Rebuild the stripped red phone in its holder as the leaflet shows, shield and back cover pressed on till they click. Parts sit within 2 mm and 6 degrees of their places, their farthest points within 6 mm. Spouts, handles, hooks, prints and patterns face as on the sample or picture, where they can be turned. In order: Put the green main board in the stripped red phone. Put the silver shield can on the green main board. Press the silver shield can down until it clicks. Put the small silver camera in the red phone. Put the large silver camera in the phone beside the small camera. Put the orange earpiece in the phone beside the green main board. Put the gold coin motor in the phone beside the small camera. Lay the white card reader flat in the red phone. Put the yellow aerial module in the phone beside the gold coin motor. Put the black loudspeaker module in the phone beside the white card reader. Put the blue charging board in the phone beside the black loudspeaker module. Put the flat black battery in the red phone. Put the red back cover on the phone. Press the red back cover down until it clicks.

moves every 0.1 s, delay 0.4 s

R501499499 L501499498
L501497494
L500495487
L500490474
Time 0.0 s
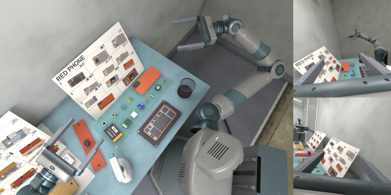C568 R532664394401507486486492599128e665703372 L445664285553507584584503446128e438723180

L499485461
L498480448
L497476439
L497474434
L497474431
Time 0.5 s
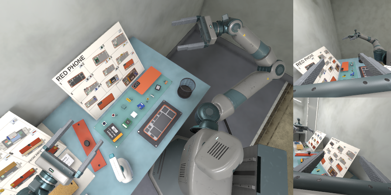C568 R532664394401507486486492599128e665703372 L445663282553507584584503446128e438722179

L497474431
L497473430
L497473431
L498473431
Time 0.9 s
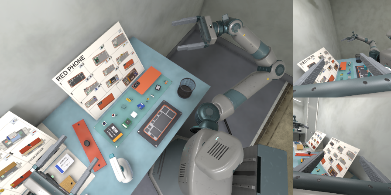C568 R532664394401507486486492599128e665703372 L443656265553507585585503447128e440719169

L498475435
L499477441
R501499499 L499482452
L500486465
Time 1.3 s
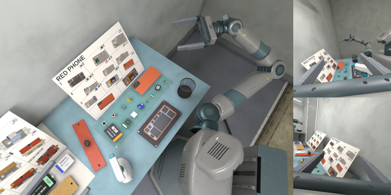C568 R532664394401507486486492599128e665703372 L441648244553507585585503447128e444714159

L500492478
hold
hold
hold
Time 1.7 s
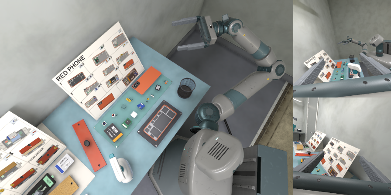C568 R532664394401507486486492599128e665703372 L440641224553507584584503447128e447708152

hold
hold
hold
L502498499
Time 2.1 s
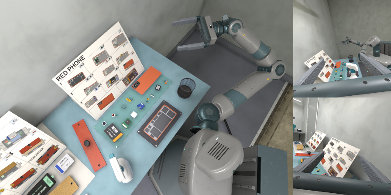C568 R532664394401507486486492599128e665703372 L439639219553507584584503446128e448706151

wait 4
B497498500
B490494500
B479488500
B469483499
B459477499
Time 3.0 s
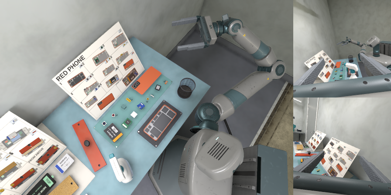C568 R532664394401507486486492599128e665703372 L440639219553507584584503446128e448705151

B452473499
B446470499
B443468499
B440466499
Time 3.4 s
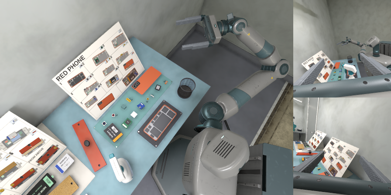C568 R540664396401507487486492599128e673704374 L447639221553507584584503446128e456705153

B440466499
B442468499
B447470499
B453473499
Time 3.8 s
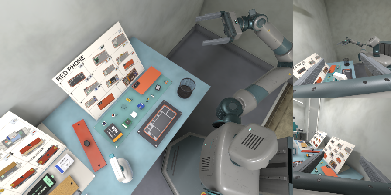C568 R565664402401507487486492599128e697703380 L472639227554507584584503446128e480705159

B460478499
B469483500
B479488500
B490494500
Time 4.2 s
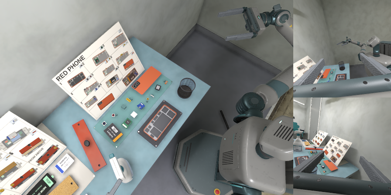C568 R593664409401507487487492599128e724703386 L499639234554507584584503446128e506705166

hold
hold
hold
hold
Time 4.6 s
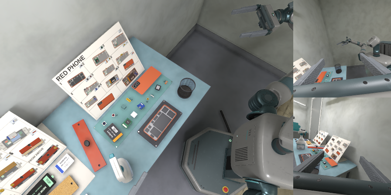C568 R609664413401507487487492599128e740703390 L515638238554507584584504446128e521706170

hold
hold
hold
hold
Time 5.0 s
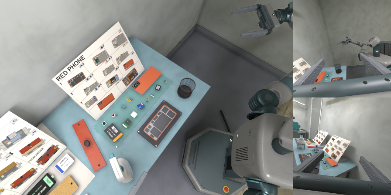C568 R608664412401507487487492599128e740703390 L514639238554507584584503446128e522706170

hold
hold
hold
R500500500
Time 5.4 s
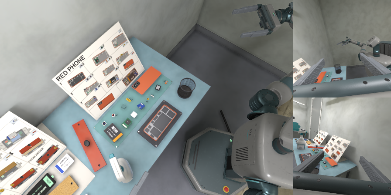C568 R609664413401507487487492599128e741703390 L514639238554507584584503446128e522705170

R498501500500499500500
R496502500500498500500
R493504501499497499500
R490505501499496499500e487505518
R486508501499494498500e484508523
R482509501499493498500e480509527
R478511501499492498500e476509530
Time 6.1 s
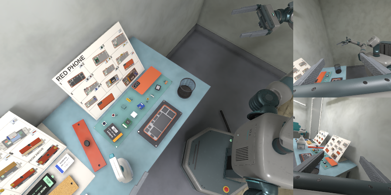C568 R608664413401507486486492599128e740704391 L514639238554507584584503446128e522705170

R475513500499491498500e472509532
R472514498500490497500e468511535
R468516497500489496500e463510537
R464517495500489496500e458509538
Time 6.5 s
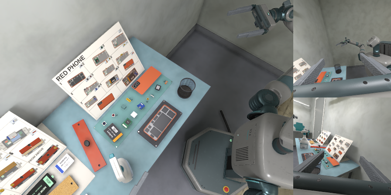C568 R604667413402509481480494598128e736705397 L514639238554507584584503446128e522706170

R461518492500488495500e454507538
R458519490500487495500e450509538
R456519486501486494500e444507538
R453520483502486494500e439507537
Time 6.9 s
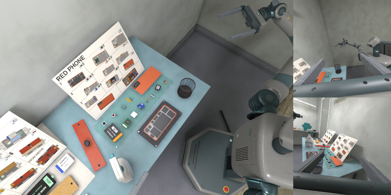C568 R595671414405511471470495595128e726709408 L514639238554507584584503446128e522705170

R452520479503485494500e436504534
R451521476504485493500e433501531
R450521472504485493500e430500528
R450521469505485492500
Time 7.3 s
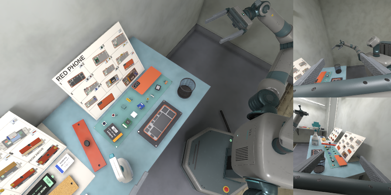C568 R582677411411516458457497590128e711711420 L514639238554507584584503446128e522705170

R451521466506485492500
R452521463507485492500
R454520461507486492500e426494511
R456519459508486493500e428489506
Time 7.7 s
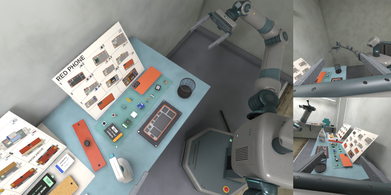C568 R566684405421524444442498581128e691712431 L514639238554507584584503446128e522705170

R459518458508487493500
R462517458509487493500
R465517458509488493500
R468516459510489493500
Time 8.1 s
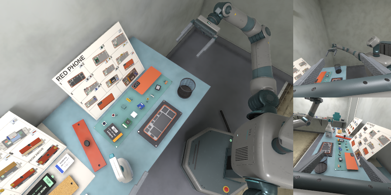C568 R550691395434535434429499570128e668712437 L514639238554507584584503446128e522705170

R471516461510489494500
R475514463509490495500e446486489
R478512465509491495500e452487488
R481511468508492496500e456486487
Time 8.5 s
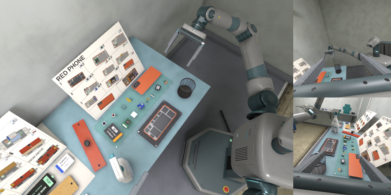C568 R537697382447546428419500559128e646708438 L514639238554507584584503446128e522705170

R484510471508493496500e461488487
R486509474507494497500e465488487
R488507478506495497500
R491505482505496498500
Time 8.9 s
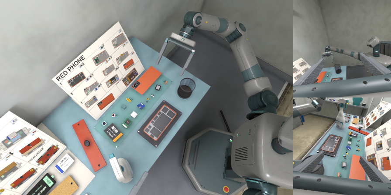C568 R528702370459556428413500549128e629704435 L514639238554507584584503446128e522705170

R494504486504497498500
R496502491503498499500
R499501495
R500500498
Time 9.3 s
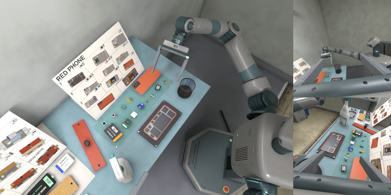C568 R522705362467564430410500543128e618700432 L514639238554507584584503446128e522705170

hold
hold
hold
hold
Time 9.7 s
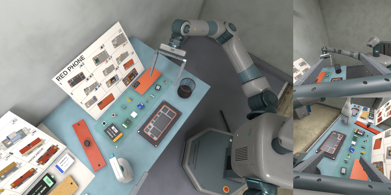C568 R520707358470567432408500540128e613698430 L514639238554507584584503446128e522705170

R502498499
hold
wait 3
R497501495500501500460
R492504490500502500460
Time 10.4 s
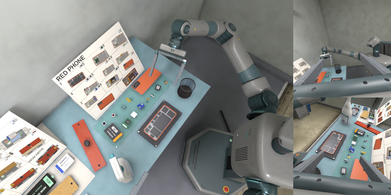C568 R520707358470567432408500540128e613698430 L514639238554507584584503446128e522705170

R483508480501504500460
R474512471501505500460
R466515462501506500467
R459518455501506500500
R456520452501507500500e458496475
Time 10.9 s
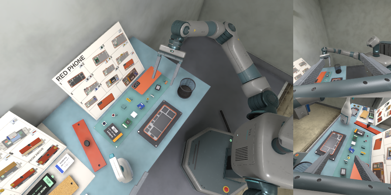C568 R519707356470567432409500541085e612698429 L514639238554507584584503446128e522705170

R454521450500507500500e458496473
R454521450500507500500e456495469
R454521450500507500500e456498467
R454521450501507501500
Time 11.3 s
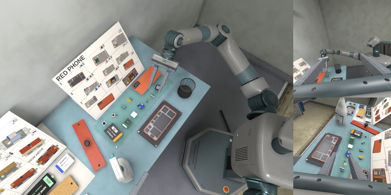C568 R508712345466568435411500547046e603698425 L514639238554507584584503446128e522705170

R454521451501507501500
R457519453501507501500
R460517457501507500500
R467512464501507500500
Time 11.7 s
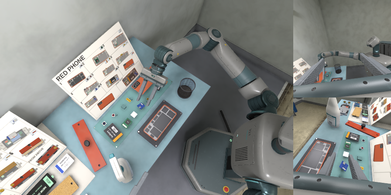C568 R492719329462569438415501553046e589696416 L514639238554507584584503446128e522705170

R474509472500506500500
R483506482500505501500
R490505489
hold
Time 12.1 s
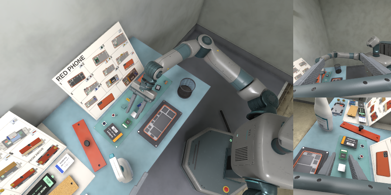C568 R478726315458569442419500559046e576696405 L514639238554507584584503446128e522705170

R499501498
hold
hold
hold
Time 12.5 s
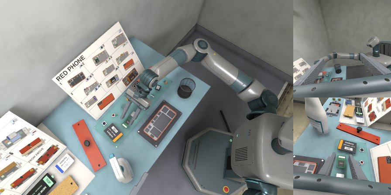C568 R472728309455569444422500563046e570695398 L514639238554507584584503446128e522705170

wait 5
R501502501
R501506501
R500511501
R500514500
R500515500
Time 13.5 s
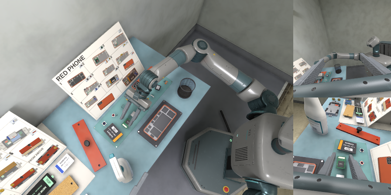C568 R472729308455569444422500563046e569695397 L514639238554507584584503446128e522705170

R501514500
R501512500
R501510501
R501508501
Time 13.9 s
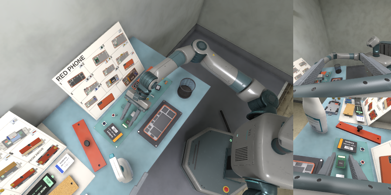C568 R471732308455569444422500563046e569697397 L514639238554507584584503446128e522705170

R501506501
hold
R502502500
hold
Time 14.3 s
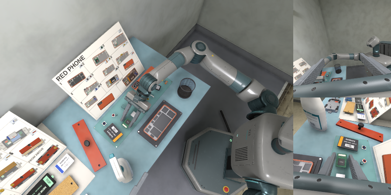C568 R471736308454569444422500563046e569699398 L514639238554507584584503446128e522705170

hold
hold
R501499501500500500489
hold
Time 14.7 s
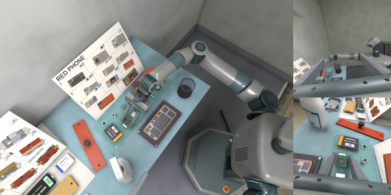C568 R471738308454569444422500563046e569700398 L514639238554507584584503446128e522705170

hold
hold
hold
R501497500
R502494500
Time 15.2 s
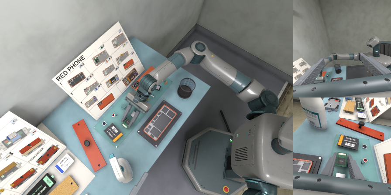C568 R471738308455569444422500563037e569700398 L514639238554507584584503446128e522705170

R502490500
R502486501500501500500
R503481500500504500500
R505478500500509500500e505476499
R510478498500515500500e508469500
R514481498501520500500e511461499
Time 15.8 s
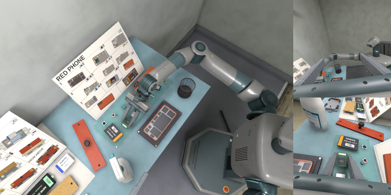C568 R471737308455569444422500563037e569700398 L514639238554507584584503446128e522705170

R519487496500523500500
R521493496500524500500
R524497495500524500500
R524499495500524500500
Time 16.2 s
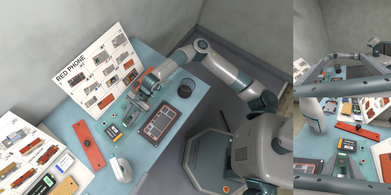C568 R472731308451570448427500569037e570693398 L514639238554507584584503446128e522705170

R525499495500525500500
R525499495500525500500
R524499495499525500500e494477476
R524498495499525500500
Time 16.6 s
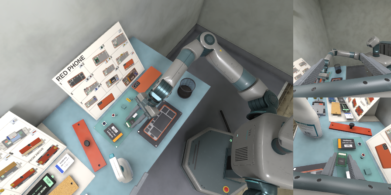C568 R478728306439570462447499585037e574681397 L514639238554507584584503446128e522705170

R525499495500525500500
R525499495500525500500
R525499496500525500500
R525498496500525501500
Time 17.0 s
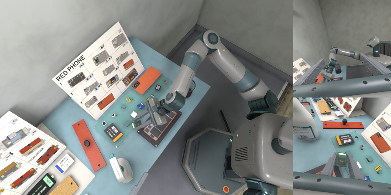C568 R485728304431570480471499596037e574673392 L514639238554507584584503446128e522705170

R525498496500525500500e490480457
R526499495500524500500e491481455
R526503495500524500500
R526507496501524500500
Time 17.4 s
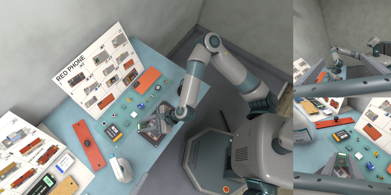C568 R493728302428570499498500600037e571666382 L514639238554507584584503446128e522705170

R524511496501525500500
R522512497501525500500
R519512497500524500500
R516511498500521500500
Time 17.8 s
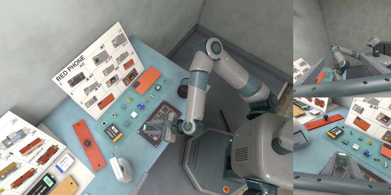C568 R501728300430569517524500597037e568660368 L514639238554507584584503446128e522705170

R512509499500516500500
R508507499500511500500
R505504500
R503502500500503500500
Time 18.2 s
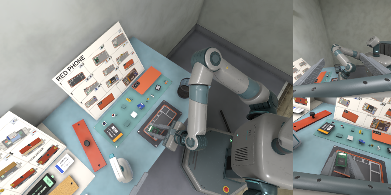C568 R507732299437569536549500587037e564659354 L514639238554507584584503446128e522705170

hold
hold
hold
R501502501
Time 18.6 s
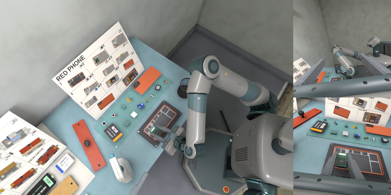C568 R510735298443569545562500579037e561660347 L514639238554507584584503446128e522705170

R501504501
R501505501
R501505501
R501504501
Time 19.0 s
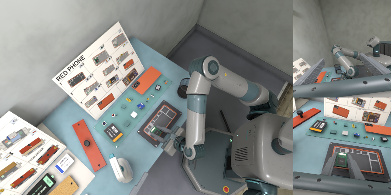C568 R510735298444569546563499578037e561660347 L514639238554507584584503446128e522705170

hold
R501501501
hold
hold
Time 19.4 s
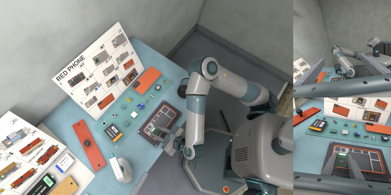C568 R510737298444569545563499578037e560661347 L514639238554507584584503446128e522705170

hold
hold
hold
R501499500
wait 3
R501499501500500500503
hold
hold
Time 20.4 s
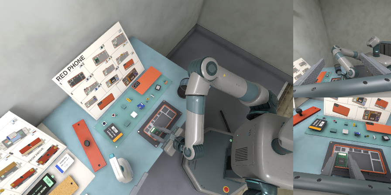C568 R510738298444569545563499578037e560662347 L514639238554507584584503446128e522705170

hold
R501496501
R500491501500500500496
R496485505
R490480510e507491508
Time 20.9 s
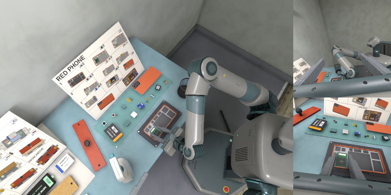C568 R510738298444569545563499578040e560662347 L514639238554507584584503446128e522705170

R480478519
R470480526500501501500
R459485535
R451491541
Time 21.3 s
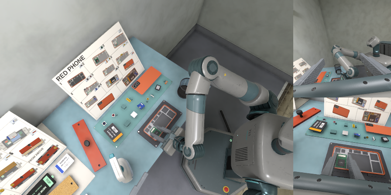C568 R509735299444569546563499578036e561661347 L514639238554507584584503446128e522705170

R450499542499500500500
R453505540
R461509534
R469510526500500501500
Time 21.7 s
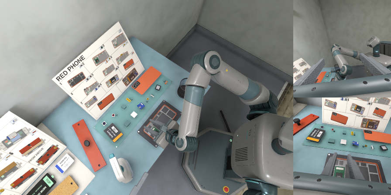C568 R499729307444569546563499577036e563659353 L514639238554507584584503446128e522705170

R479509519
R487507512
hold
hold
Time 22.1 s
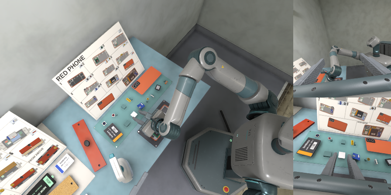C568 R485731319445570546564500577036e562664361 L514639238554507584584503446128e522705170

hold
hold
R501504501e498501497
R501508501
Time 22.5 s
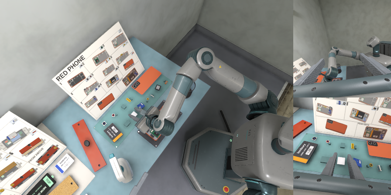C568 R480733323445570546564500577036e561668363 L514639238554507584584503446128e522705170

R501511501
R501511501
R501508501
R501505501
R501503500
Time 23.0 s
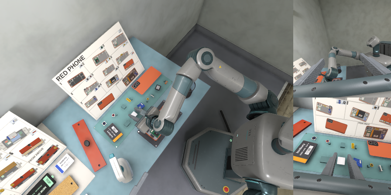C568 R480735324445569546564500577036e561668363 L514639238554507584584503446128e522705170

hold
hold
hold
hold
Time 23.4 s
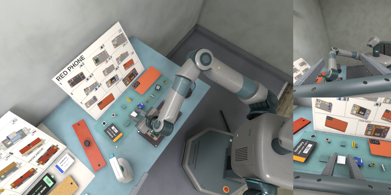C568 R480738324444569546564500577036e560669363 L514639238554507584584503446128e522705170

R502499501500500500490
hold
hold
hold
R501498501
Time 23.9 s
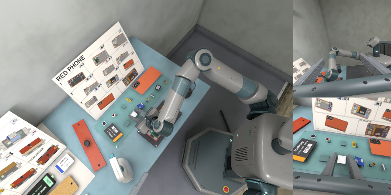C568 R480738324444569546564500577036e560669363 L514639238554507584584503446128e522705170

R501496501
R501492501
R501488501
R503484499
R508479495
R515477489
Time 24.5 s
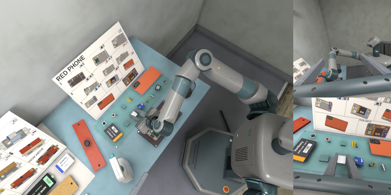C568 R480738324445569546564500577029e560669363 L514639238554507584584503446128e522705170

R523478483
R532484476
R539490470
R544497467e502487479
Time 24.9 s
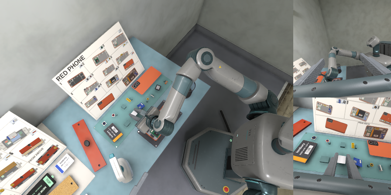C568 R481734323445570546564500577029e561667363 L514639238554507584584503446128e522705170

R546503465
R546508466
R543511467
R538513472500499499500
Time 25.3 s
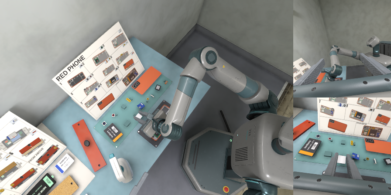C568 R489728316444569546564500577029e563662360 L514639238554507584584503446128e522705170

R531512477
R523511484
R516509489
R510506494
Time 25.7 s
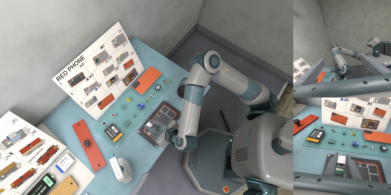C568 R503730305444569546563500577029e563659352 L514639238554507584584503446128e522705170

R505503497
hold
hold
hold
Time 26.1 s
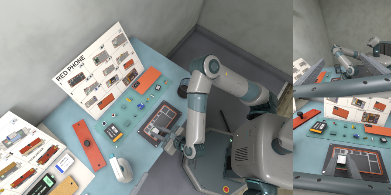C568 R510734298444569545563500578029e561660347 L514639238554507584584503446128e522705170

R501501500
R502503500
R502505500
R501505500
R501504501
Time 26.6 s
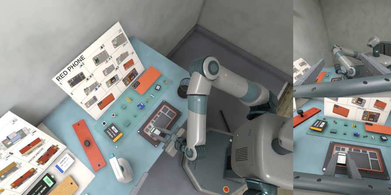C568 R511735297444570545563500578029e561660346 L514639238554507584584503446128e522705170

hold
R501501501
hold
hold
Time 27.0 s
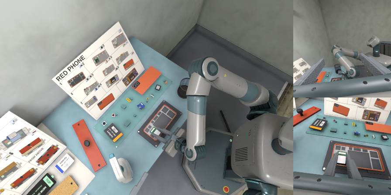C568 R512737297444570545563500578029e561661346 L514639238554507584584503446128e522705170

hold
R502499500499500500503
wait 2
R501499501
hold
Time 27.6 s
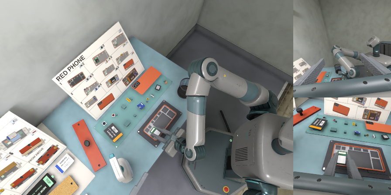C568 R511737297444570545563500578029e560661346 L514639238554507584584503446128e522705170

hold
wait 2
R501496501
R501493501
R501491501
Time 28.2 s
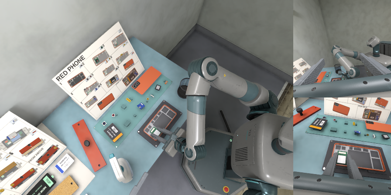C568 R511737297444570545563500578032e560661346 L514639238554507584584503446128e522705170

hold
R501495500
hold
hold
R502499501500500501468
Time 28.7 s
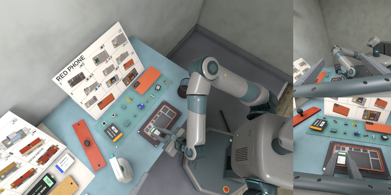C568 R511736297444570545563500578032e561661346 L514639238554507584584503446128e522705170

hold
R501499501
hold
hold
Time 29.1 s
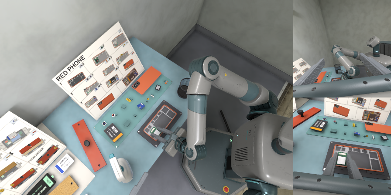C568 R511735297444570545563500578031e561660346 L514639238554507584584503446128e522705170

hold
R502500501
R502502501
R502503501
R501504500
R501505500
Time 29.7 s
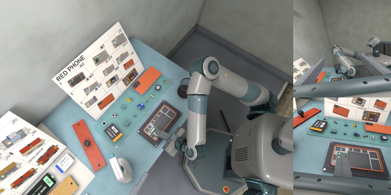C568 R511735297444570545563501578000e561660346 L514639238554507584584503446128e522705170

R501506500
R501507501
R502509501e498504497
R501512501
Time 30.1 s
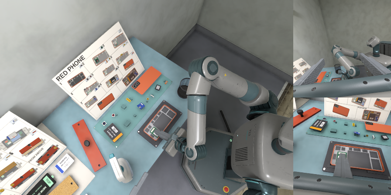C568 R511736297444570545563501578000e561661346 L514639238554507584584503446128e522705170

R501515501
R501517501
R501519502
R501520502
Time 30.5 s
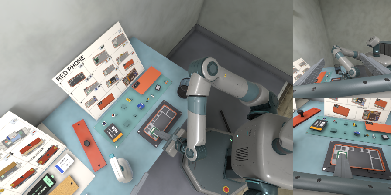C568 R512737297443569545563501578000e560661346 L515639238554507584584503446128e522705170

hold
hold
R500518502
hold
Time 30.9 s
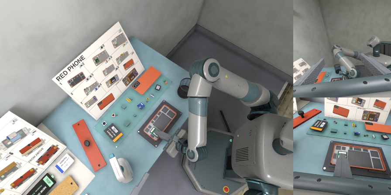C568 R512737297442567546563502578000e560661345 L515639238554507584584504446128e522705170

hold
hold
R501514502
R501509502
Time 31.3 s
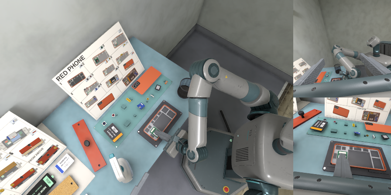C568 R512737297441567546563502578000e560661344 L515639238554507584584503446128e522706170

R501501502
R500492502499499496523
R495484504499497497500
R489476506500494499500
R479475510500490501500
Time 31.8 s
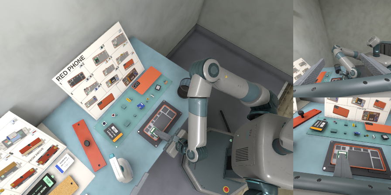C568 R512737297442567546563501578000e560661344 L514639238554507584584503446128e522706170

R468478514500487503500
R455483518500485503500e505503535
R447487521501484503500
R442491523501484503500
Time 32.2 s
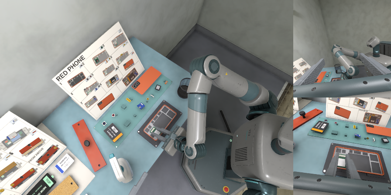C568 R509733298442569543560500580023e562659347 L514639238554507584584503446128e522705170

R441495524501484504500
R440498525501484504500e500522535
R440499525501483504500e500523532
R440502524501483504500e499525530
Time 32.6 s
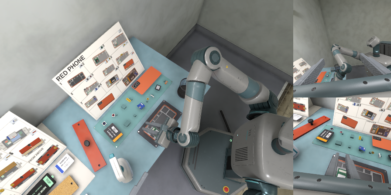C568 R495727303434567534546501589023e564659358 L514639238554507584584503446128e522705170

R441505524501483504500e497528528
R444509523501483504500e496530525
R449511521501483504500e496530522
R458512518500484504500e496528519
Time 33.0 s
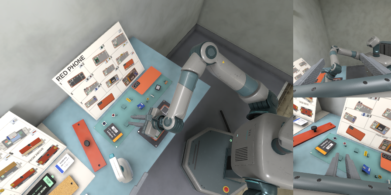C568 R476727311427565523530501595023e565665368 L514639238554507584584503446128e522705170

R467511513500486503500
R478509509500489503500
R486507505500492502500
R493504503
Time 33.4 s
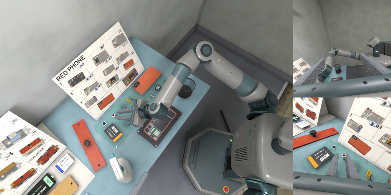C568 R459730319422562510513500599023e564673377 L514639238554507584584503446128e522705170

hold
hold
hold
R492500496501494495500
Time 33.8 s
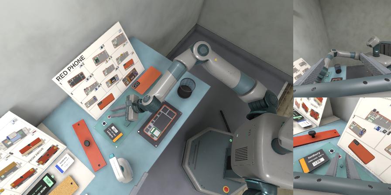C568 R451733322420561501501500600023e564679381 L514639238554507584584503446128e522705170

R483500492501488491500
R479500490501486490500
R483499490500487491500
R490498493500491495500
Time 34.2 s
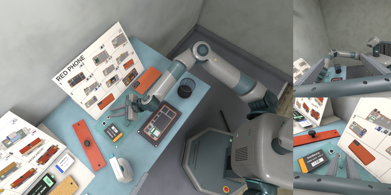C568 R450733322420560500500500600023e564680382 L514639238554507584584503446128e522705170

hold
hold
hold
hold
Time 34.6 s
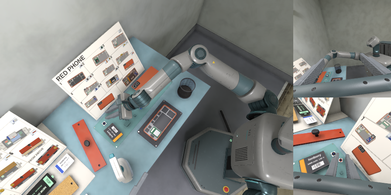C568 R444734319428569490486500599023e561681378 L514639238554507584584503446128e522705170

hold
R502505501
R502511501500499500500
R502515501
R501515501
R501511500
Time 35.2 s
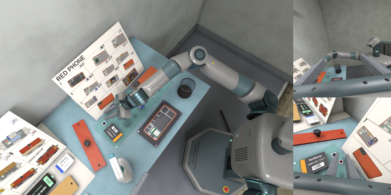C568 R443734318429569488483500599023e560682377 L514639238554507584584503446128e522705170

R501508500
hold
hold
hold
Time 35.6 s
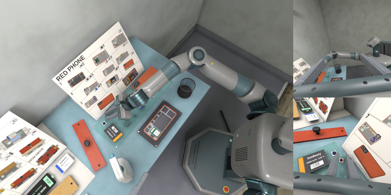C568 R443738318429570487482500598023e560684378 L514639238554507584584503446128e522705170

R502499501
hold
hold
R501499501500500500489
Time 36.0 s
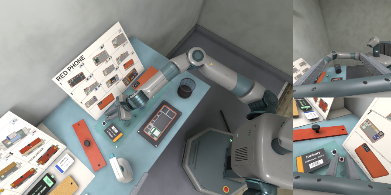C568 R443740318429569487482500598023e560686378 L514639238554507584584503446128e522705170

hold
hold
hold
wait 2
R502496500
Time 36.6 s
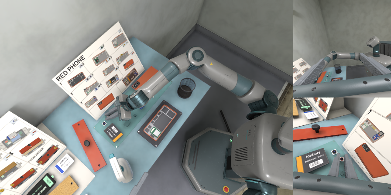C568 R443740318429570487482500598015e560686378 L514639238554507584584503446128e522705170

R502492500
R502486500
R502480500500499501500
R508476499500496501500
R515475497501493501500e509488508
R528476495501489501500
R540479492502485501500
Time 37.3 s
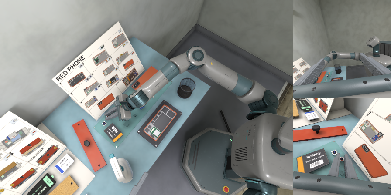C568 R443738318429570487482500598015e560685378 L514639238554507584584503446128e522705170

R553484488502482501500
R563489486502481501500
R569495484502480501500e527495536
R571499483503480501500
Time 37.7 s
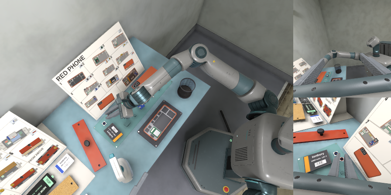C568 R447731317430569484476499597015e563681380 L514639238554507584584503446128e522705170

R572504483503480501500
R571509483503480501500
R568512485502480501500e521507528
R563513486502480501500
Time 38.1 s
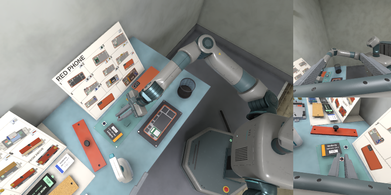C568 R464727313433568472458496591015e571678391 L514639238554507584584503446128e522705170

R553513488502481501500
R542512490502483500500
R529510493502487500500
R519508496501490500500
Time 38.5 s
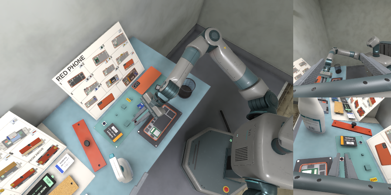C568 R486729307439568460440492579015e579678401 L514639238554507584584503446128e522705170

R511505498
hold
R503500500
hold
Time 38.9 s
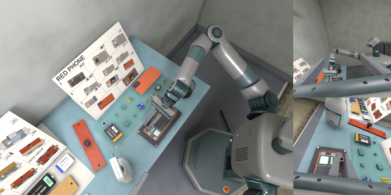C568 R500733303446569451426490567015e584681407 L514639238554507584584503446128e522705170

hold
R501501500499500499500
R501503500
R501505501
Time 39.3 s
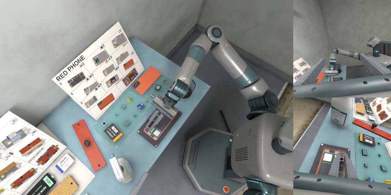C568 R503735303449569449423489563015e584682408 L514639238554507584584503446128e522705170

R502505501
R502504501
hold
hold
R501500500
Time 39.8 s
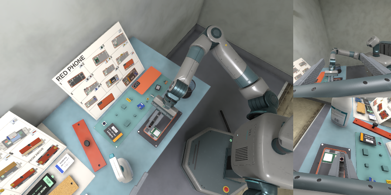C568 R503735303450569448423491563015e584683408 L514639238554507584584503446128e522705170

hold
hold
hold
R501499501500500500503
hold
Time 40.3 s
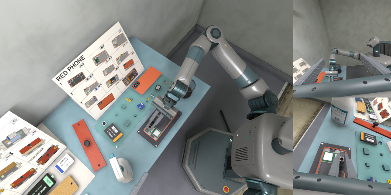C568 R503737303450569448423491563015e584684408 L514639238554507584584503446128e522705170

hold
hold
hold
hold
R501495500
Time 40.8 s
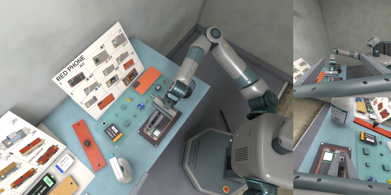C568 R503737303450569448423491563018e584684408 L514639238554507584584503446128e522705170

R500491500500500500511
R495485500500501499500
R486480501500501498500e495491491
R473479502500502497500
R459480503501502497500
R445484504501503496500
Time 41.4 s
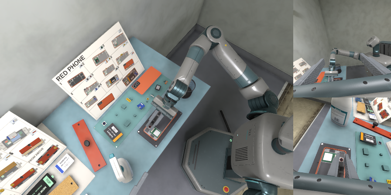C568 R502735303450569448423491563029e584683408 L514639238554507584584503446128e522705170

R435488505501503496500
R429492505501503496500
R427497506501503497500
R427501506501504497500
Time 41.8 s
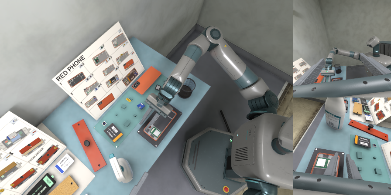C568 R493730303451571450424493564029e581681404 L514639238554507584584503446128e522705170

R427505506502504497500
R431509505502504497500
R436511505502504497500
R447513504501504497500
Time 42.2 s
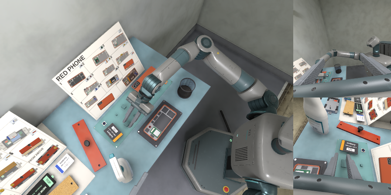C568 R471727305454574452425496566029e570684393 L514639238554507584584503446128e522705170

R459512504501503498500
R473510503501503498500
R483507503
R492504502
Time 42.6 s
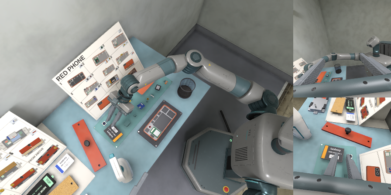C568 R449730307456577454427499569029e557690376 L514639238554507584584503446128e522705170

hold
hold
hold
hold
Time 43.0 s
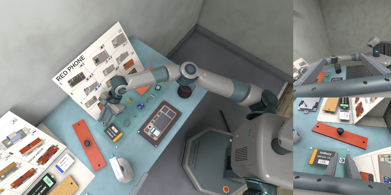C568 R440733308457579456429501570029e551694361 L514639238554507584584503446128e522705170

R501505501
R501511501
R501515501
R502515501
R502511501
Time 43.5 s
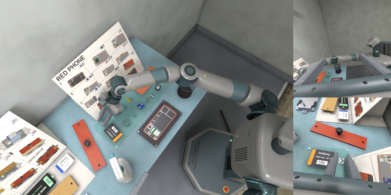C568 R439734308456579456429500571029e550694359 L514639238554507584584503446128e522705170

R502508501
hold
hold
hold
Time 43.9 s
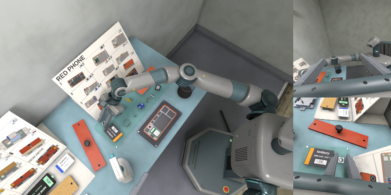C568 R439739308456579456429500571029e550696360 L514639238554507584584503446128e522705170

hold
R502499500500500500490
hold
hold
hold
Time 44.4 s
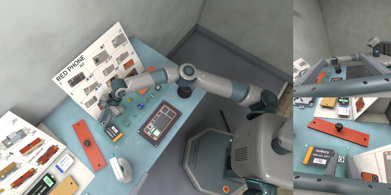C568 R439740308456579456429500571029e550697361 L514639238554507584584503446128e522705170

R502497501
R502494501
R502489501
R502483501
R506479500
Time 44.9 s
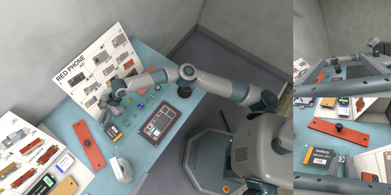C568 R439740308456579456429500571020e550697361 L514639238554507584584503446128e522705170

R512476499501500501500
R523476498501499501500e510481520
R535477496502498502500
R548481494502497502500
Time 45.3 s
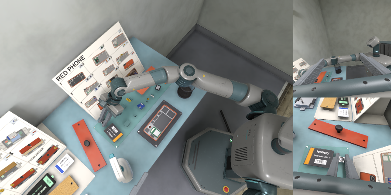C568 R439737308456579456429500571020e550696360 L514639238554507584584503446128e522705170

R560487492502497502500
R568493491501497502500
R572497490501496502500
R574502490501496501500
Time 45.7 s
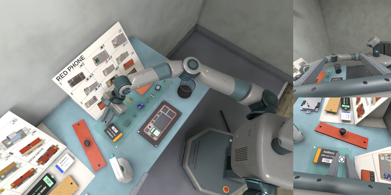C568 R445730307456579457429498570020e553690366 L514639238554507584584503446128e522705170

R574506490502496501500e529483535
R571510490502497501500e527484529
R567512491502497501500e524487524
R558513492501497501500e519492519
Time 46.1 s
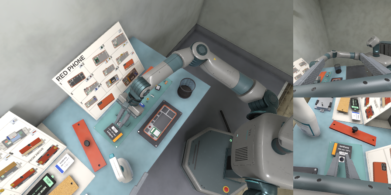C568 R465728304454578458427494568020e563683382 L514639238554507584584503446128e522705170

R548512493501496501500e514495515
R535511495
R524509497
R515507499501499500500
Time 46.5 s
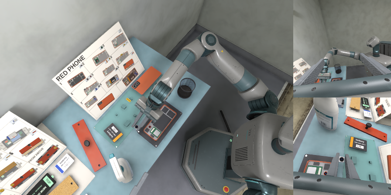C568 R487731300454578458425491565020e573677392 L514639238554507584584503446128e522705170

hold
hold
R502499500
hold
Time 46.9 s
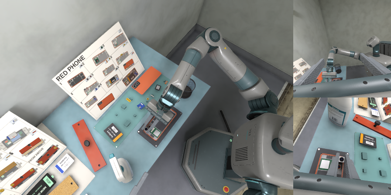C568 R498734298455578457423490563020e577675397 L514639238554507584584503446128e522705170

hold
R501501500500500501500
R501504500501500502500
R501505500
R501505500
R501504500
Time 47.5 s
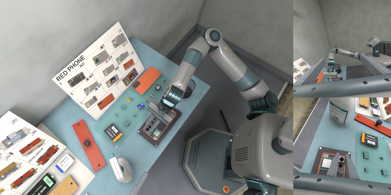C568 R499735298455579458423489563020e577675397 L514639238554507584584503446128e522705170

hold
hold
R502500501
hold
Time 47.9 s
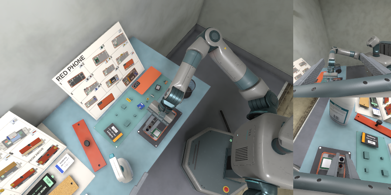C568 R499736298453578458423488563020e577675397 L514639238554507584584503446128e522705170

hold
hold
hold
R501500501500500500503
hold
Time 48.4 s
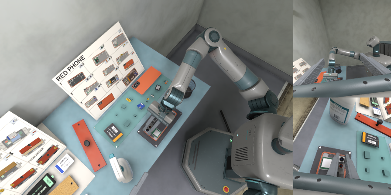C568 R499737298453578458423487563020e577675397 L514639238554507584584503446128e522705170

hold
hold
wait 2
R501495500
R501491501500500500507
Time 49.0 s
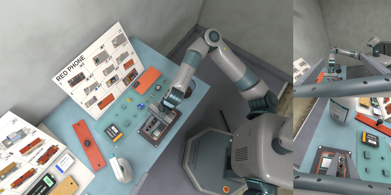C568 R499737298453578459423488563023e577675397 L514639238554507584584503446128e522705170

R503484505499504499500
R505480511499508498500
R508478521499515496500
R510479530499520495500
R513483539499523494500e524478509
R516486546499524494500
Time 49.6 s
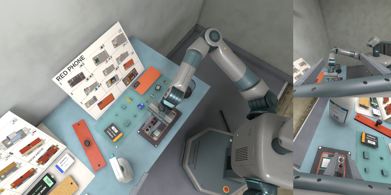C568 R499736298453578459423488563030e577675397 L514639238554507584584503446128e522705170

R518491550499525494500
R519494552499525494500
R519498553499525494500
R518499553499525493500e525491515
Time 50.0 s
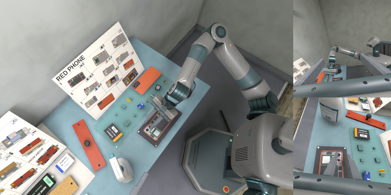C568 R502729306450580467436492577030e583669399 L514639238554507584584503446128e522705170

R519499553500525493500
R519499553500525493500
R519500552500525493500
R520501553499525493500
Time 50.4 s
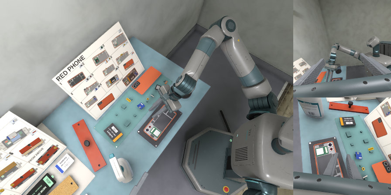C568 R507727322448583479459497591030e593664404 L514639238554507584584503446128e522705170

R520500553499525494500e523498512
R520501553499525494500e522498512
R520503553499525494500e521499511
R520507552499525493500e517502511
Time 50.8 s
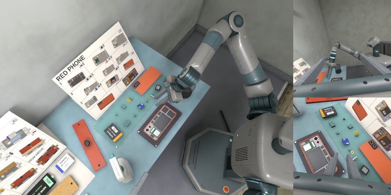C568 R513727338450587492485500599030e601662409 L514639238554507584584503446128e522705170

R519511549499524493500e514504510
R517513545500524493500
R515513538500523494500
R512511530500521495500
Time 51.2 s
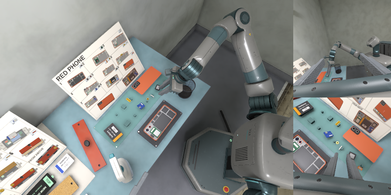C568 R520728355456590503512502599030e609661413 L514639238554507584584503446128e522705170

R509509521500517496500
R506507514500512497500
hold
R503502503
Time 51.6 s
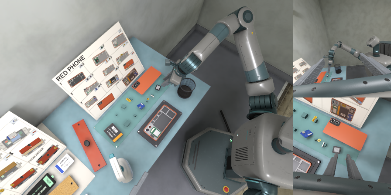C568 R525732369465593513538502593030e613663416 L514639238554507584584503446128e522705170

hold
hold
hold
hold
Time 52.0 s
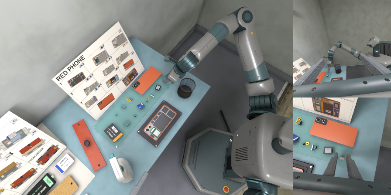C568 R527734375471594517552500586030e613663416 L514639238554507584584503446128e522705170

hold
hold
R500500500
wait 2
R501506500
R502511501
R502516501
R501515501
R501512500
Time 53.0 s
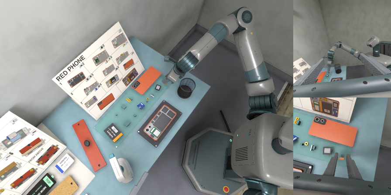C568 R527735375471594518552500585030e613663416 L514639238554507584584503446128e522705170

R501508500
hold
hold
hold
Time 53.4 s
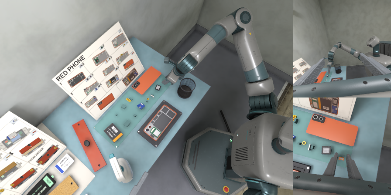C568 R527739375471594518552500585030e612665417 L514639238554507584584503446128e522705170

hold
R501499500500500500489
hold
hold
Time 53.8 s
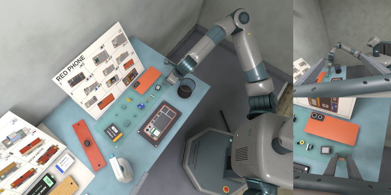C568 R527741375471594518552500585030e612666417 L514639238554507584584503446128e522705170

R501497500
R501493500
R501487500e501493496
R501481499
R500477495500496500500
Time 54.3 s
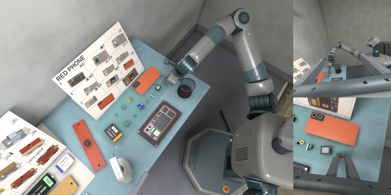C568 R527741375471594518552500585021e612666417 L514639238554507584584503446128e522705170

R498475488500492500500
R495476478500485500500
R492479468500480500500
R489483457500477500500
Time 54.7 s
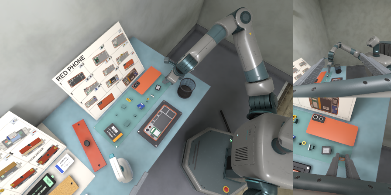C568 R527737375471594518552500585021e612664417 L514639238554507584584503446128e522705170

R488488449500476500500e477492482
R487492445500475500500e473493479
R487496442500475500500e471494478
R487498442500475500500e470497478
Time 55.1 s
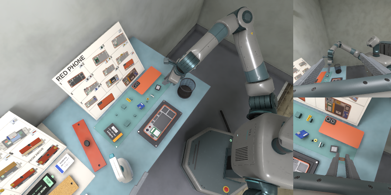C568 R525730368469594513538500593021e612662415 L514639238554507584584503446128e522705170

R487499442499475500500e469500478
R487499443499475500500
R487499443499475501500
R488499443499475501500
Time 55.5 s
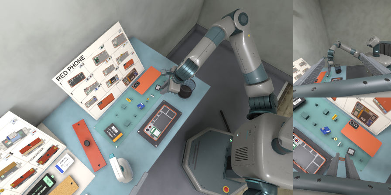C568 R521728351467594505512499599021e604659409 L514639238554507584584503446128e522705170

R488500443499476501500
R488501443499475500500e466506471
R488503443500475500500
R488507443500475500500
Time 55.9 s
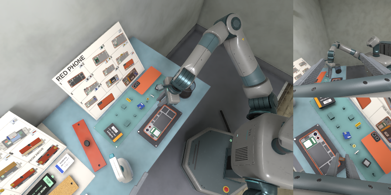C568 R516728333467594495484499599021e594659402 L514639238554507584584503446128e522705170

R488509443499475501500
R489511447499476501500
R491512452499476501500
R493512460499477500500
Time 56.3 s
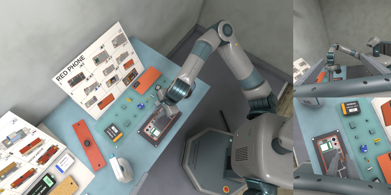C568 R511729315470594487458500591021e584660393 L514639238554507584584503446128e522705170

R495511468499479500500
R497509478499484500500
R499507486500488501500
R500504493
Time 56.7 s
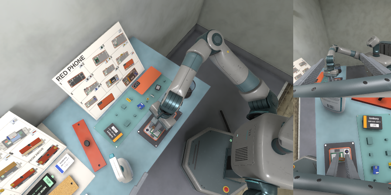C568 R507732298474594479436500577021e573665384 L514639238554507584584503446128e522705170

hold
hold
R501500501499500500500
hold
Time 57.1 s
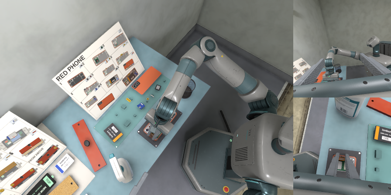C568 R505736291479594474423500564021e567670379 L514639238554507584584503446128e522705170

R501499501
R501500501
R501502501
R501505501
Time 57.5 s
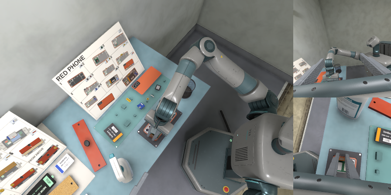C568 R505736290479594474422500563021e567671379 L514639238554507584584503446128e522705170

R501506501
R501505500
R501503500
hold
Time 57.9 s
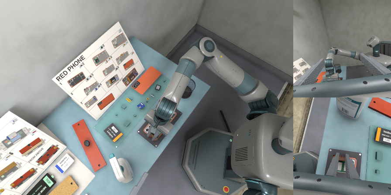C568 R505736290479594473422500563021e567671379 L514639238554507584584503446128e522705170

R502500501
hold
hold
R501499501
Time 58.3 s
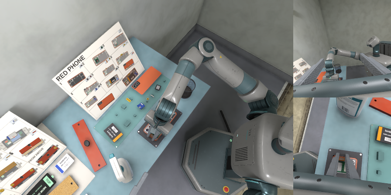C568 R505738290479594473422500563021e566672380 L514639238554507584584503446128e522705170

hold
R501499500500500500504
hold
hold
hold
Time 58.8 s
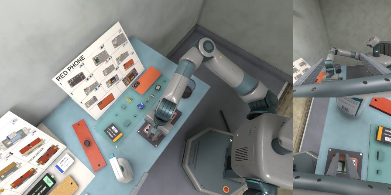C568 R505738290479594473422500563021e566672380 L514639238554507584584503446128e522705170

R501496501
R501492502500500500497
R500485507499500501500e506495505
R500479514497500503500
R498477525494500505500
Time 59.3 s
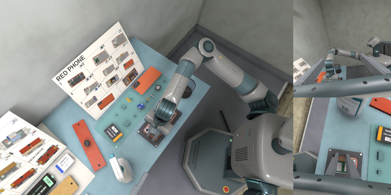C568 R505738290479594474422500563025e566672380 L514639238554507584584503446128e522705170

R497478537492499506500
R495482549490499507500
R494487557490499507500
R494491562490499508500
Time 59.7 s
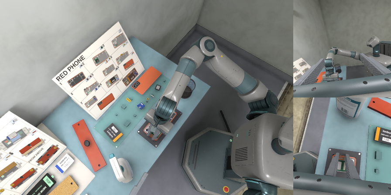C568 R505735292478594473422500563022e568671381 L514639238554507584584503446128e522705170

R494496564490499508500e536530554
R494499564490499508500
R494503564490499507500
R494506561490499507500
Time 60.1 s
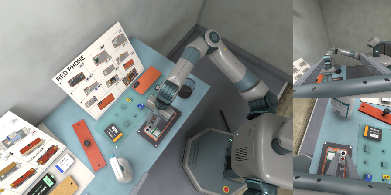C568 R504729305471589464422500562022e576675395 L514639238554507584584503446128e522705170

R494510556490499507500
R495511547491500507500
R497510537492500507500
R498508525494500505500
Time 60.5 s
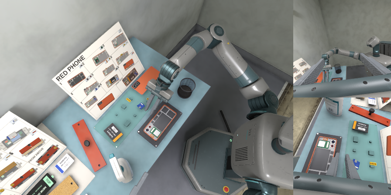C568 R502728325465582454421500561022e589684412 L514639238554507584584503446128e522705170

R500506515495500504500
R500504508
hold
hold
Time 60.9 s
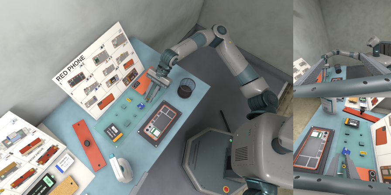C568 R500732341459573446420500561022e599696422 L514639238554507584584503446128e522705170

hold
hold
R501505499
R501511500500499500500
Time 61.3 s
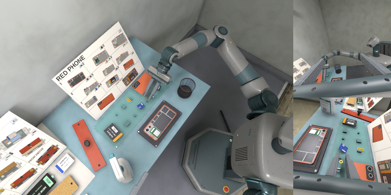C568 R500734345456570443420500561022e602700425 L514639238554507584584503446128e522705170

R501515500
R501515500
R501512500e499504500
R502508500
R501504500
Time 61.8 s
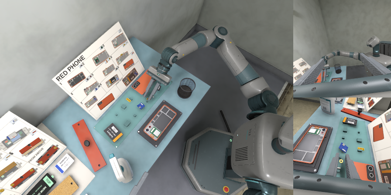C568 R500736345457570443420500560022e602701425 L514639238554507584584503446128e522705170

R501501500
hold
hold
hold
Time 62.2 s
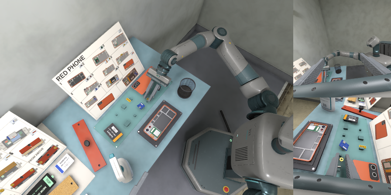C568 R500740345457570443420500560022e603703426 L514639238554507584584503446128e522705170

R501499500500500500489
hold
hold
hold
hold
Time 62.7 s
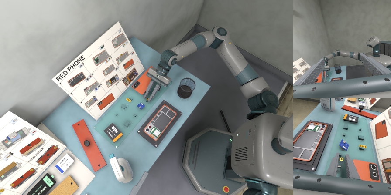C568 R500740345457570443420500560022e603703426 L514639238554507584584503446128e522705170

R501496500
R501492500
R501486500
R501481499500501500500
R502477494501504501500
R504476486502508502500
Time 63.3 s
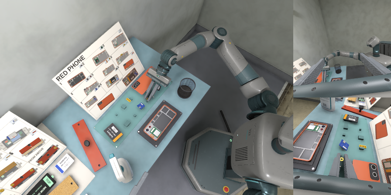C568 R500740345457570443420500560013e603703426 L514639238554507584584503446128e522705170

R506477474503513503500
R509481463504517503500
R511489451505520503500
R512498443505521504500
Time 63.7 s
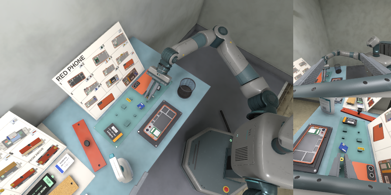C568 R500734344456570444421500562013e602700425 L514639238554507584584503446128e522705170

R513506441505522504500e465462464
R512510444504522504500e458467457
R510510454504521504500e457473454
R508510464503519504500e460481456
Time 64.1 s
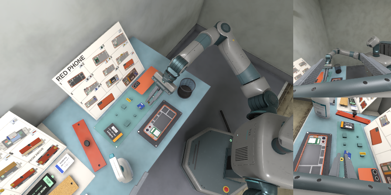C568 R502729333444571456434494575013e601691422 L514639238554507584584503446128e522705170

R506508476502515504500
R504506485501511503500
R503504492
hold
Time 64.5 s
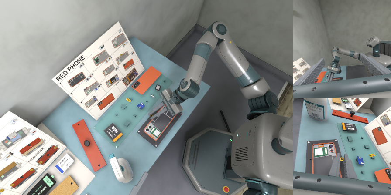C568 R505733315434570475453487587013e589679410 L514639238554507584584503446128e522705170

hold
hold
hold
R501501501
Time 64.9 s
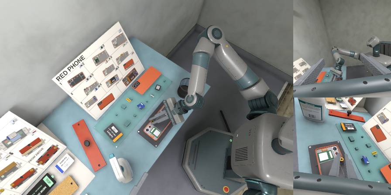C568 R506735310429568484464484592013e581676401 L514639238554507584584503446128e522705170

R501503500
R501505501
R501505500
hold
R502502501
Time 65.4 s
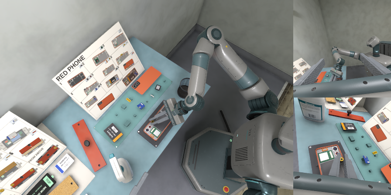C568 R506735310429569484464484592013e580676400 L514639238554507584584503446128e522705170

hold
R502500501
hold
hold
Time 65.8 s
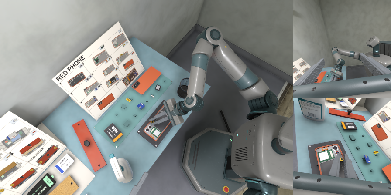C568 R506737310429569484464484592013e579677400 L514639238554507584584503446128e522705170

R501499500500500500504
hold
hold
hold
hold
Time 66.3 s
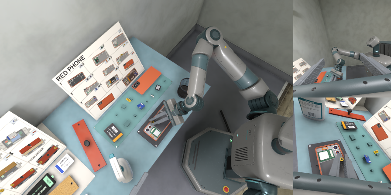C568 R506737310429569484464484592013e579678401 L514639238554507584584503446128e522705170

hold
R501496501
R501492501501500499514
R501485503502499497500
R500480506505497493500
R500479512507495489500
R500481517510494485500e509476494
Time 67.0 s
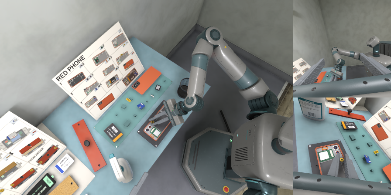C568 R506737310429569484464484592017e579678400 L514639238554507584584503446128e522705170

R500487522511493482500e507480494
R500492525512492481500e502485492
R501497527512492481500e498492492
R501499528512491481500e494496490
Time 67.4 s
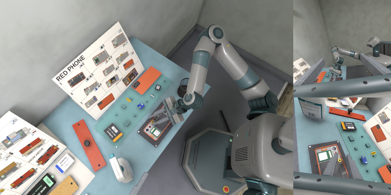C568 R506732311434573486461483591031e581673400 L514639238554507584584503446128e522705170

R501500529512492481500
R501501529512492481500
R501501529512492481500
R502502530513492481500
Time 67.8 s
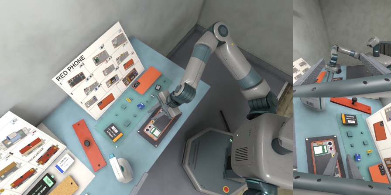C568 R505729319451587491451481585031e583667398 L514639238554507584584503446128e522705170

R501501530513491481500
R501501530513492481500
R501502530512492481500
R502504530512492481500
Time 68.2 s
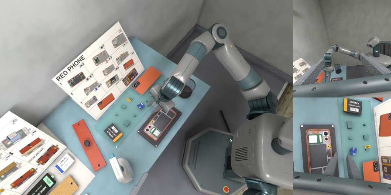C568 R505730328471596499439483577031e580666394 L514639238554507584584503446128e522705170

R502507528512492481500
R502511526513492482500
R502513521512492483500e479504469
R503512517511493484500e482500467
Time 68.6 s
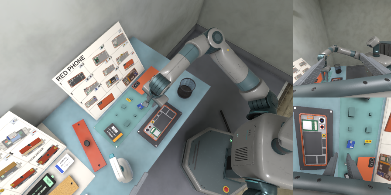C568 R505730337492599510429487569031e575667388 L514639238554507584584503446128e522705170

R502509512509494488500e486499472
R502507509506496492500e489502480
R501504505504498496500
hold
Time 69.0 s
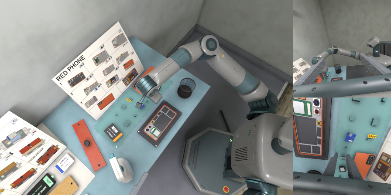C568 R506734345511597522421495561031e568669380 L514639238554507584584503446128e522705170

hold
R501500501500500500500
hold
hold
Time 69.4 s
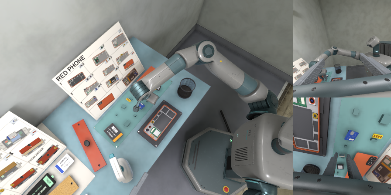C568 R506736348521593530418500557031e565669373 L514639238554507584584503446128e522705170

R502504500
R502508500500499500500
R502511500
R501511501
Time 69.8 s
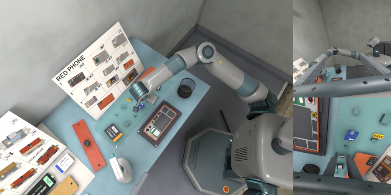C568 R506737349521593531418500557031e564669373 L514639238554507584584503446128e522705170

R501508501
R501506501
hold
hold
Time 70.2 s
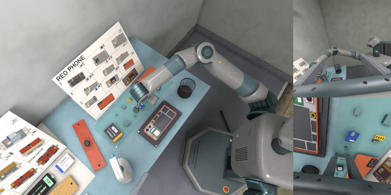C568 R506739348521593531417500556031e564670373 L514639238554507584584503446128e522705170

hold
hold
hold
hold
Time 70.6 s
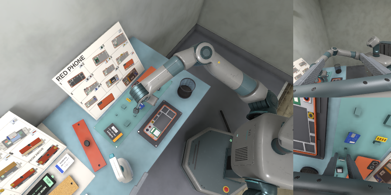C568 R506741349521593531417500556031e564671373 L514639238554507584584503446128e522705170

R502499501
hold
hold
hold
R501499501500500500489
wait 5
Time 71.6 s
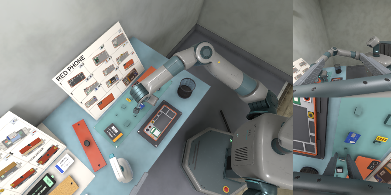C568 R506741349521593531417500556025e564671374 L514639238554507584584503446128e522705170

R502497500
R502493500
R502486500
R501481500499500501500e504488494
R501477500499502504500e509479494
R502476499498505508500e513476499
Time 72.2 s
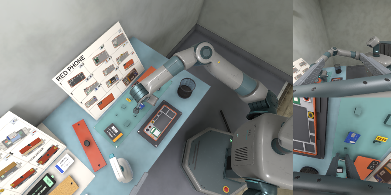C568 R506741349521593531417500556022e564671374 L514639238554507584584503446128e522705170

R502480496498509513500
R503486494497513517500
R504492492496515519500
R504496491496516521500e520490523
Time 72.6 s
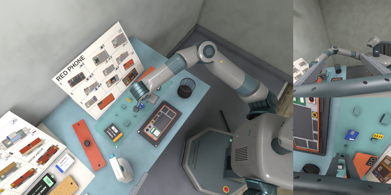C568 R506736349520593531418499557022e565667373 L514639238554507584584503446128e522705170

R505497490496516521500e519491522
R505497489496516521500
R505497488496516521500
R506497488496516521500
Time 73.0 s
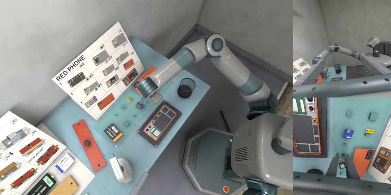C568 R507731346506596527427486567022e572660376 L514639238554507584584503446128e522705170

R506497488496515521500
R506497489496515521500
R506497489495515521500
R506497489495516521500
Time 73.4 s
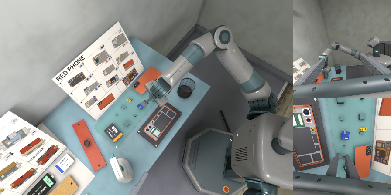C568 R508731343488596524445473579022e579656383 L514639238554507584584503446128e522705170

R507497489496516521500
R507497489496516521500
R507497489496516521500
R507497489496516521500
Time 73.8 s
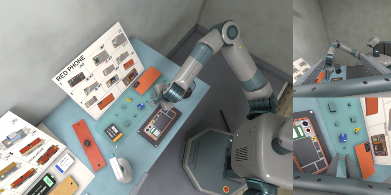C568 R509730339470592524466466588022e584652385 L514639238554507584584503446128e522705170

R507497489496516521500
R507497489496516522500
R507498489496516522500e495489475
R508498489496516522500
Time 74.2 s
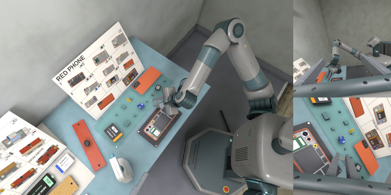C568 R511730335454584528491464593022e588648384 L514639238554507584584503446128e522705170

R508497489496516521500
R508498489496516521500
R508500489496516521500
R508504489496516521500
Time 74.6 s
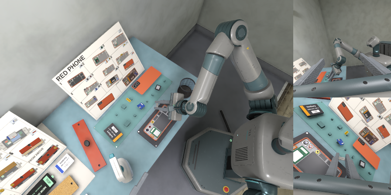C568 R513729332440573534515469594022e588644379 L514639238554507584584503446128e522705170

R508507490496516521500
R507509491496515521500
R507510492497514521500e473512450
R506510494497513519500e478509448
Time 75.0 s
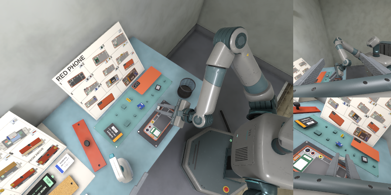C568 R515729328432559543538478590022e584641368 L514639238554507584584503446128e522705170

R505508496498511515500e484507456
R504506498498508510500e489507469
R503504500
hold
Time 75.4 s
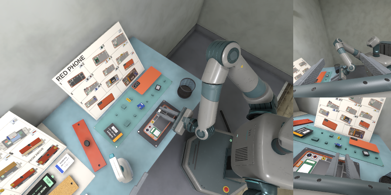C568 R517732325428545553555492583022e575644354 L514639238554507584584503446128e522705170

hold
hold
hold
R501502500
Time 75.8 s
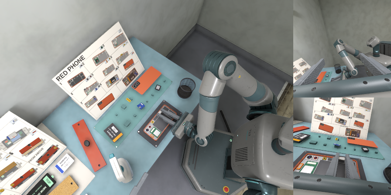C568 R517734324428538558562500578022e571646342 L514639238554507584584503446128e522705170

R501505500
R501506500
R501506500
R502504501
R502503501
hold
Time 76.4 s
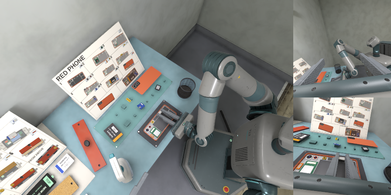C568 R517735324428538558563500578022e570646342 L514639238554507584584503446128e522705170

hold
hold
R501500500500500500503
hold
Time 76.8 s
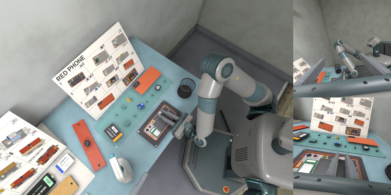C568 R517737324428538558563500578022e569648341 L514639238554507584584503446128e522705170

hold
R501499501
hold
hold
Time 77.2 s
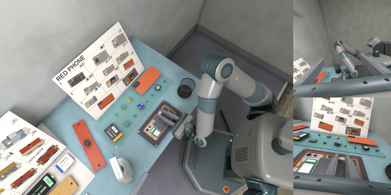C568 R517737324428538558563500578025e569648341 L514639238554507584584503446128e522705170

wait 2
R501495500
R501491501500499500514
R499485501500496499500
R496480503501492496500
R491479505501487493500
R486480507501483490500e527483549
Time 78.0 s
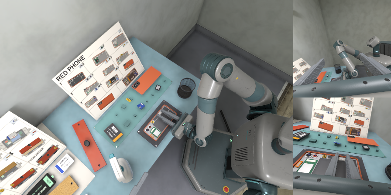C568 R517737324428538558563500578028e569648341 L514639238554507584584503446128e522705170

R481484509501480488500e528488556
R477487510501479488500e528493559
R475492510502478488500
R475496511502478488500
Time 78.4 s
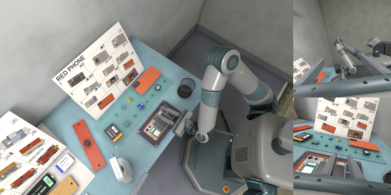C568 R515731324425541552555496583039e574644347 L514639238554507584584503446128e522705170

R475498511502478487500
R475499511501478487500
R475499511501478487500
R475499511501478488500
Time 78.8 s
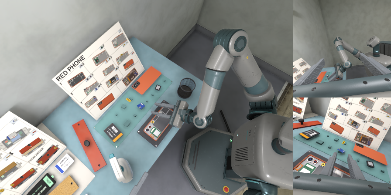C568 R508728328421551535534489593039e583641365 L514639238554507584584503446128e522705170

R475500511501478488500e509522539
R476500510501478488500e505522533
R476500510501478488500
R475499511502478488500
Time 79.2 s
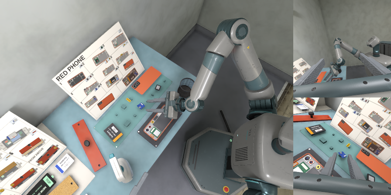C568 R500728331424562518510484598039e590644381 L514639238554507584584503446128e522705170

R475499511502478488500
R475498511502478489500
R475499510501478489500
R476499510501478488500
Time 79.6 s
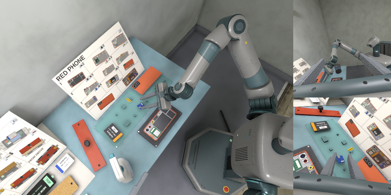C568 R492728335431572501484483597039e593649392 L514639238554507584584503446128e522705170

R476502510501478488500
R477504510501478488500
R479508509501478488500
R481511508502478488500
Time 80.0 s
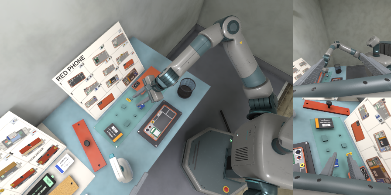C568 R484728338443581488460485590039e591656396 L514639238554507584584503446128e522705170

R485512507502479489500
R488512505501481490500
R493510503501486492500
R496508502501490495500
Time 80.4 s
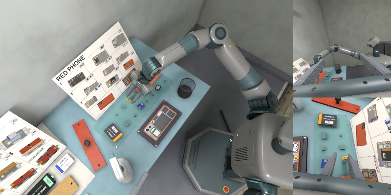C568 R476730341459588477438492578039e582667396 L514639238554507584584503446128e522705170

hold
hold
R501500501500499500500
hold
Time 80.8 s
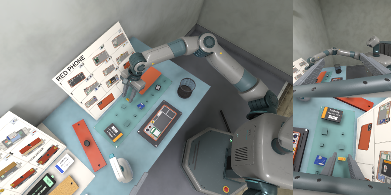C568 R472734343474592471424499565039e571676390 L514639238554507584584503446128e522705170

hold
hold
R502505501
R502511501
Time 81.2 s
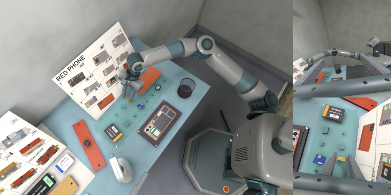C568 R471735343477593471421500562039e569677388 L514639238554507584584503446128e522705170

R502516502
R501516501
R501512501
R501508501
hold
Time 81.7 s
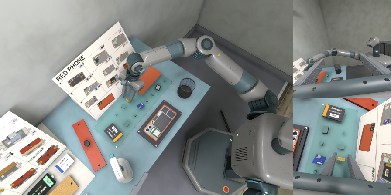C568 R471736343477593471421500562039e569678389 L514639238554507584584503446128e522705170

R502502501
hold
hold
hold
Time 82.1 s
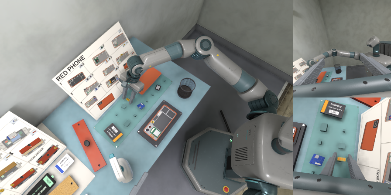C568 R471741343477593471421500562039e569680390 L514639238554507584584503446128e522705170

R501499501500500500490
hold
hold
R502496500
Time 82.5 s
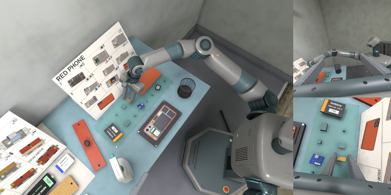C568 R471741343477593471421500562039e569681390 L514639238554507584584503446128e522705170

R502492500
R502486500
R502481500500501500500e499491492
R503477499500505500500
R505475498500509500500
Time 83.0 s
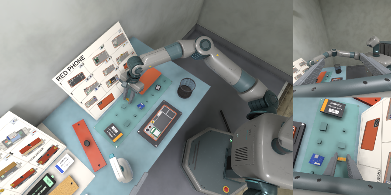C568 R471741343477593471421500562030e569681390 L514639238554507584584503446128e522705170

R510476495500515500500
R514479492500519500500
R518485490500523500500
R521490488500524500500
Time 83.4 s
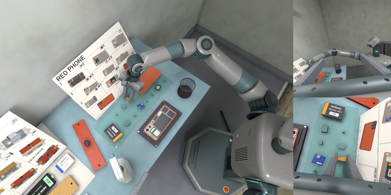C568 R472737343476593471422500563030e569678389 L514639238554507584584503446128e522705170

R523495487500525500500
R524497485500524500500
R525499485500525500500e514470490
R525499485500525500500e513469486
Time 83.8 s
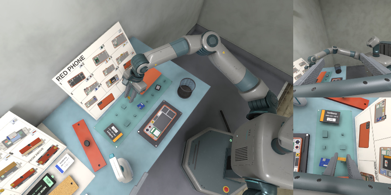C568 R475730341472593476435500576030e574670389 L514639238554507584584503446128e522705170

R525499486500525500500e513469483
R526499486500524500500e511471481
R526499486500524500500e510472478
R526499486499524500500e509472475
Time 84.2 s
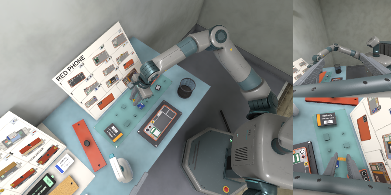C568 R482729336466593485458499591030e579661388 L514639238554507584584503446128e522705170

R526499487500525500500e508473472
R525499486500525500500
R526499486500525500500e504481473
R526501487500525500500e501486476
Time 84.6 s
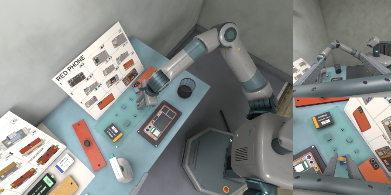C568 R489729331463593494484499599030e584650383 L514639238554507584584503446128e522705170

R526504487500525500500e500488476
R526507487500525500500
R525511487500525500500
R523512488500524500500
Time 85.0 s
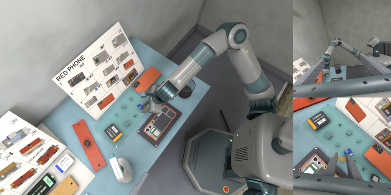C568 R497729326462593505511499599030e587642374 L514639238554507584584503446128e522705170

R520512490500523500500e493496474
R516511493500521500500e489503483
R512509496500516500500
R508508498500511500500
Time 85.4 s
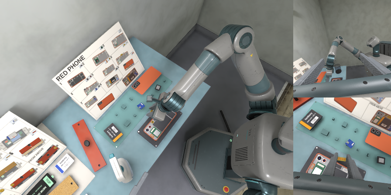C568 R504731322465592515537500593030e587637365 L514639238554507584584503446128e522705170

R505504499500506500500
hold
hold
hold
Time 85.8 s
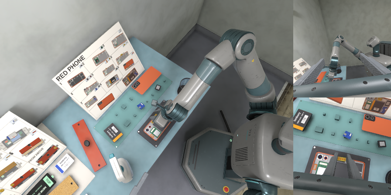C568 R510735319469592522558500582030e585636358 L514639238554507584584503446128e522705170

hold
R501502501499501500500
R500504500
R500505500
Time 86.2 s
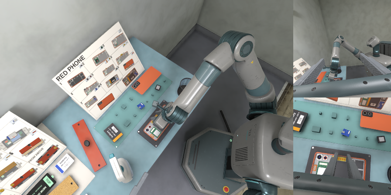C568 R511736318470592524562499578030e585636357 L514639238554507584584503446128e522705170

R501505500
R501504501
hold
hold
hold
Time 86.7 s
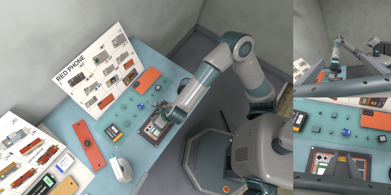C568 R510737318471593524563500578030e584636357 L514639238554507584584503446128e522705170

hold
R501499500500500500503
hold
hold
hold
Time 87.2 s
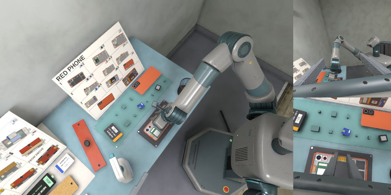C568 R510738318471593524563500578030e584637357 L514639238554507584584503446128e522705170

hold
hold
R502496501
R502492502500500500508
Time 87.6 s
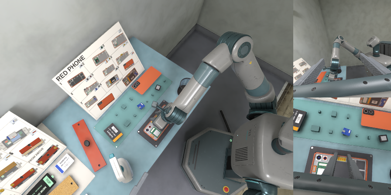C568 R510738318471593524563500578033e583637357 L514639238554507584584503446128e522705170

R502485507500499500500
R502480515500497501500
R503478527501495502500
R504480539501493502500
R504484551501492502500e519510555
R505489560501492502500e520516563
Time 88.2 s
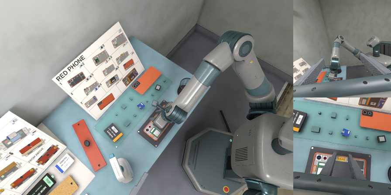C568 R510736319471593524563500578041e584636357 L514639238554507584584503446128e522705170

R505494566501492502500e520526571
R505497567501492502500e522530570
R506502564502492502500e523530563
R506508558502492502500e521533558
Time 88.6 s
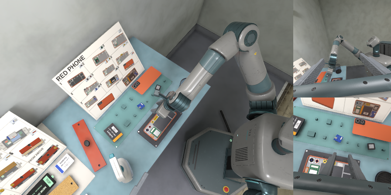C568 R511730331467592522557500582041e591635368 L514639238554507584584503446128e522705170

R505511549502493503500e517534550
R504511538501494502500e513531540
R502509527501495502500
R502507517
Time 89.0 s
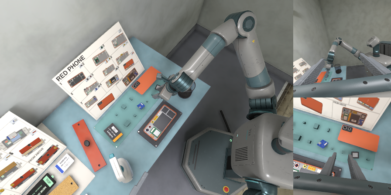C568 R513729352463591520549500587041e599644390 L514639238554507584584503446128e522705170

R502504509501498501500
hold
hold
hold
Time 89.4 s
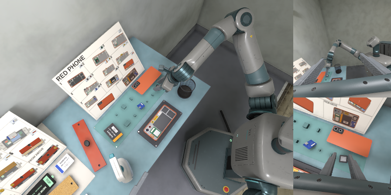C568 R514733364460590519543500590041e605653404 L514639238554507584584503446128e522705170

hold
R501504500
R501508500
R501511500
R501510500
R501508500
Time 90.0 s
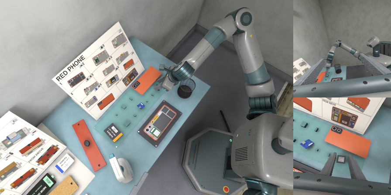C568 R514734365459589519542500591041e606655406 L514639238554507584584503446128e522705170

R501505500
R501503500
hold
hold
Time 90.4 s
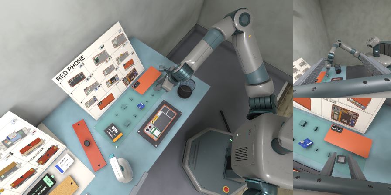C568 R514737365459589519542500591041e605656406 L514639238554507584584503446128e522705170

hold
R501499501500500500489
hold
hold
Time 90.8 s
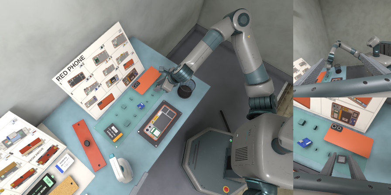C568 R514738365459589519542500591041e604656407 L514639238554507584584503446128e522705170

hold
R502499500
R502497500
R502495500
R501491500
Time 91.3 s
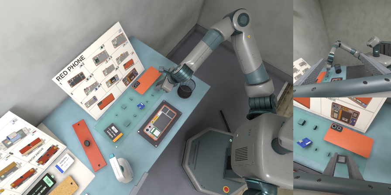C568 R514738365459589519542500591033e604656407 L514639238554507584584503446128e522705170

R501487499
R502482494500502500500
R505479487501503499500
R508480475502506499500e490478473
R512484464503508498500e484473463
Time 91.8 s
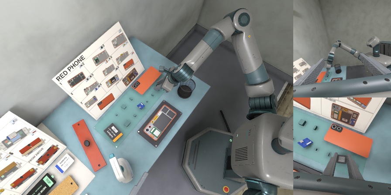C568 R514737365459589519542500591033e605656407 L514639238554507584584503446128e522705170

R515492452504509498500
R518499444504510498500
R518507443504510498500
R518511446503510498500
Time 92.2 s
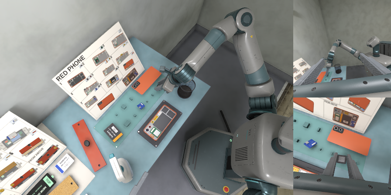C568 R516731361461590521545499589033e604652403 L514639238554507584584503446128e522705170

R515512455503509498500
R513511464502508498500
R509510476502507498500e483495467
R506508485501505499500
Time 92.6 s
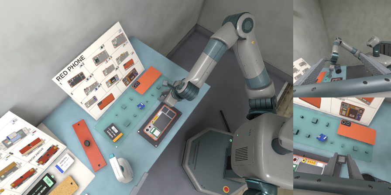C568 R520731343466589529554494584033e596643388 L514639238554507584584503446128e522705170

hold
R503502497
hold
hold
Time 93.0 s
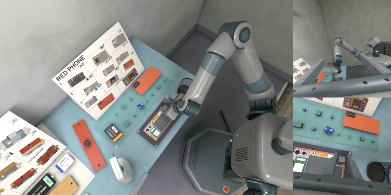C568 R523734332470589535562490578033e589640374 L514639238554507584584503446128e522705170

R501499500
hold
hold
R501502501499500501500
R501504500
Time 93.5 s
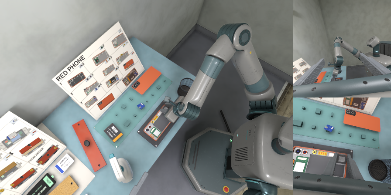C568 R524735330471589535563490577033e587640371 L514639238554507584584503446128e522705170

R501505501
R501505501
hold
R501502500
R501501500
hold
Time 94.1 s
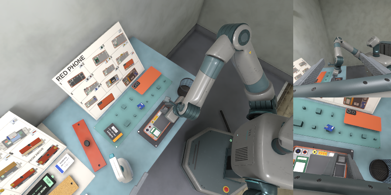C568 R524737330470589535563491577033e587640371 L514639238554507584584503446128e522705170

hold
hold
R501499501500500500503
hold
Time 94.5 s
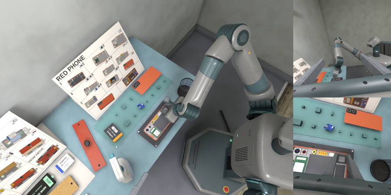C568 R524738330470589535563491577033e586640371 L514639238554507584584503446128e522705170

hold
hold
hold
hold
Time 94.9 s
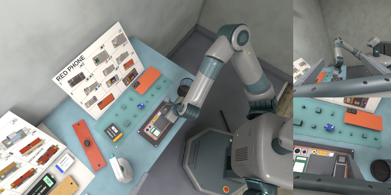C568 R524738330470589535563491577036e586641371 L514639238554507584584503446128e522705170

R501496500
R500492500499500500483
R495485501496501498500
R488481503493503496500
R476480504489506492500
R464482505486508490500
R451488505484510488500
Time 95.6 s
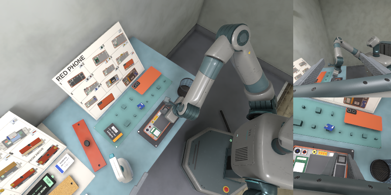C568 R524737330470589535563491577030e587640371 L514639238554507584584503446128e522705170

R443494506483510487500
R441501507483510487500
R445505506483510488500
R454508505484509489500
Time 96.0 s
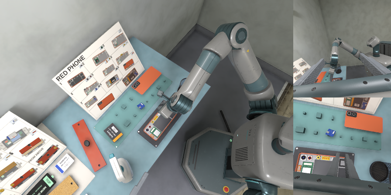C568 R517731331478594527566494575019e585644375 L514639238554507584584503446128e522705170

R464510504485509490500
R476509503488506493500
R485508503492505495500
R493505502
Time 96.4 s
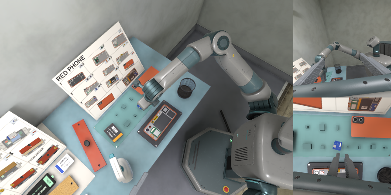C568 R499731333495599510573497568019e573656374 L514639238554507584584503446128e522705170

hold
hold
hold
hold
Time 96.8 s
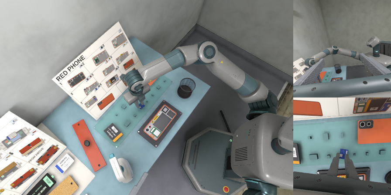C568 R489734334505600495579499562019e565667371 L514639238554507584584503446128e522705170

R501504501
R501508501
R502511501
R501511501
R501508501
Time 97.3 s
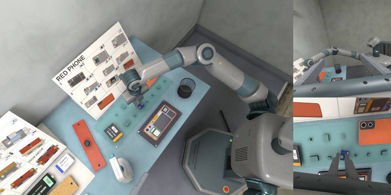C568 R488735335506600494579499561019e564668371 L514639238554507584584503446128e522705170

R501506501
hold
hold
hold
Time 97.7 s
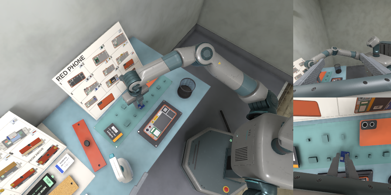C568 R488738335506600494579499561019e564670372 L514639238554507584584503446128e522705170

hold
R502499500501500500490
hold
hold
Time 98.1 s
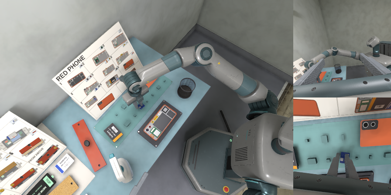C568 R488739335506600494579499561019e563670372 L514639238554507584584503446128e522705170

hold
hold
hold
R501491502502500503511
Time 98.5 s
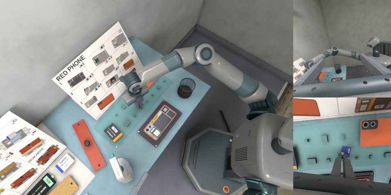C568 R488739335506600495579498561007e563670372 L514639238554507584584503446128e522705170

R500483503506500506500
R498477505510499510500e510475491
R497478506514499513500e512470488
R496485507516499514500e512472488
R496494508517500515500
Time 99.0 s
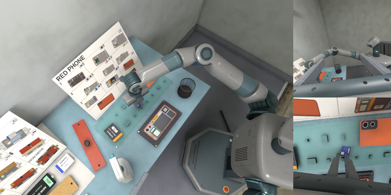C568 R488738335505600496579499561018e563670372 L514639238554507584584503446128e522705170

R496501507517500514500
R497505506515500513500
R498506504512499510500
R500505503508499507500
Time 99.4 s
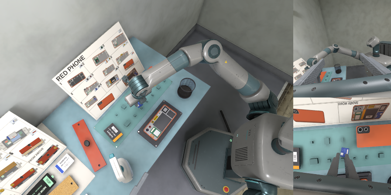C568 R487732336492599511579500561018e568661369 L514639238554507584584503446128e522705170

R500503502
R501501501502500502500
R501501501
hold
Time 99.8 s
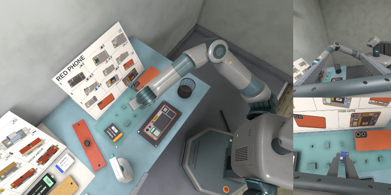C568 R486734338479594527579500562018e570655366 L514639238554507584584503446128e522705170

hold
hold
R502505501500501500500
R502510500500502500500
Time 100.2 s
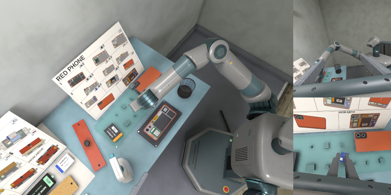C568 R486735338477593530579500562018e571654365 L514639238554507584584503446128e522705170

R502514500
R501514500
R501511501
R501507501
hold
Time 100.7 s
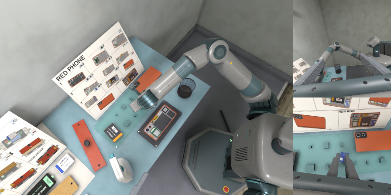C568 R486736338477593530579500561018e570654365 L514639238554507584584503446128e522705170

hold
hold
R501500500
hold
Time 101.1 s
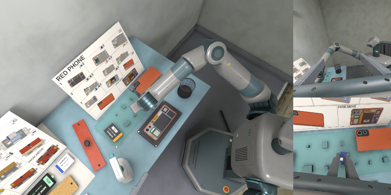C568 R486740338477593530580500560018e569656365 L514639238554507584584503446128e522705170

hold
hold
R502499501500500500491
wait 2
R501499501
hold
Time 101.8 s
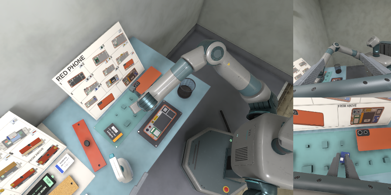C568 R486741338477593530580500560018e569656365 L514639238554507584584503446128e522705170

hold
R501496500
R501493500
R501486500
R502481501
R502476500499496500500
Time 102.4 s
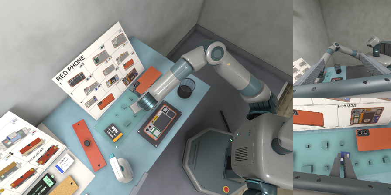C568 R486741338477593530580500560010e569656365 L514639238554507584584503446128e522705170

R503475500499491500500
R505477499499484500500
R508480498500479500500
R510486498500476500500
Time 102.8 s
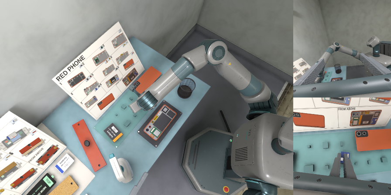C568 R486737338477593530580500561010e570655365 L514639238554507584584503446128e522705170

R511492497500475500500
R512496496499474499500
R513499496499474499500
R513499496499474499500
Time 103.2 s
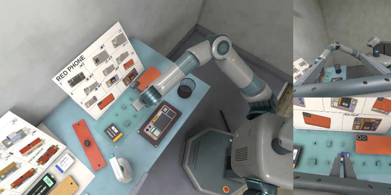C568 R487730338473593525568500573010e573652368 L514639238554507584584503446128e522705170

R514500496499474500500e510507525
R514499496499474500500
R514499495499474499500
R514499495499474499500
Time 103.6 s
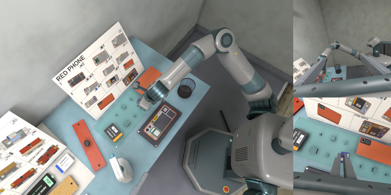C568 R490729336468593517545500589010e578652377 L514639238554507584584503446128e522705170

R514499495499474499500
R514500496499474499500
R515499496499474500500
R515499496499474500500
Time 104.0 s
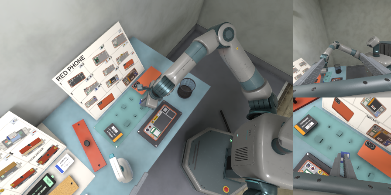C568 R494729335465593506518500598010e582654385 L514639238554507584584503446128e522705170

R515499496499474500500
R515499495499474499500e504514516
R515500495499474499500
R515499495499474499500
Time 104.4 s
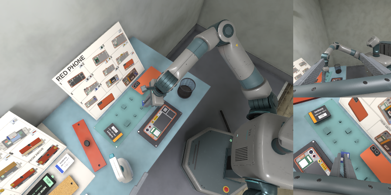C568 R498729333465594495489501599010e585658392 L514639238554507584584503446128e522705170

R516499496499474500500
R516499496499474500500
R516499497499474500500
R516499496499474499500
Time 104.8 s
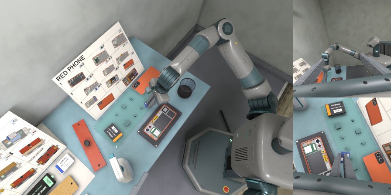C568 R503729331469594485462502592010e587663398 L514639238554507584584503446128e522705170

R516500496499474499500
R516499496499474499500
R516499496499474500500
R517499496500474500500e495511502
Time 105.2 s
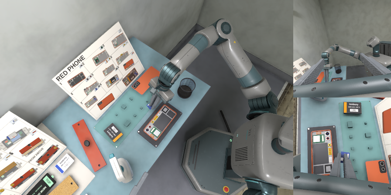C568 R507729330474594476437503578010e588668403 L514639238554507584584503446128e522705170

R516499497500474500500e495510501
R517499497500474499500
R516499497499474499500
R517500497499474499500
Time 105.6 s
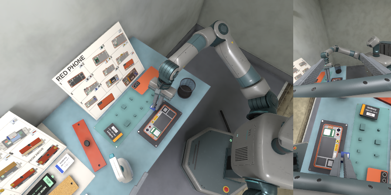C568 R512729328483594469418504557010e587673405 L514639238554507584584503446128e522705170

R517500497499474499500
R517499497499474500500
R517499497499474500500
R517499498500474500500
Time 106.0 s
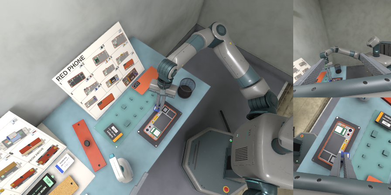C568 R517729327493594466405504531010e586676406 L514639238554507584584503446128e522705170

R517499498500474499500e490506493
R517499498500474499500
R517499499499474499500
R517499499499474499500
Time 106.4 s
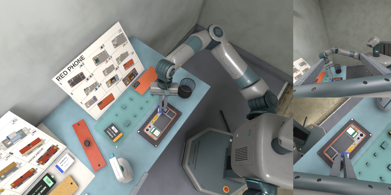C568 R522729326503593464400504503010e583679406 L514639238554507584584503446128e522705170

R517500499499474499500
R517502499500474500500
R516505499500474500500
R516508499500474500500e488508491
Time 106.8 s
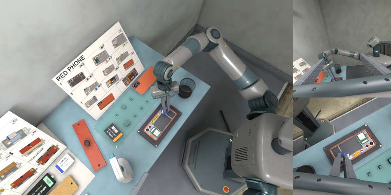C568 R527729325514593466403505475010e581681404 L514639238554507584584503446128e522705170

R514511500500474499500e488510491
R512512500499476499500e488508490
R510511501499478499500e489510491
R508509501499483499500
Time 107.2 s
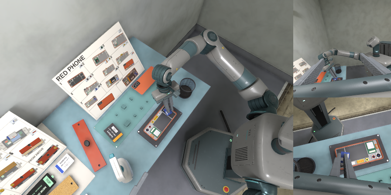C568 R532730325523593471415505448010e577683402 L514639238554507584584503446128e522705170

R506507501500488500500
R503504501500493501500
hold
hold
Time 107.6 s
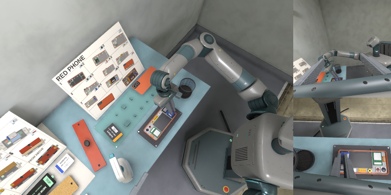C568 R535734324531592478431506428010e574686399 L514639238554507584584503446128e522705170

hold
hold
R502502500501500499500
R501504500
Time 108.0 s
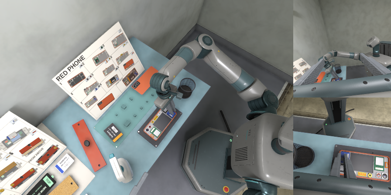C568 R536735324532593480437505422010e573687398 L514639238554507584584503446128e522705170

R501506500
R501506500501500499500
hold
R502503500
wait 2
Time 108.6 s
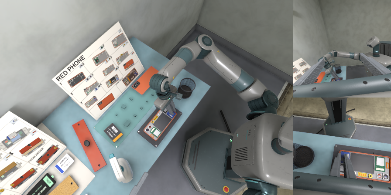C568 R536736324533592481438506422010e572688397 L514639238554507584584503446128e522705170

hold
R501499501500500500503
hold
hold
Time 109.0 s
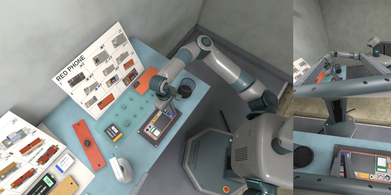C568 R536738324534592482438507422010e572689397 L514639238554507584584503446128e522705170

hold
hold
hold
R501496500
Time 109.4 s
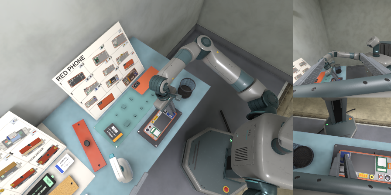C568 R536738324534592482438508422013e571689397 L514639238554507584584503446128e522705170

R500492500499501501540
R497485499498504501540
R492480497497509501540
R484478493496514500540
R475480490495519500536
R467483486494522501500
R461486484493524501500e495496492
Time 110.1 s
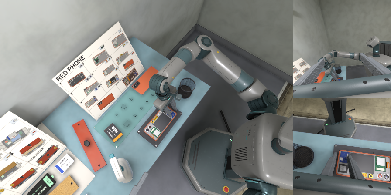C568 R535736324533592481437507423052e572688397 L514639238554507584584503446128e522705170

R457491482493525501500
R456495482493525501500
R455498482493525501500
R455498482493524502500
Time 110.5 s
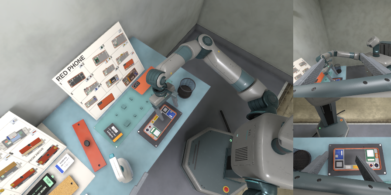C568 R529730321529591471424503435098e572686396 L514639238554507584584503446128e522705170

R455498482493524502500
R455498483493524502500
R455499483493525501500
R455499483493525501500
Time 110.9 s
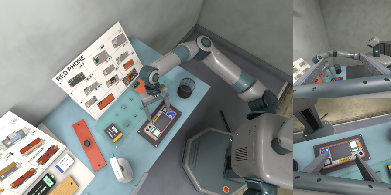C568 R514728316518589458409499458098e569686393 L514639238554507584584503446128e522705170

R455499483493525501500
R455498483493525502500e492501488
R455498483493524502500e492500487
R455498484493524502500
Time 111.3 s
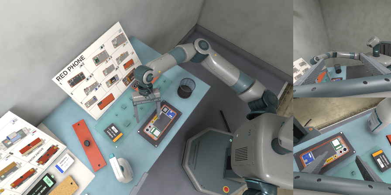C568 R500727310505585448402495483098e567687390 L514639238554507584584503446128e522705170

R455498484493524502500
R455499484493525501500
R455501484493525501500
R456503484493525501500
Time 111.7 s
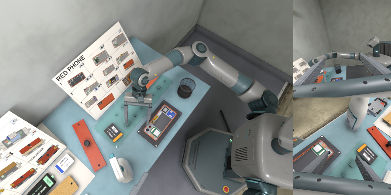C568 R485727305489582443401494511098e564688387 L514639238554507584584503446128e522705170

R459506485493524502500
R462509486493524502500
R469510489493523502500
R475510492494521502500
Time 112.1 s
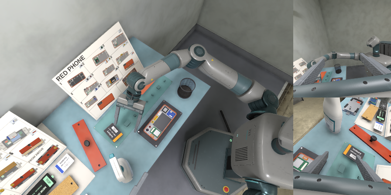C568 R470727300473577442407495537098e561688382 L514639238554507584584503446128e522705170

R484508495495516501500
R490506497497511501500
R496504500498507501500
hold
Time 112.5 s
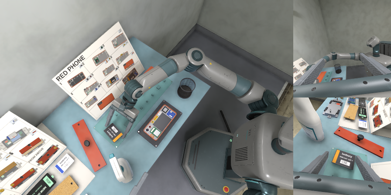C568 R457730296458573446420498560098e559688377 L514639238554507584584503446128e522705170

R501500501
R501499501500500500500
hold
hold
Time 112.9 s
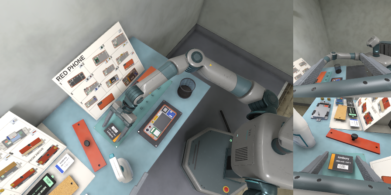C568 R452733294449570450430500571098e558686375 L514639238554507584584503446128e522705170

hold
R502503501
R502507501
R502510501
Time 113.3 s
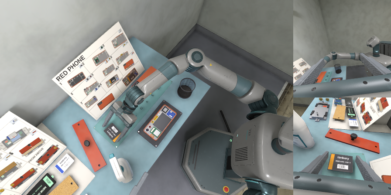C568 R452733294448569450431500572098e558686375 L514639238554507584584503446128e522705170

R501510501
R501508500
R501505500
hold
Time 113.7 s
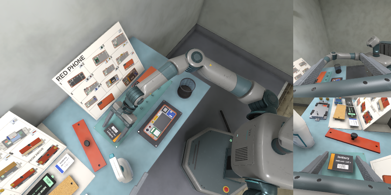C568 R452734294448570450431500572098e558687376 L514639238554507584584503446128e522705170

hold
hold
R502499501500500500489
hold
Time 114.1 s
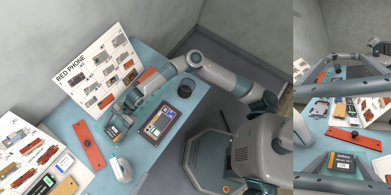C568 R452737294448570450431500572098e558688376 L514639238554507584584503446128e522705170

hold
R501499501
hold
R501497501
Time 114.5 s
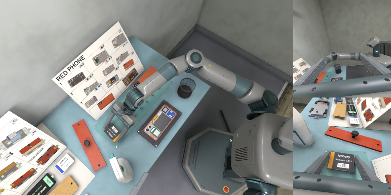C568 R452737294448570450431500572090e558688376 L514639238554507584584503446128e522705170

R501495500
R501491500
R502486500500501500500
R506481502500504500500e505483498
R510477504500509500500
R518477506500515501500
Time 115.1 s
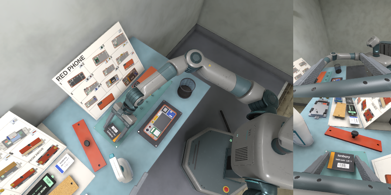C568 R452737294448570450431500572090e558688376 L514639238554507584584503446128e522705170

R526479509500520500500
R534485511500523500500
R540491513500524500500
R543496514500524500500
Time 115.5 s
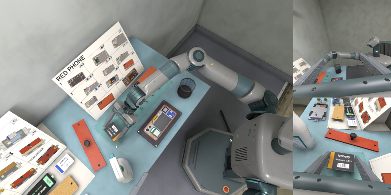C568 R453732295446570453435500576090e559683376 L514639238554507584584503446128e522705170

R545499515500525500500
R546499516500525499500
R546499516499526499500
R545499515499525499500
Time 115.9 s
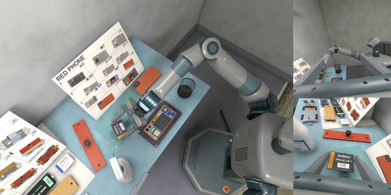C568 R463727297436569468455499589090e568664375 L514639238554507584584503446128e522705170

R545500515500525500500e517473479
R545499515500525500500e516474476
R546499515500525500500e515475473
R546500515500525500500
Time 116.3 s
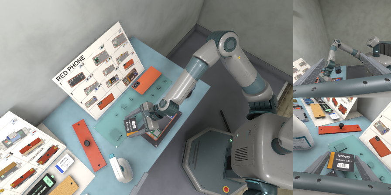C568 R478727302429569486480500598090e578647369 L514639238554507584584503446128e522705170

R546502515500525499500
R546505515500525499500
R546509514500526499500e507486466
R544511514500526500500
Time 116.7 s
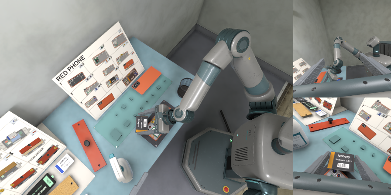C568 R492727306428569505507500600090e584639363 L514639238554507584584503446128e522705170

R540513513501525500500
R534512511500524500500
R527512509500521500500
R519509507500517500500
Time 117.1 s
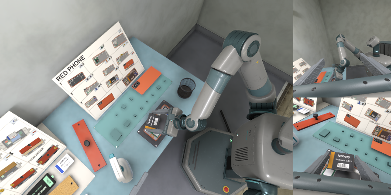C568 R506729310432569524534500594090e588633354 L514639238554507584584503446128e522705170

R513507504500512499500
R508504502
hold
R502500501500501500500
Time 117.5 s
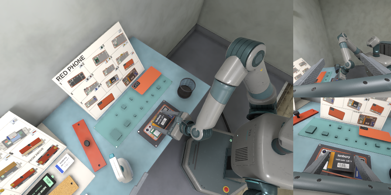C568 R516733313440569540556501583090e588631344 L514639238554507584584503446128e522705170

R501500501
hold
hold
R501502500
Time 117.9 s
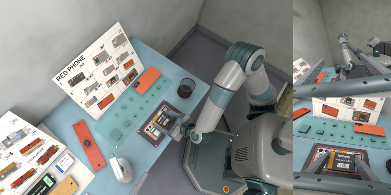C568 R518735314444570545563500578090e586631340 L514639238554507584584503446128e522705170

R501504500501500500500
R501506500
R501506500e495503493
R501504501
R501503501
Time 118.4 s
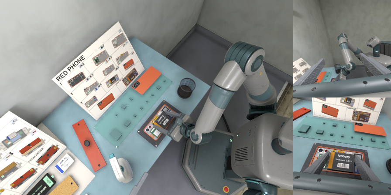C568 R518735314444569545563500578090e586631339 L514639238554507584584503446128e522705170

hold
hold
hold
hold
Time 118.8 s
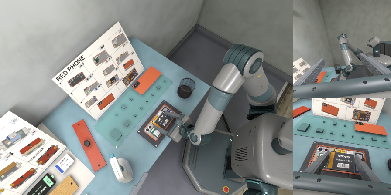C568 R518737313444569546563499578090e585632338 L514639238554507584584503446128e522705170

R502499501500500500503
hold
hold
hold
R501499500
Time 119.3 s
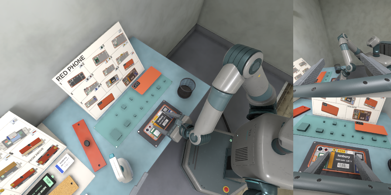C568 R518737314444569546563499578090e585632337 L514639238554507584584503446128e522705170

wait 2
R501496501
R501492501499500500503
R500485504499496499500
R498480508500492498500
R496478516500485497500
R493480522501481496500e519496554
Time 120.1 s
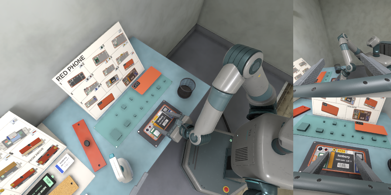C568 R518737313444569546563499578093e585632337 L514639238554507584584503446128e522705170

R491483529500478495500e520501565
R489487534501476495500e520508572
R487490536500476495500e514522584
R487495537500476495500e513531586
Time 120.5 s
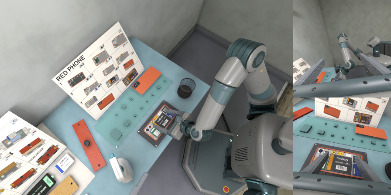C568 R517732315442570542557498582096e589630344 L514639238554507584584503446128e522705170

R487497538500476495500
R488499538501476495500
R488499538501475496500e518541571
R489499538501476496500e517545567
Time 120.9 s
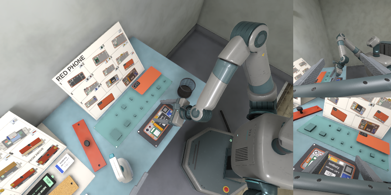C568 R514728325438574527535495594096e596631366 L514639238554507584584503446128e522705170

R488500539500476495500e517545560
R488500539500476495500
R488499539501476495500
R488499538501475495500
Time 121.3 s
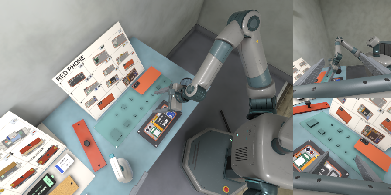C568 R510727337438577511509493599096e602642391 L514639238554507584584503446128e522705170

R488499537501475495500
R488500538500475495500
R489502538500476496500
R490506538501476495500
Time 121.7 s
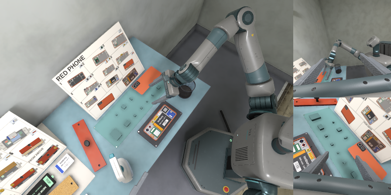C568 R506727349442581495482494598096e608655408 L514639238554507584584503446128e522705170

R490509535501476495500
R491512532501476495500
R493512525501477496500
R495511520500479497500
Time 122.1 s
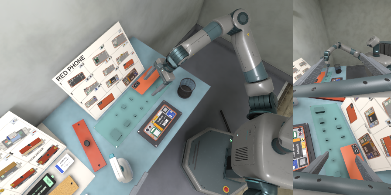C568 R502728361450584480457495590096e610667417 L514639238554507584584503446128e522705170

R497509513500483497500
R499507509500488498500
R500504504
hold
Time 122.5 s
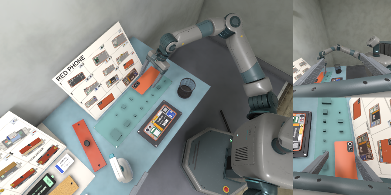C568 R499731372462587469435498576096e606676420 L514639238554507584584503446128e522705170

hold
hold
hold
hold
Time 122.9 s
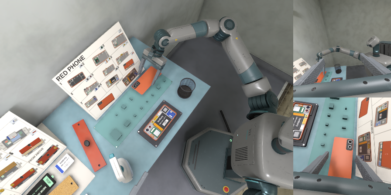C568 R498734375470588464424500564096e602681420 L514639238554507584584503446128e522705170

hold
hold
R500499499
hold
hold
R501499500
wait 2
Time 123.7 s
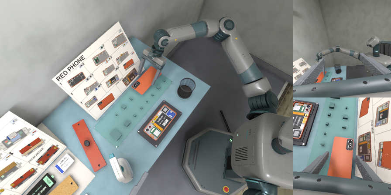C568 R498734375470588464423500564096e602681420 L514639238554507584584503446128e522705170

R502501500496500504500e507506506
R502504501492500507500
R502507501488500510500
R502508502488500510500
R502508501490500508500
R501506500
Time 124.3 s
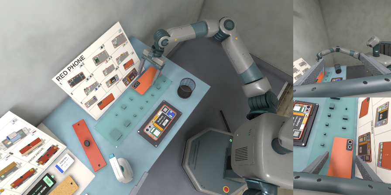C568 R498734375468587462423500564096e602681420 L514639238554507584584503446128e522705170

R501504499497500503500
R501503499
hold
hold
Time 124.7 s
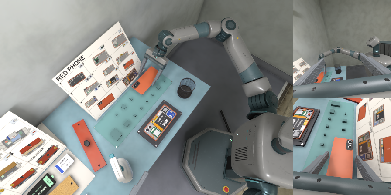C568 R499737376460578452423500564096e609688425 L514639238554507584584503446128e522705170

R501499500
hold
hold
R501499500500500500488
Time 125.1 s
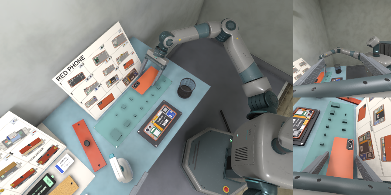C568 R498738376458577451423499564096e610690427 L514639238554507584584503446128e522705170

hold
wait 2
R501498500
R501496500
R501492500
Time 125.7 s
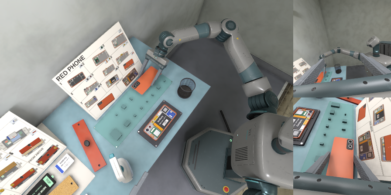C568 R498738376459577451423499564086e610690427 L514639238554507584584503446128e522705170

R501488499
R502484496
R504480490
R507478481
R510478469e498484494
R514481457e498482493
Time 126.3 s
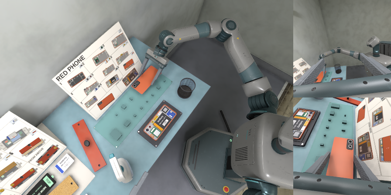C568 R498736376458577451423499564086e610690426 L514639238554507584584503446128e522705170

R517486446500499500500e497481492
R520491439
R521495436
R521499435
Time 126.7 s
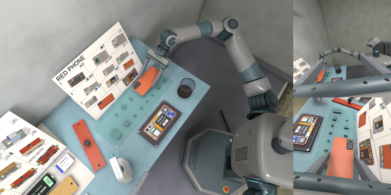C568 R500730369458577451423499564086e610686426 L514639238554507584584503446128e522705170

R521503435
R522507435e484480482
R522509435e482478479
R521511437e480477477
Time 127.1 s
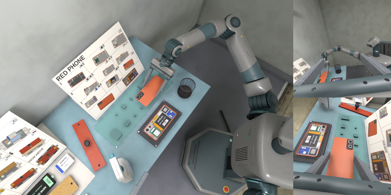C568 R505727350459577451423499564086e609680423 L514639238554507584584503446128e522705170

R520512441499499500500e478479475
R518513449
R515511458
R511510470
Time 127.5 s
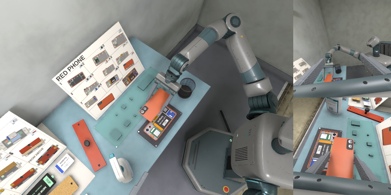C568 R511730330459577451423499564086e605674418 L514639238554507584584503446128e522705170

R508508480
R505506489
hold
R502500498
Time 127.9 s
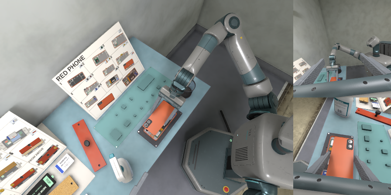C568 R516734314459577451423499563086e599667411 L514639238554507584584503446128e522705170

hold
hold
R501499500
hold
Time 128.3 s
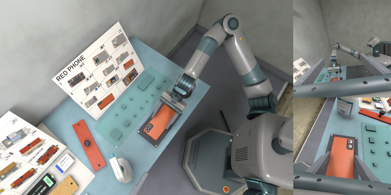C568 R517736310459577450423500563086e597665408 L514639238554507584584503446128e522705170

R501500500
R500501501499500499500
R501502501
hold
R501501500500500500500
R501500500
hold
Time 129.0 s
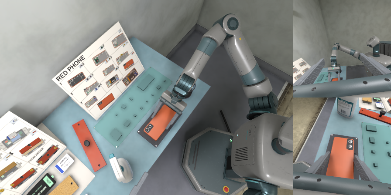C568 R517736309460577450422500563086e596665408 L514639238554507584584503446128e522705170

hold
R501499500500500500503
hold
hold
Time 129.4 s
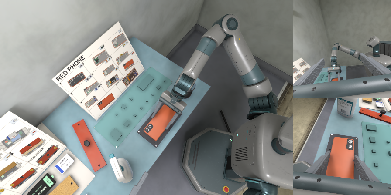C568 R517737309460577450422501563086e596666408 L514639238554507584584503446128e522705170

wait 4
R501496501
R501493501
hold
R502495500500500500460
R502498500500500501460
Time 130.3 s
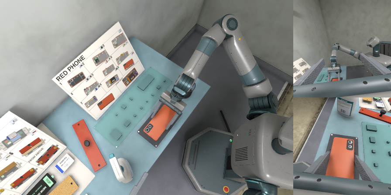C568 R517736309460577450422501563089e596666408 L514639238554507584584503446128e522705170

R501498500500499501460
R501499500500499501460
R501500500500500500466
R501501500500500500500
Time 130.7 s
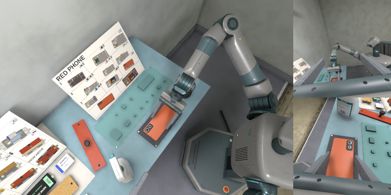C568 R517735309460577450422501563074e596665408 L514639238554507584584503446128e522705170

hold
R501501500
R501502501
R501504501
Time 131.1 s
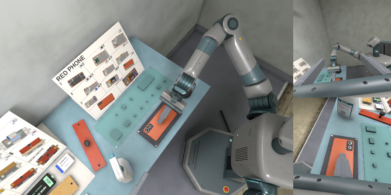C568 R517735309460576450422500563000e596665408 L514639238554507584584503446128e522705170

R502505501
R502506500
R501508500
R501511500
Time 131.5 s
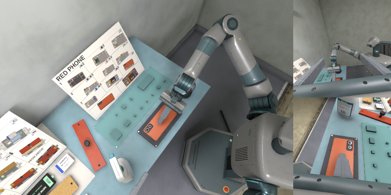C568 R517735309460576450422500563000e596666408 L514639238554507584584503446128e522705170

R501513500
R501516500
R501519500
R501521500e492503495
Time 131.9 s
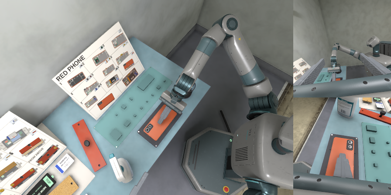C568 R517736309459576450422500563000e596666408 L514639238554507584584503446128e522705170

R501522500
hold
hold
hold
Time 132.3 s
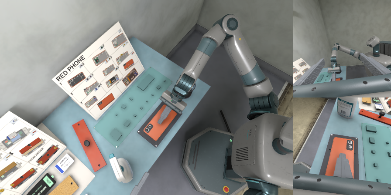C568 R517737309458575449422499563000e596667409 L515639238554507584584504446128e522706170

hold
R501524500
R501525500
R501526500
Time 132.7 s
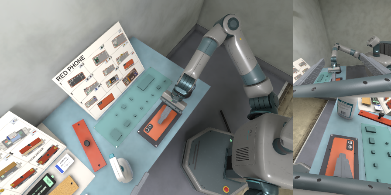C568 R517737309457574448422499563000e597666409 L515639238554507584584503446128e522706170

R501527500
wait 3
R501519500
R501511500
R501502500
R502493500503500497540
R503484501502500498540
R504475503502500500540
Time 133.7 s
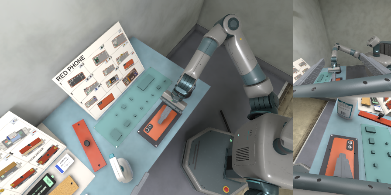C568 R517737309457573448422499563000e597667409 L515639238554507584584504446128e522706170

R508466508501500500540
R512461513500500500535
R515460518500500500500e524494512
R517460522e527495514
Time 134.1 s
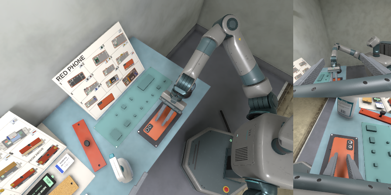C568 R517736309460576449422500563040e597666408 L514639238554507584584503446128e522705170

R519461523
R519463523
R517468520
R514473517
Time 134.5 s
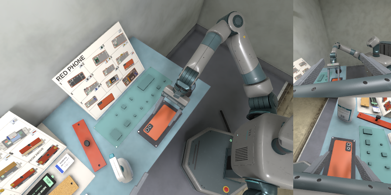C568 R520724313459576450422500563090e602664411 L514639238554507584584503446128e522705170

R511480513
R508487509
hold
hold
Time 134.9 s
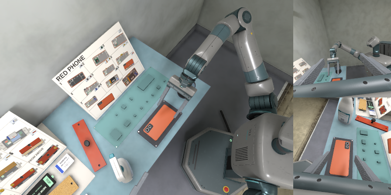C568 R525713320459576450422500563090e611662415 L514639238554507584584503446128e522705170

hold
hold
hold
hold
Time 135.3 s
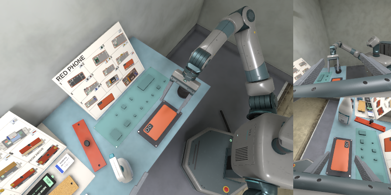C568 R528708323459576450422500563090e615663417 L514639238554507584584503446128e522705170

hold
hold
hold
hold
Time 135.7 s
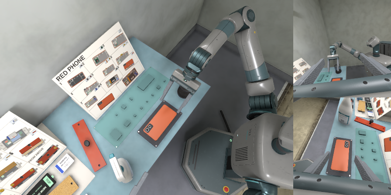C568 R528707323459577450422500563090e615663417 L514639238554507584584503446128e522705170

hold
hold
hold
hold
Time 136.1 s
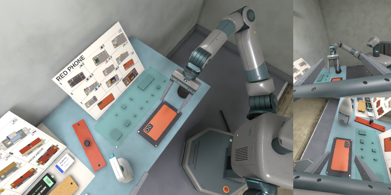C568 R528707323460577450422500563090e615663417 L514639238554507584584503446128e522705170

done
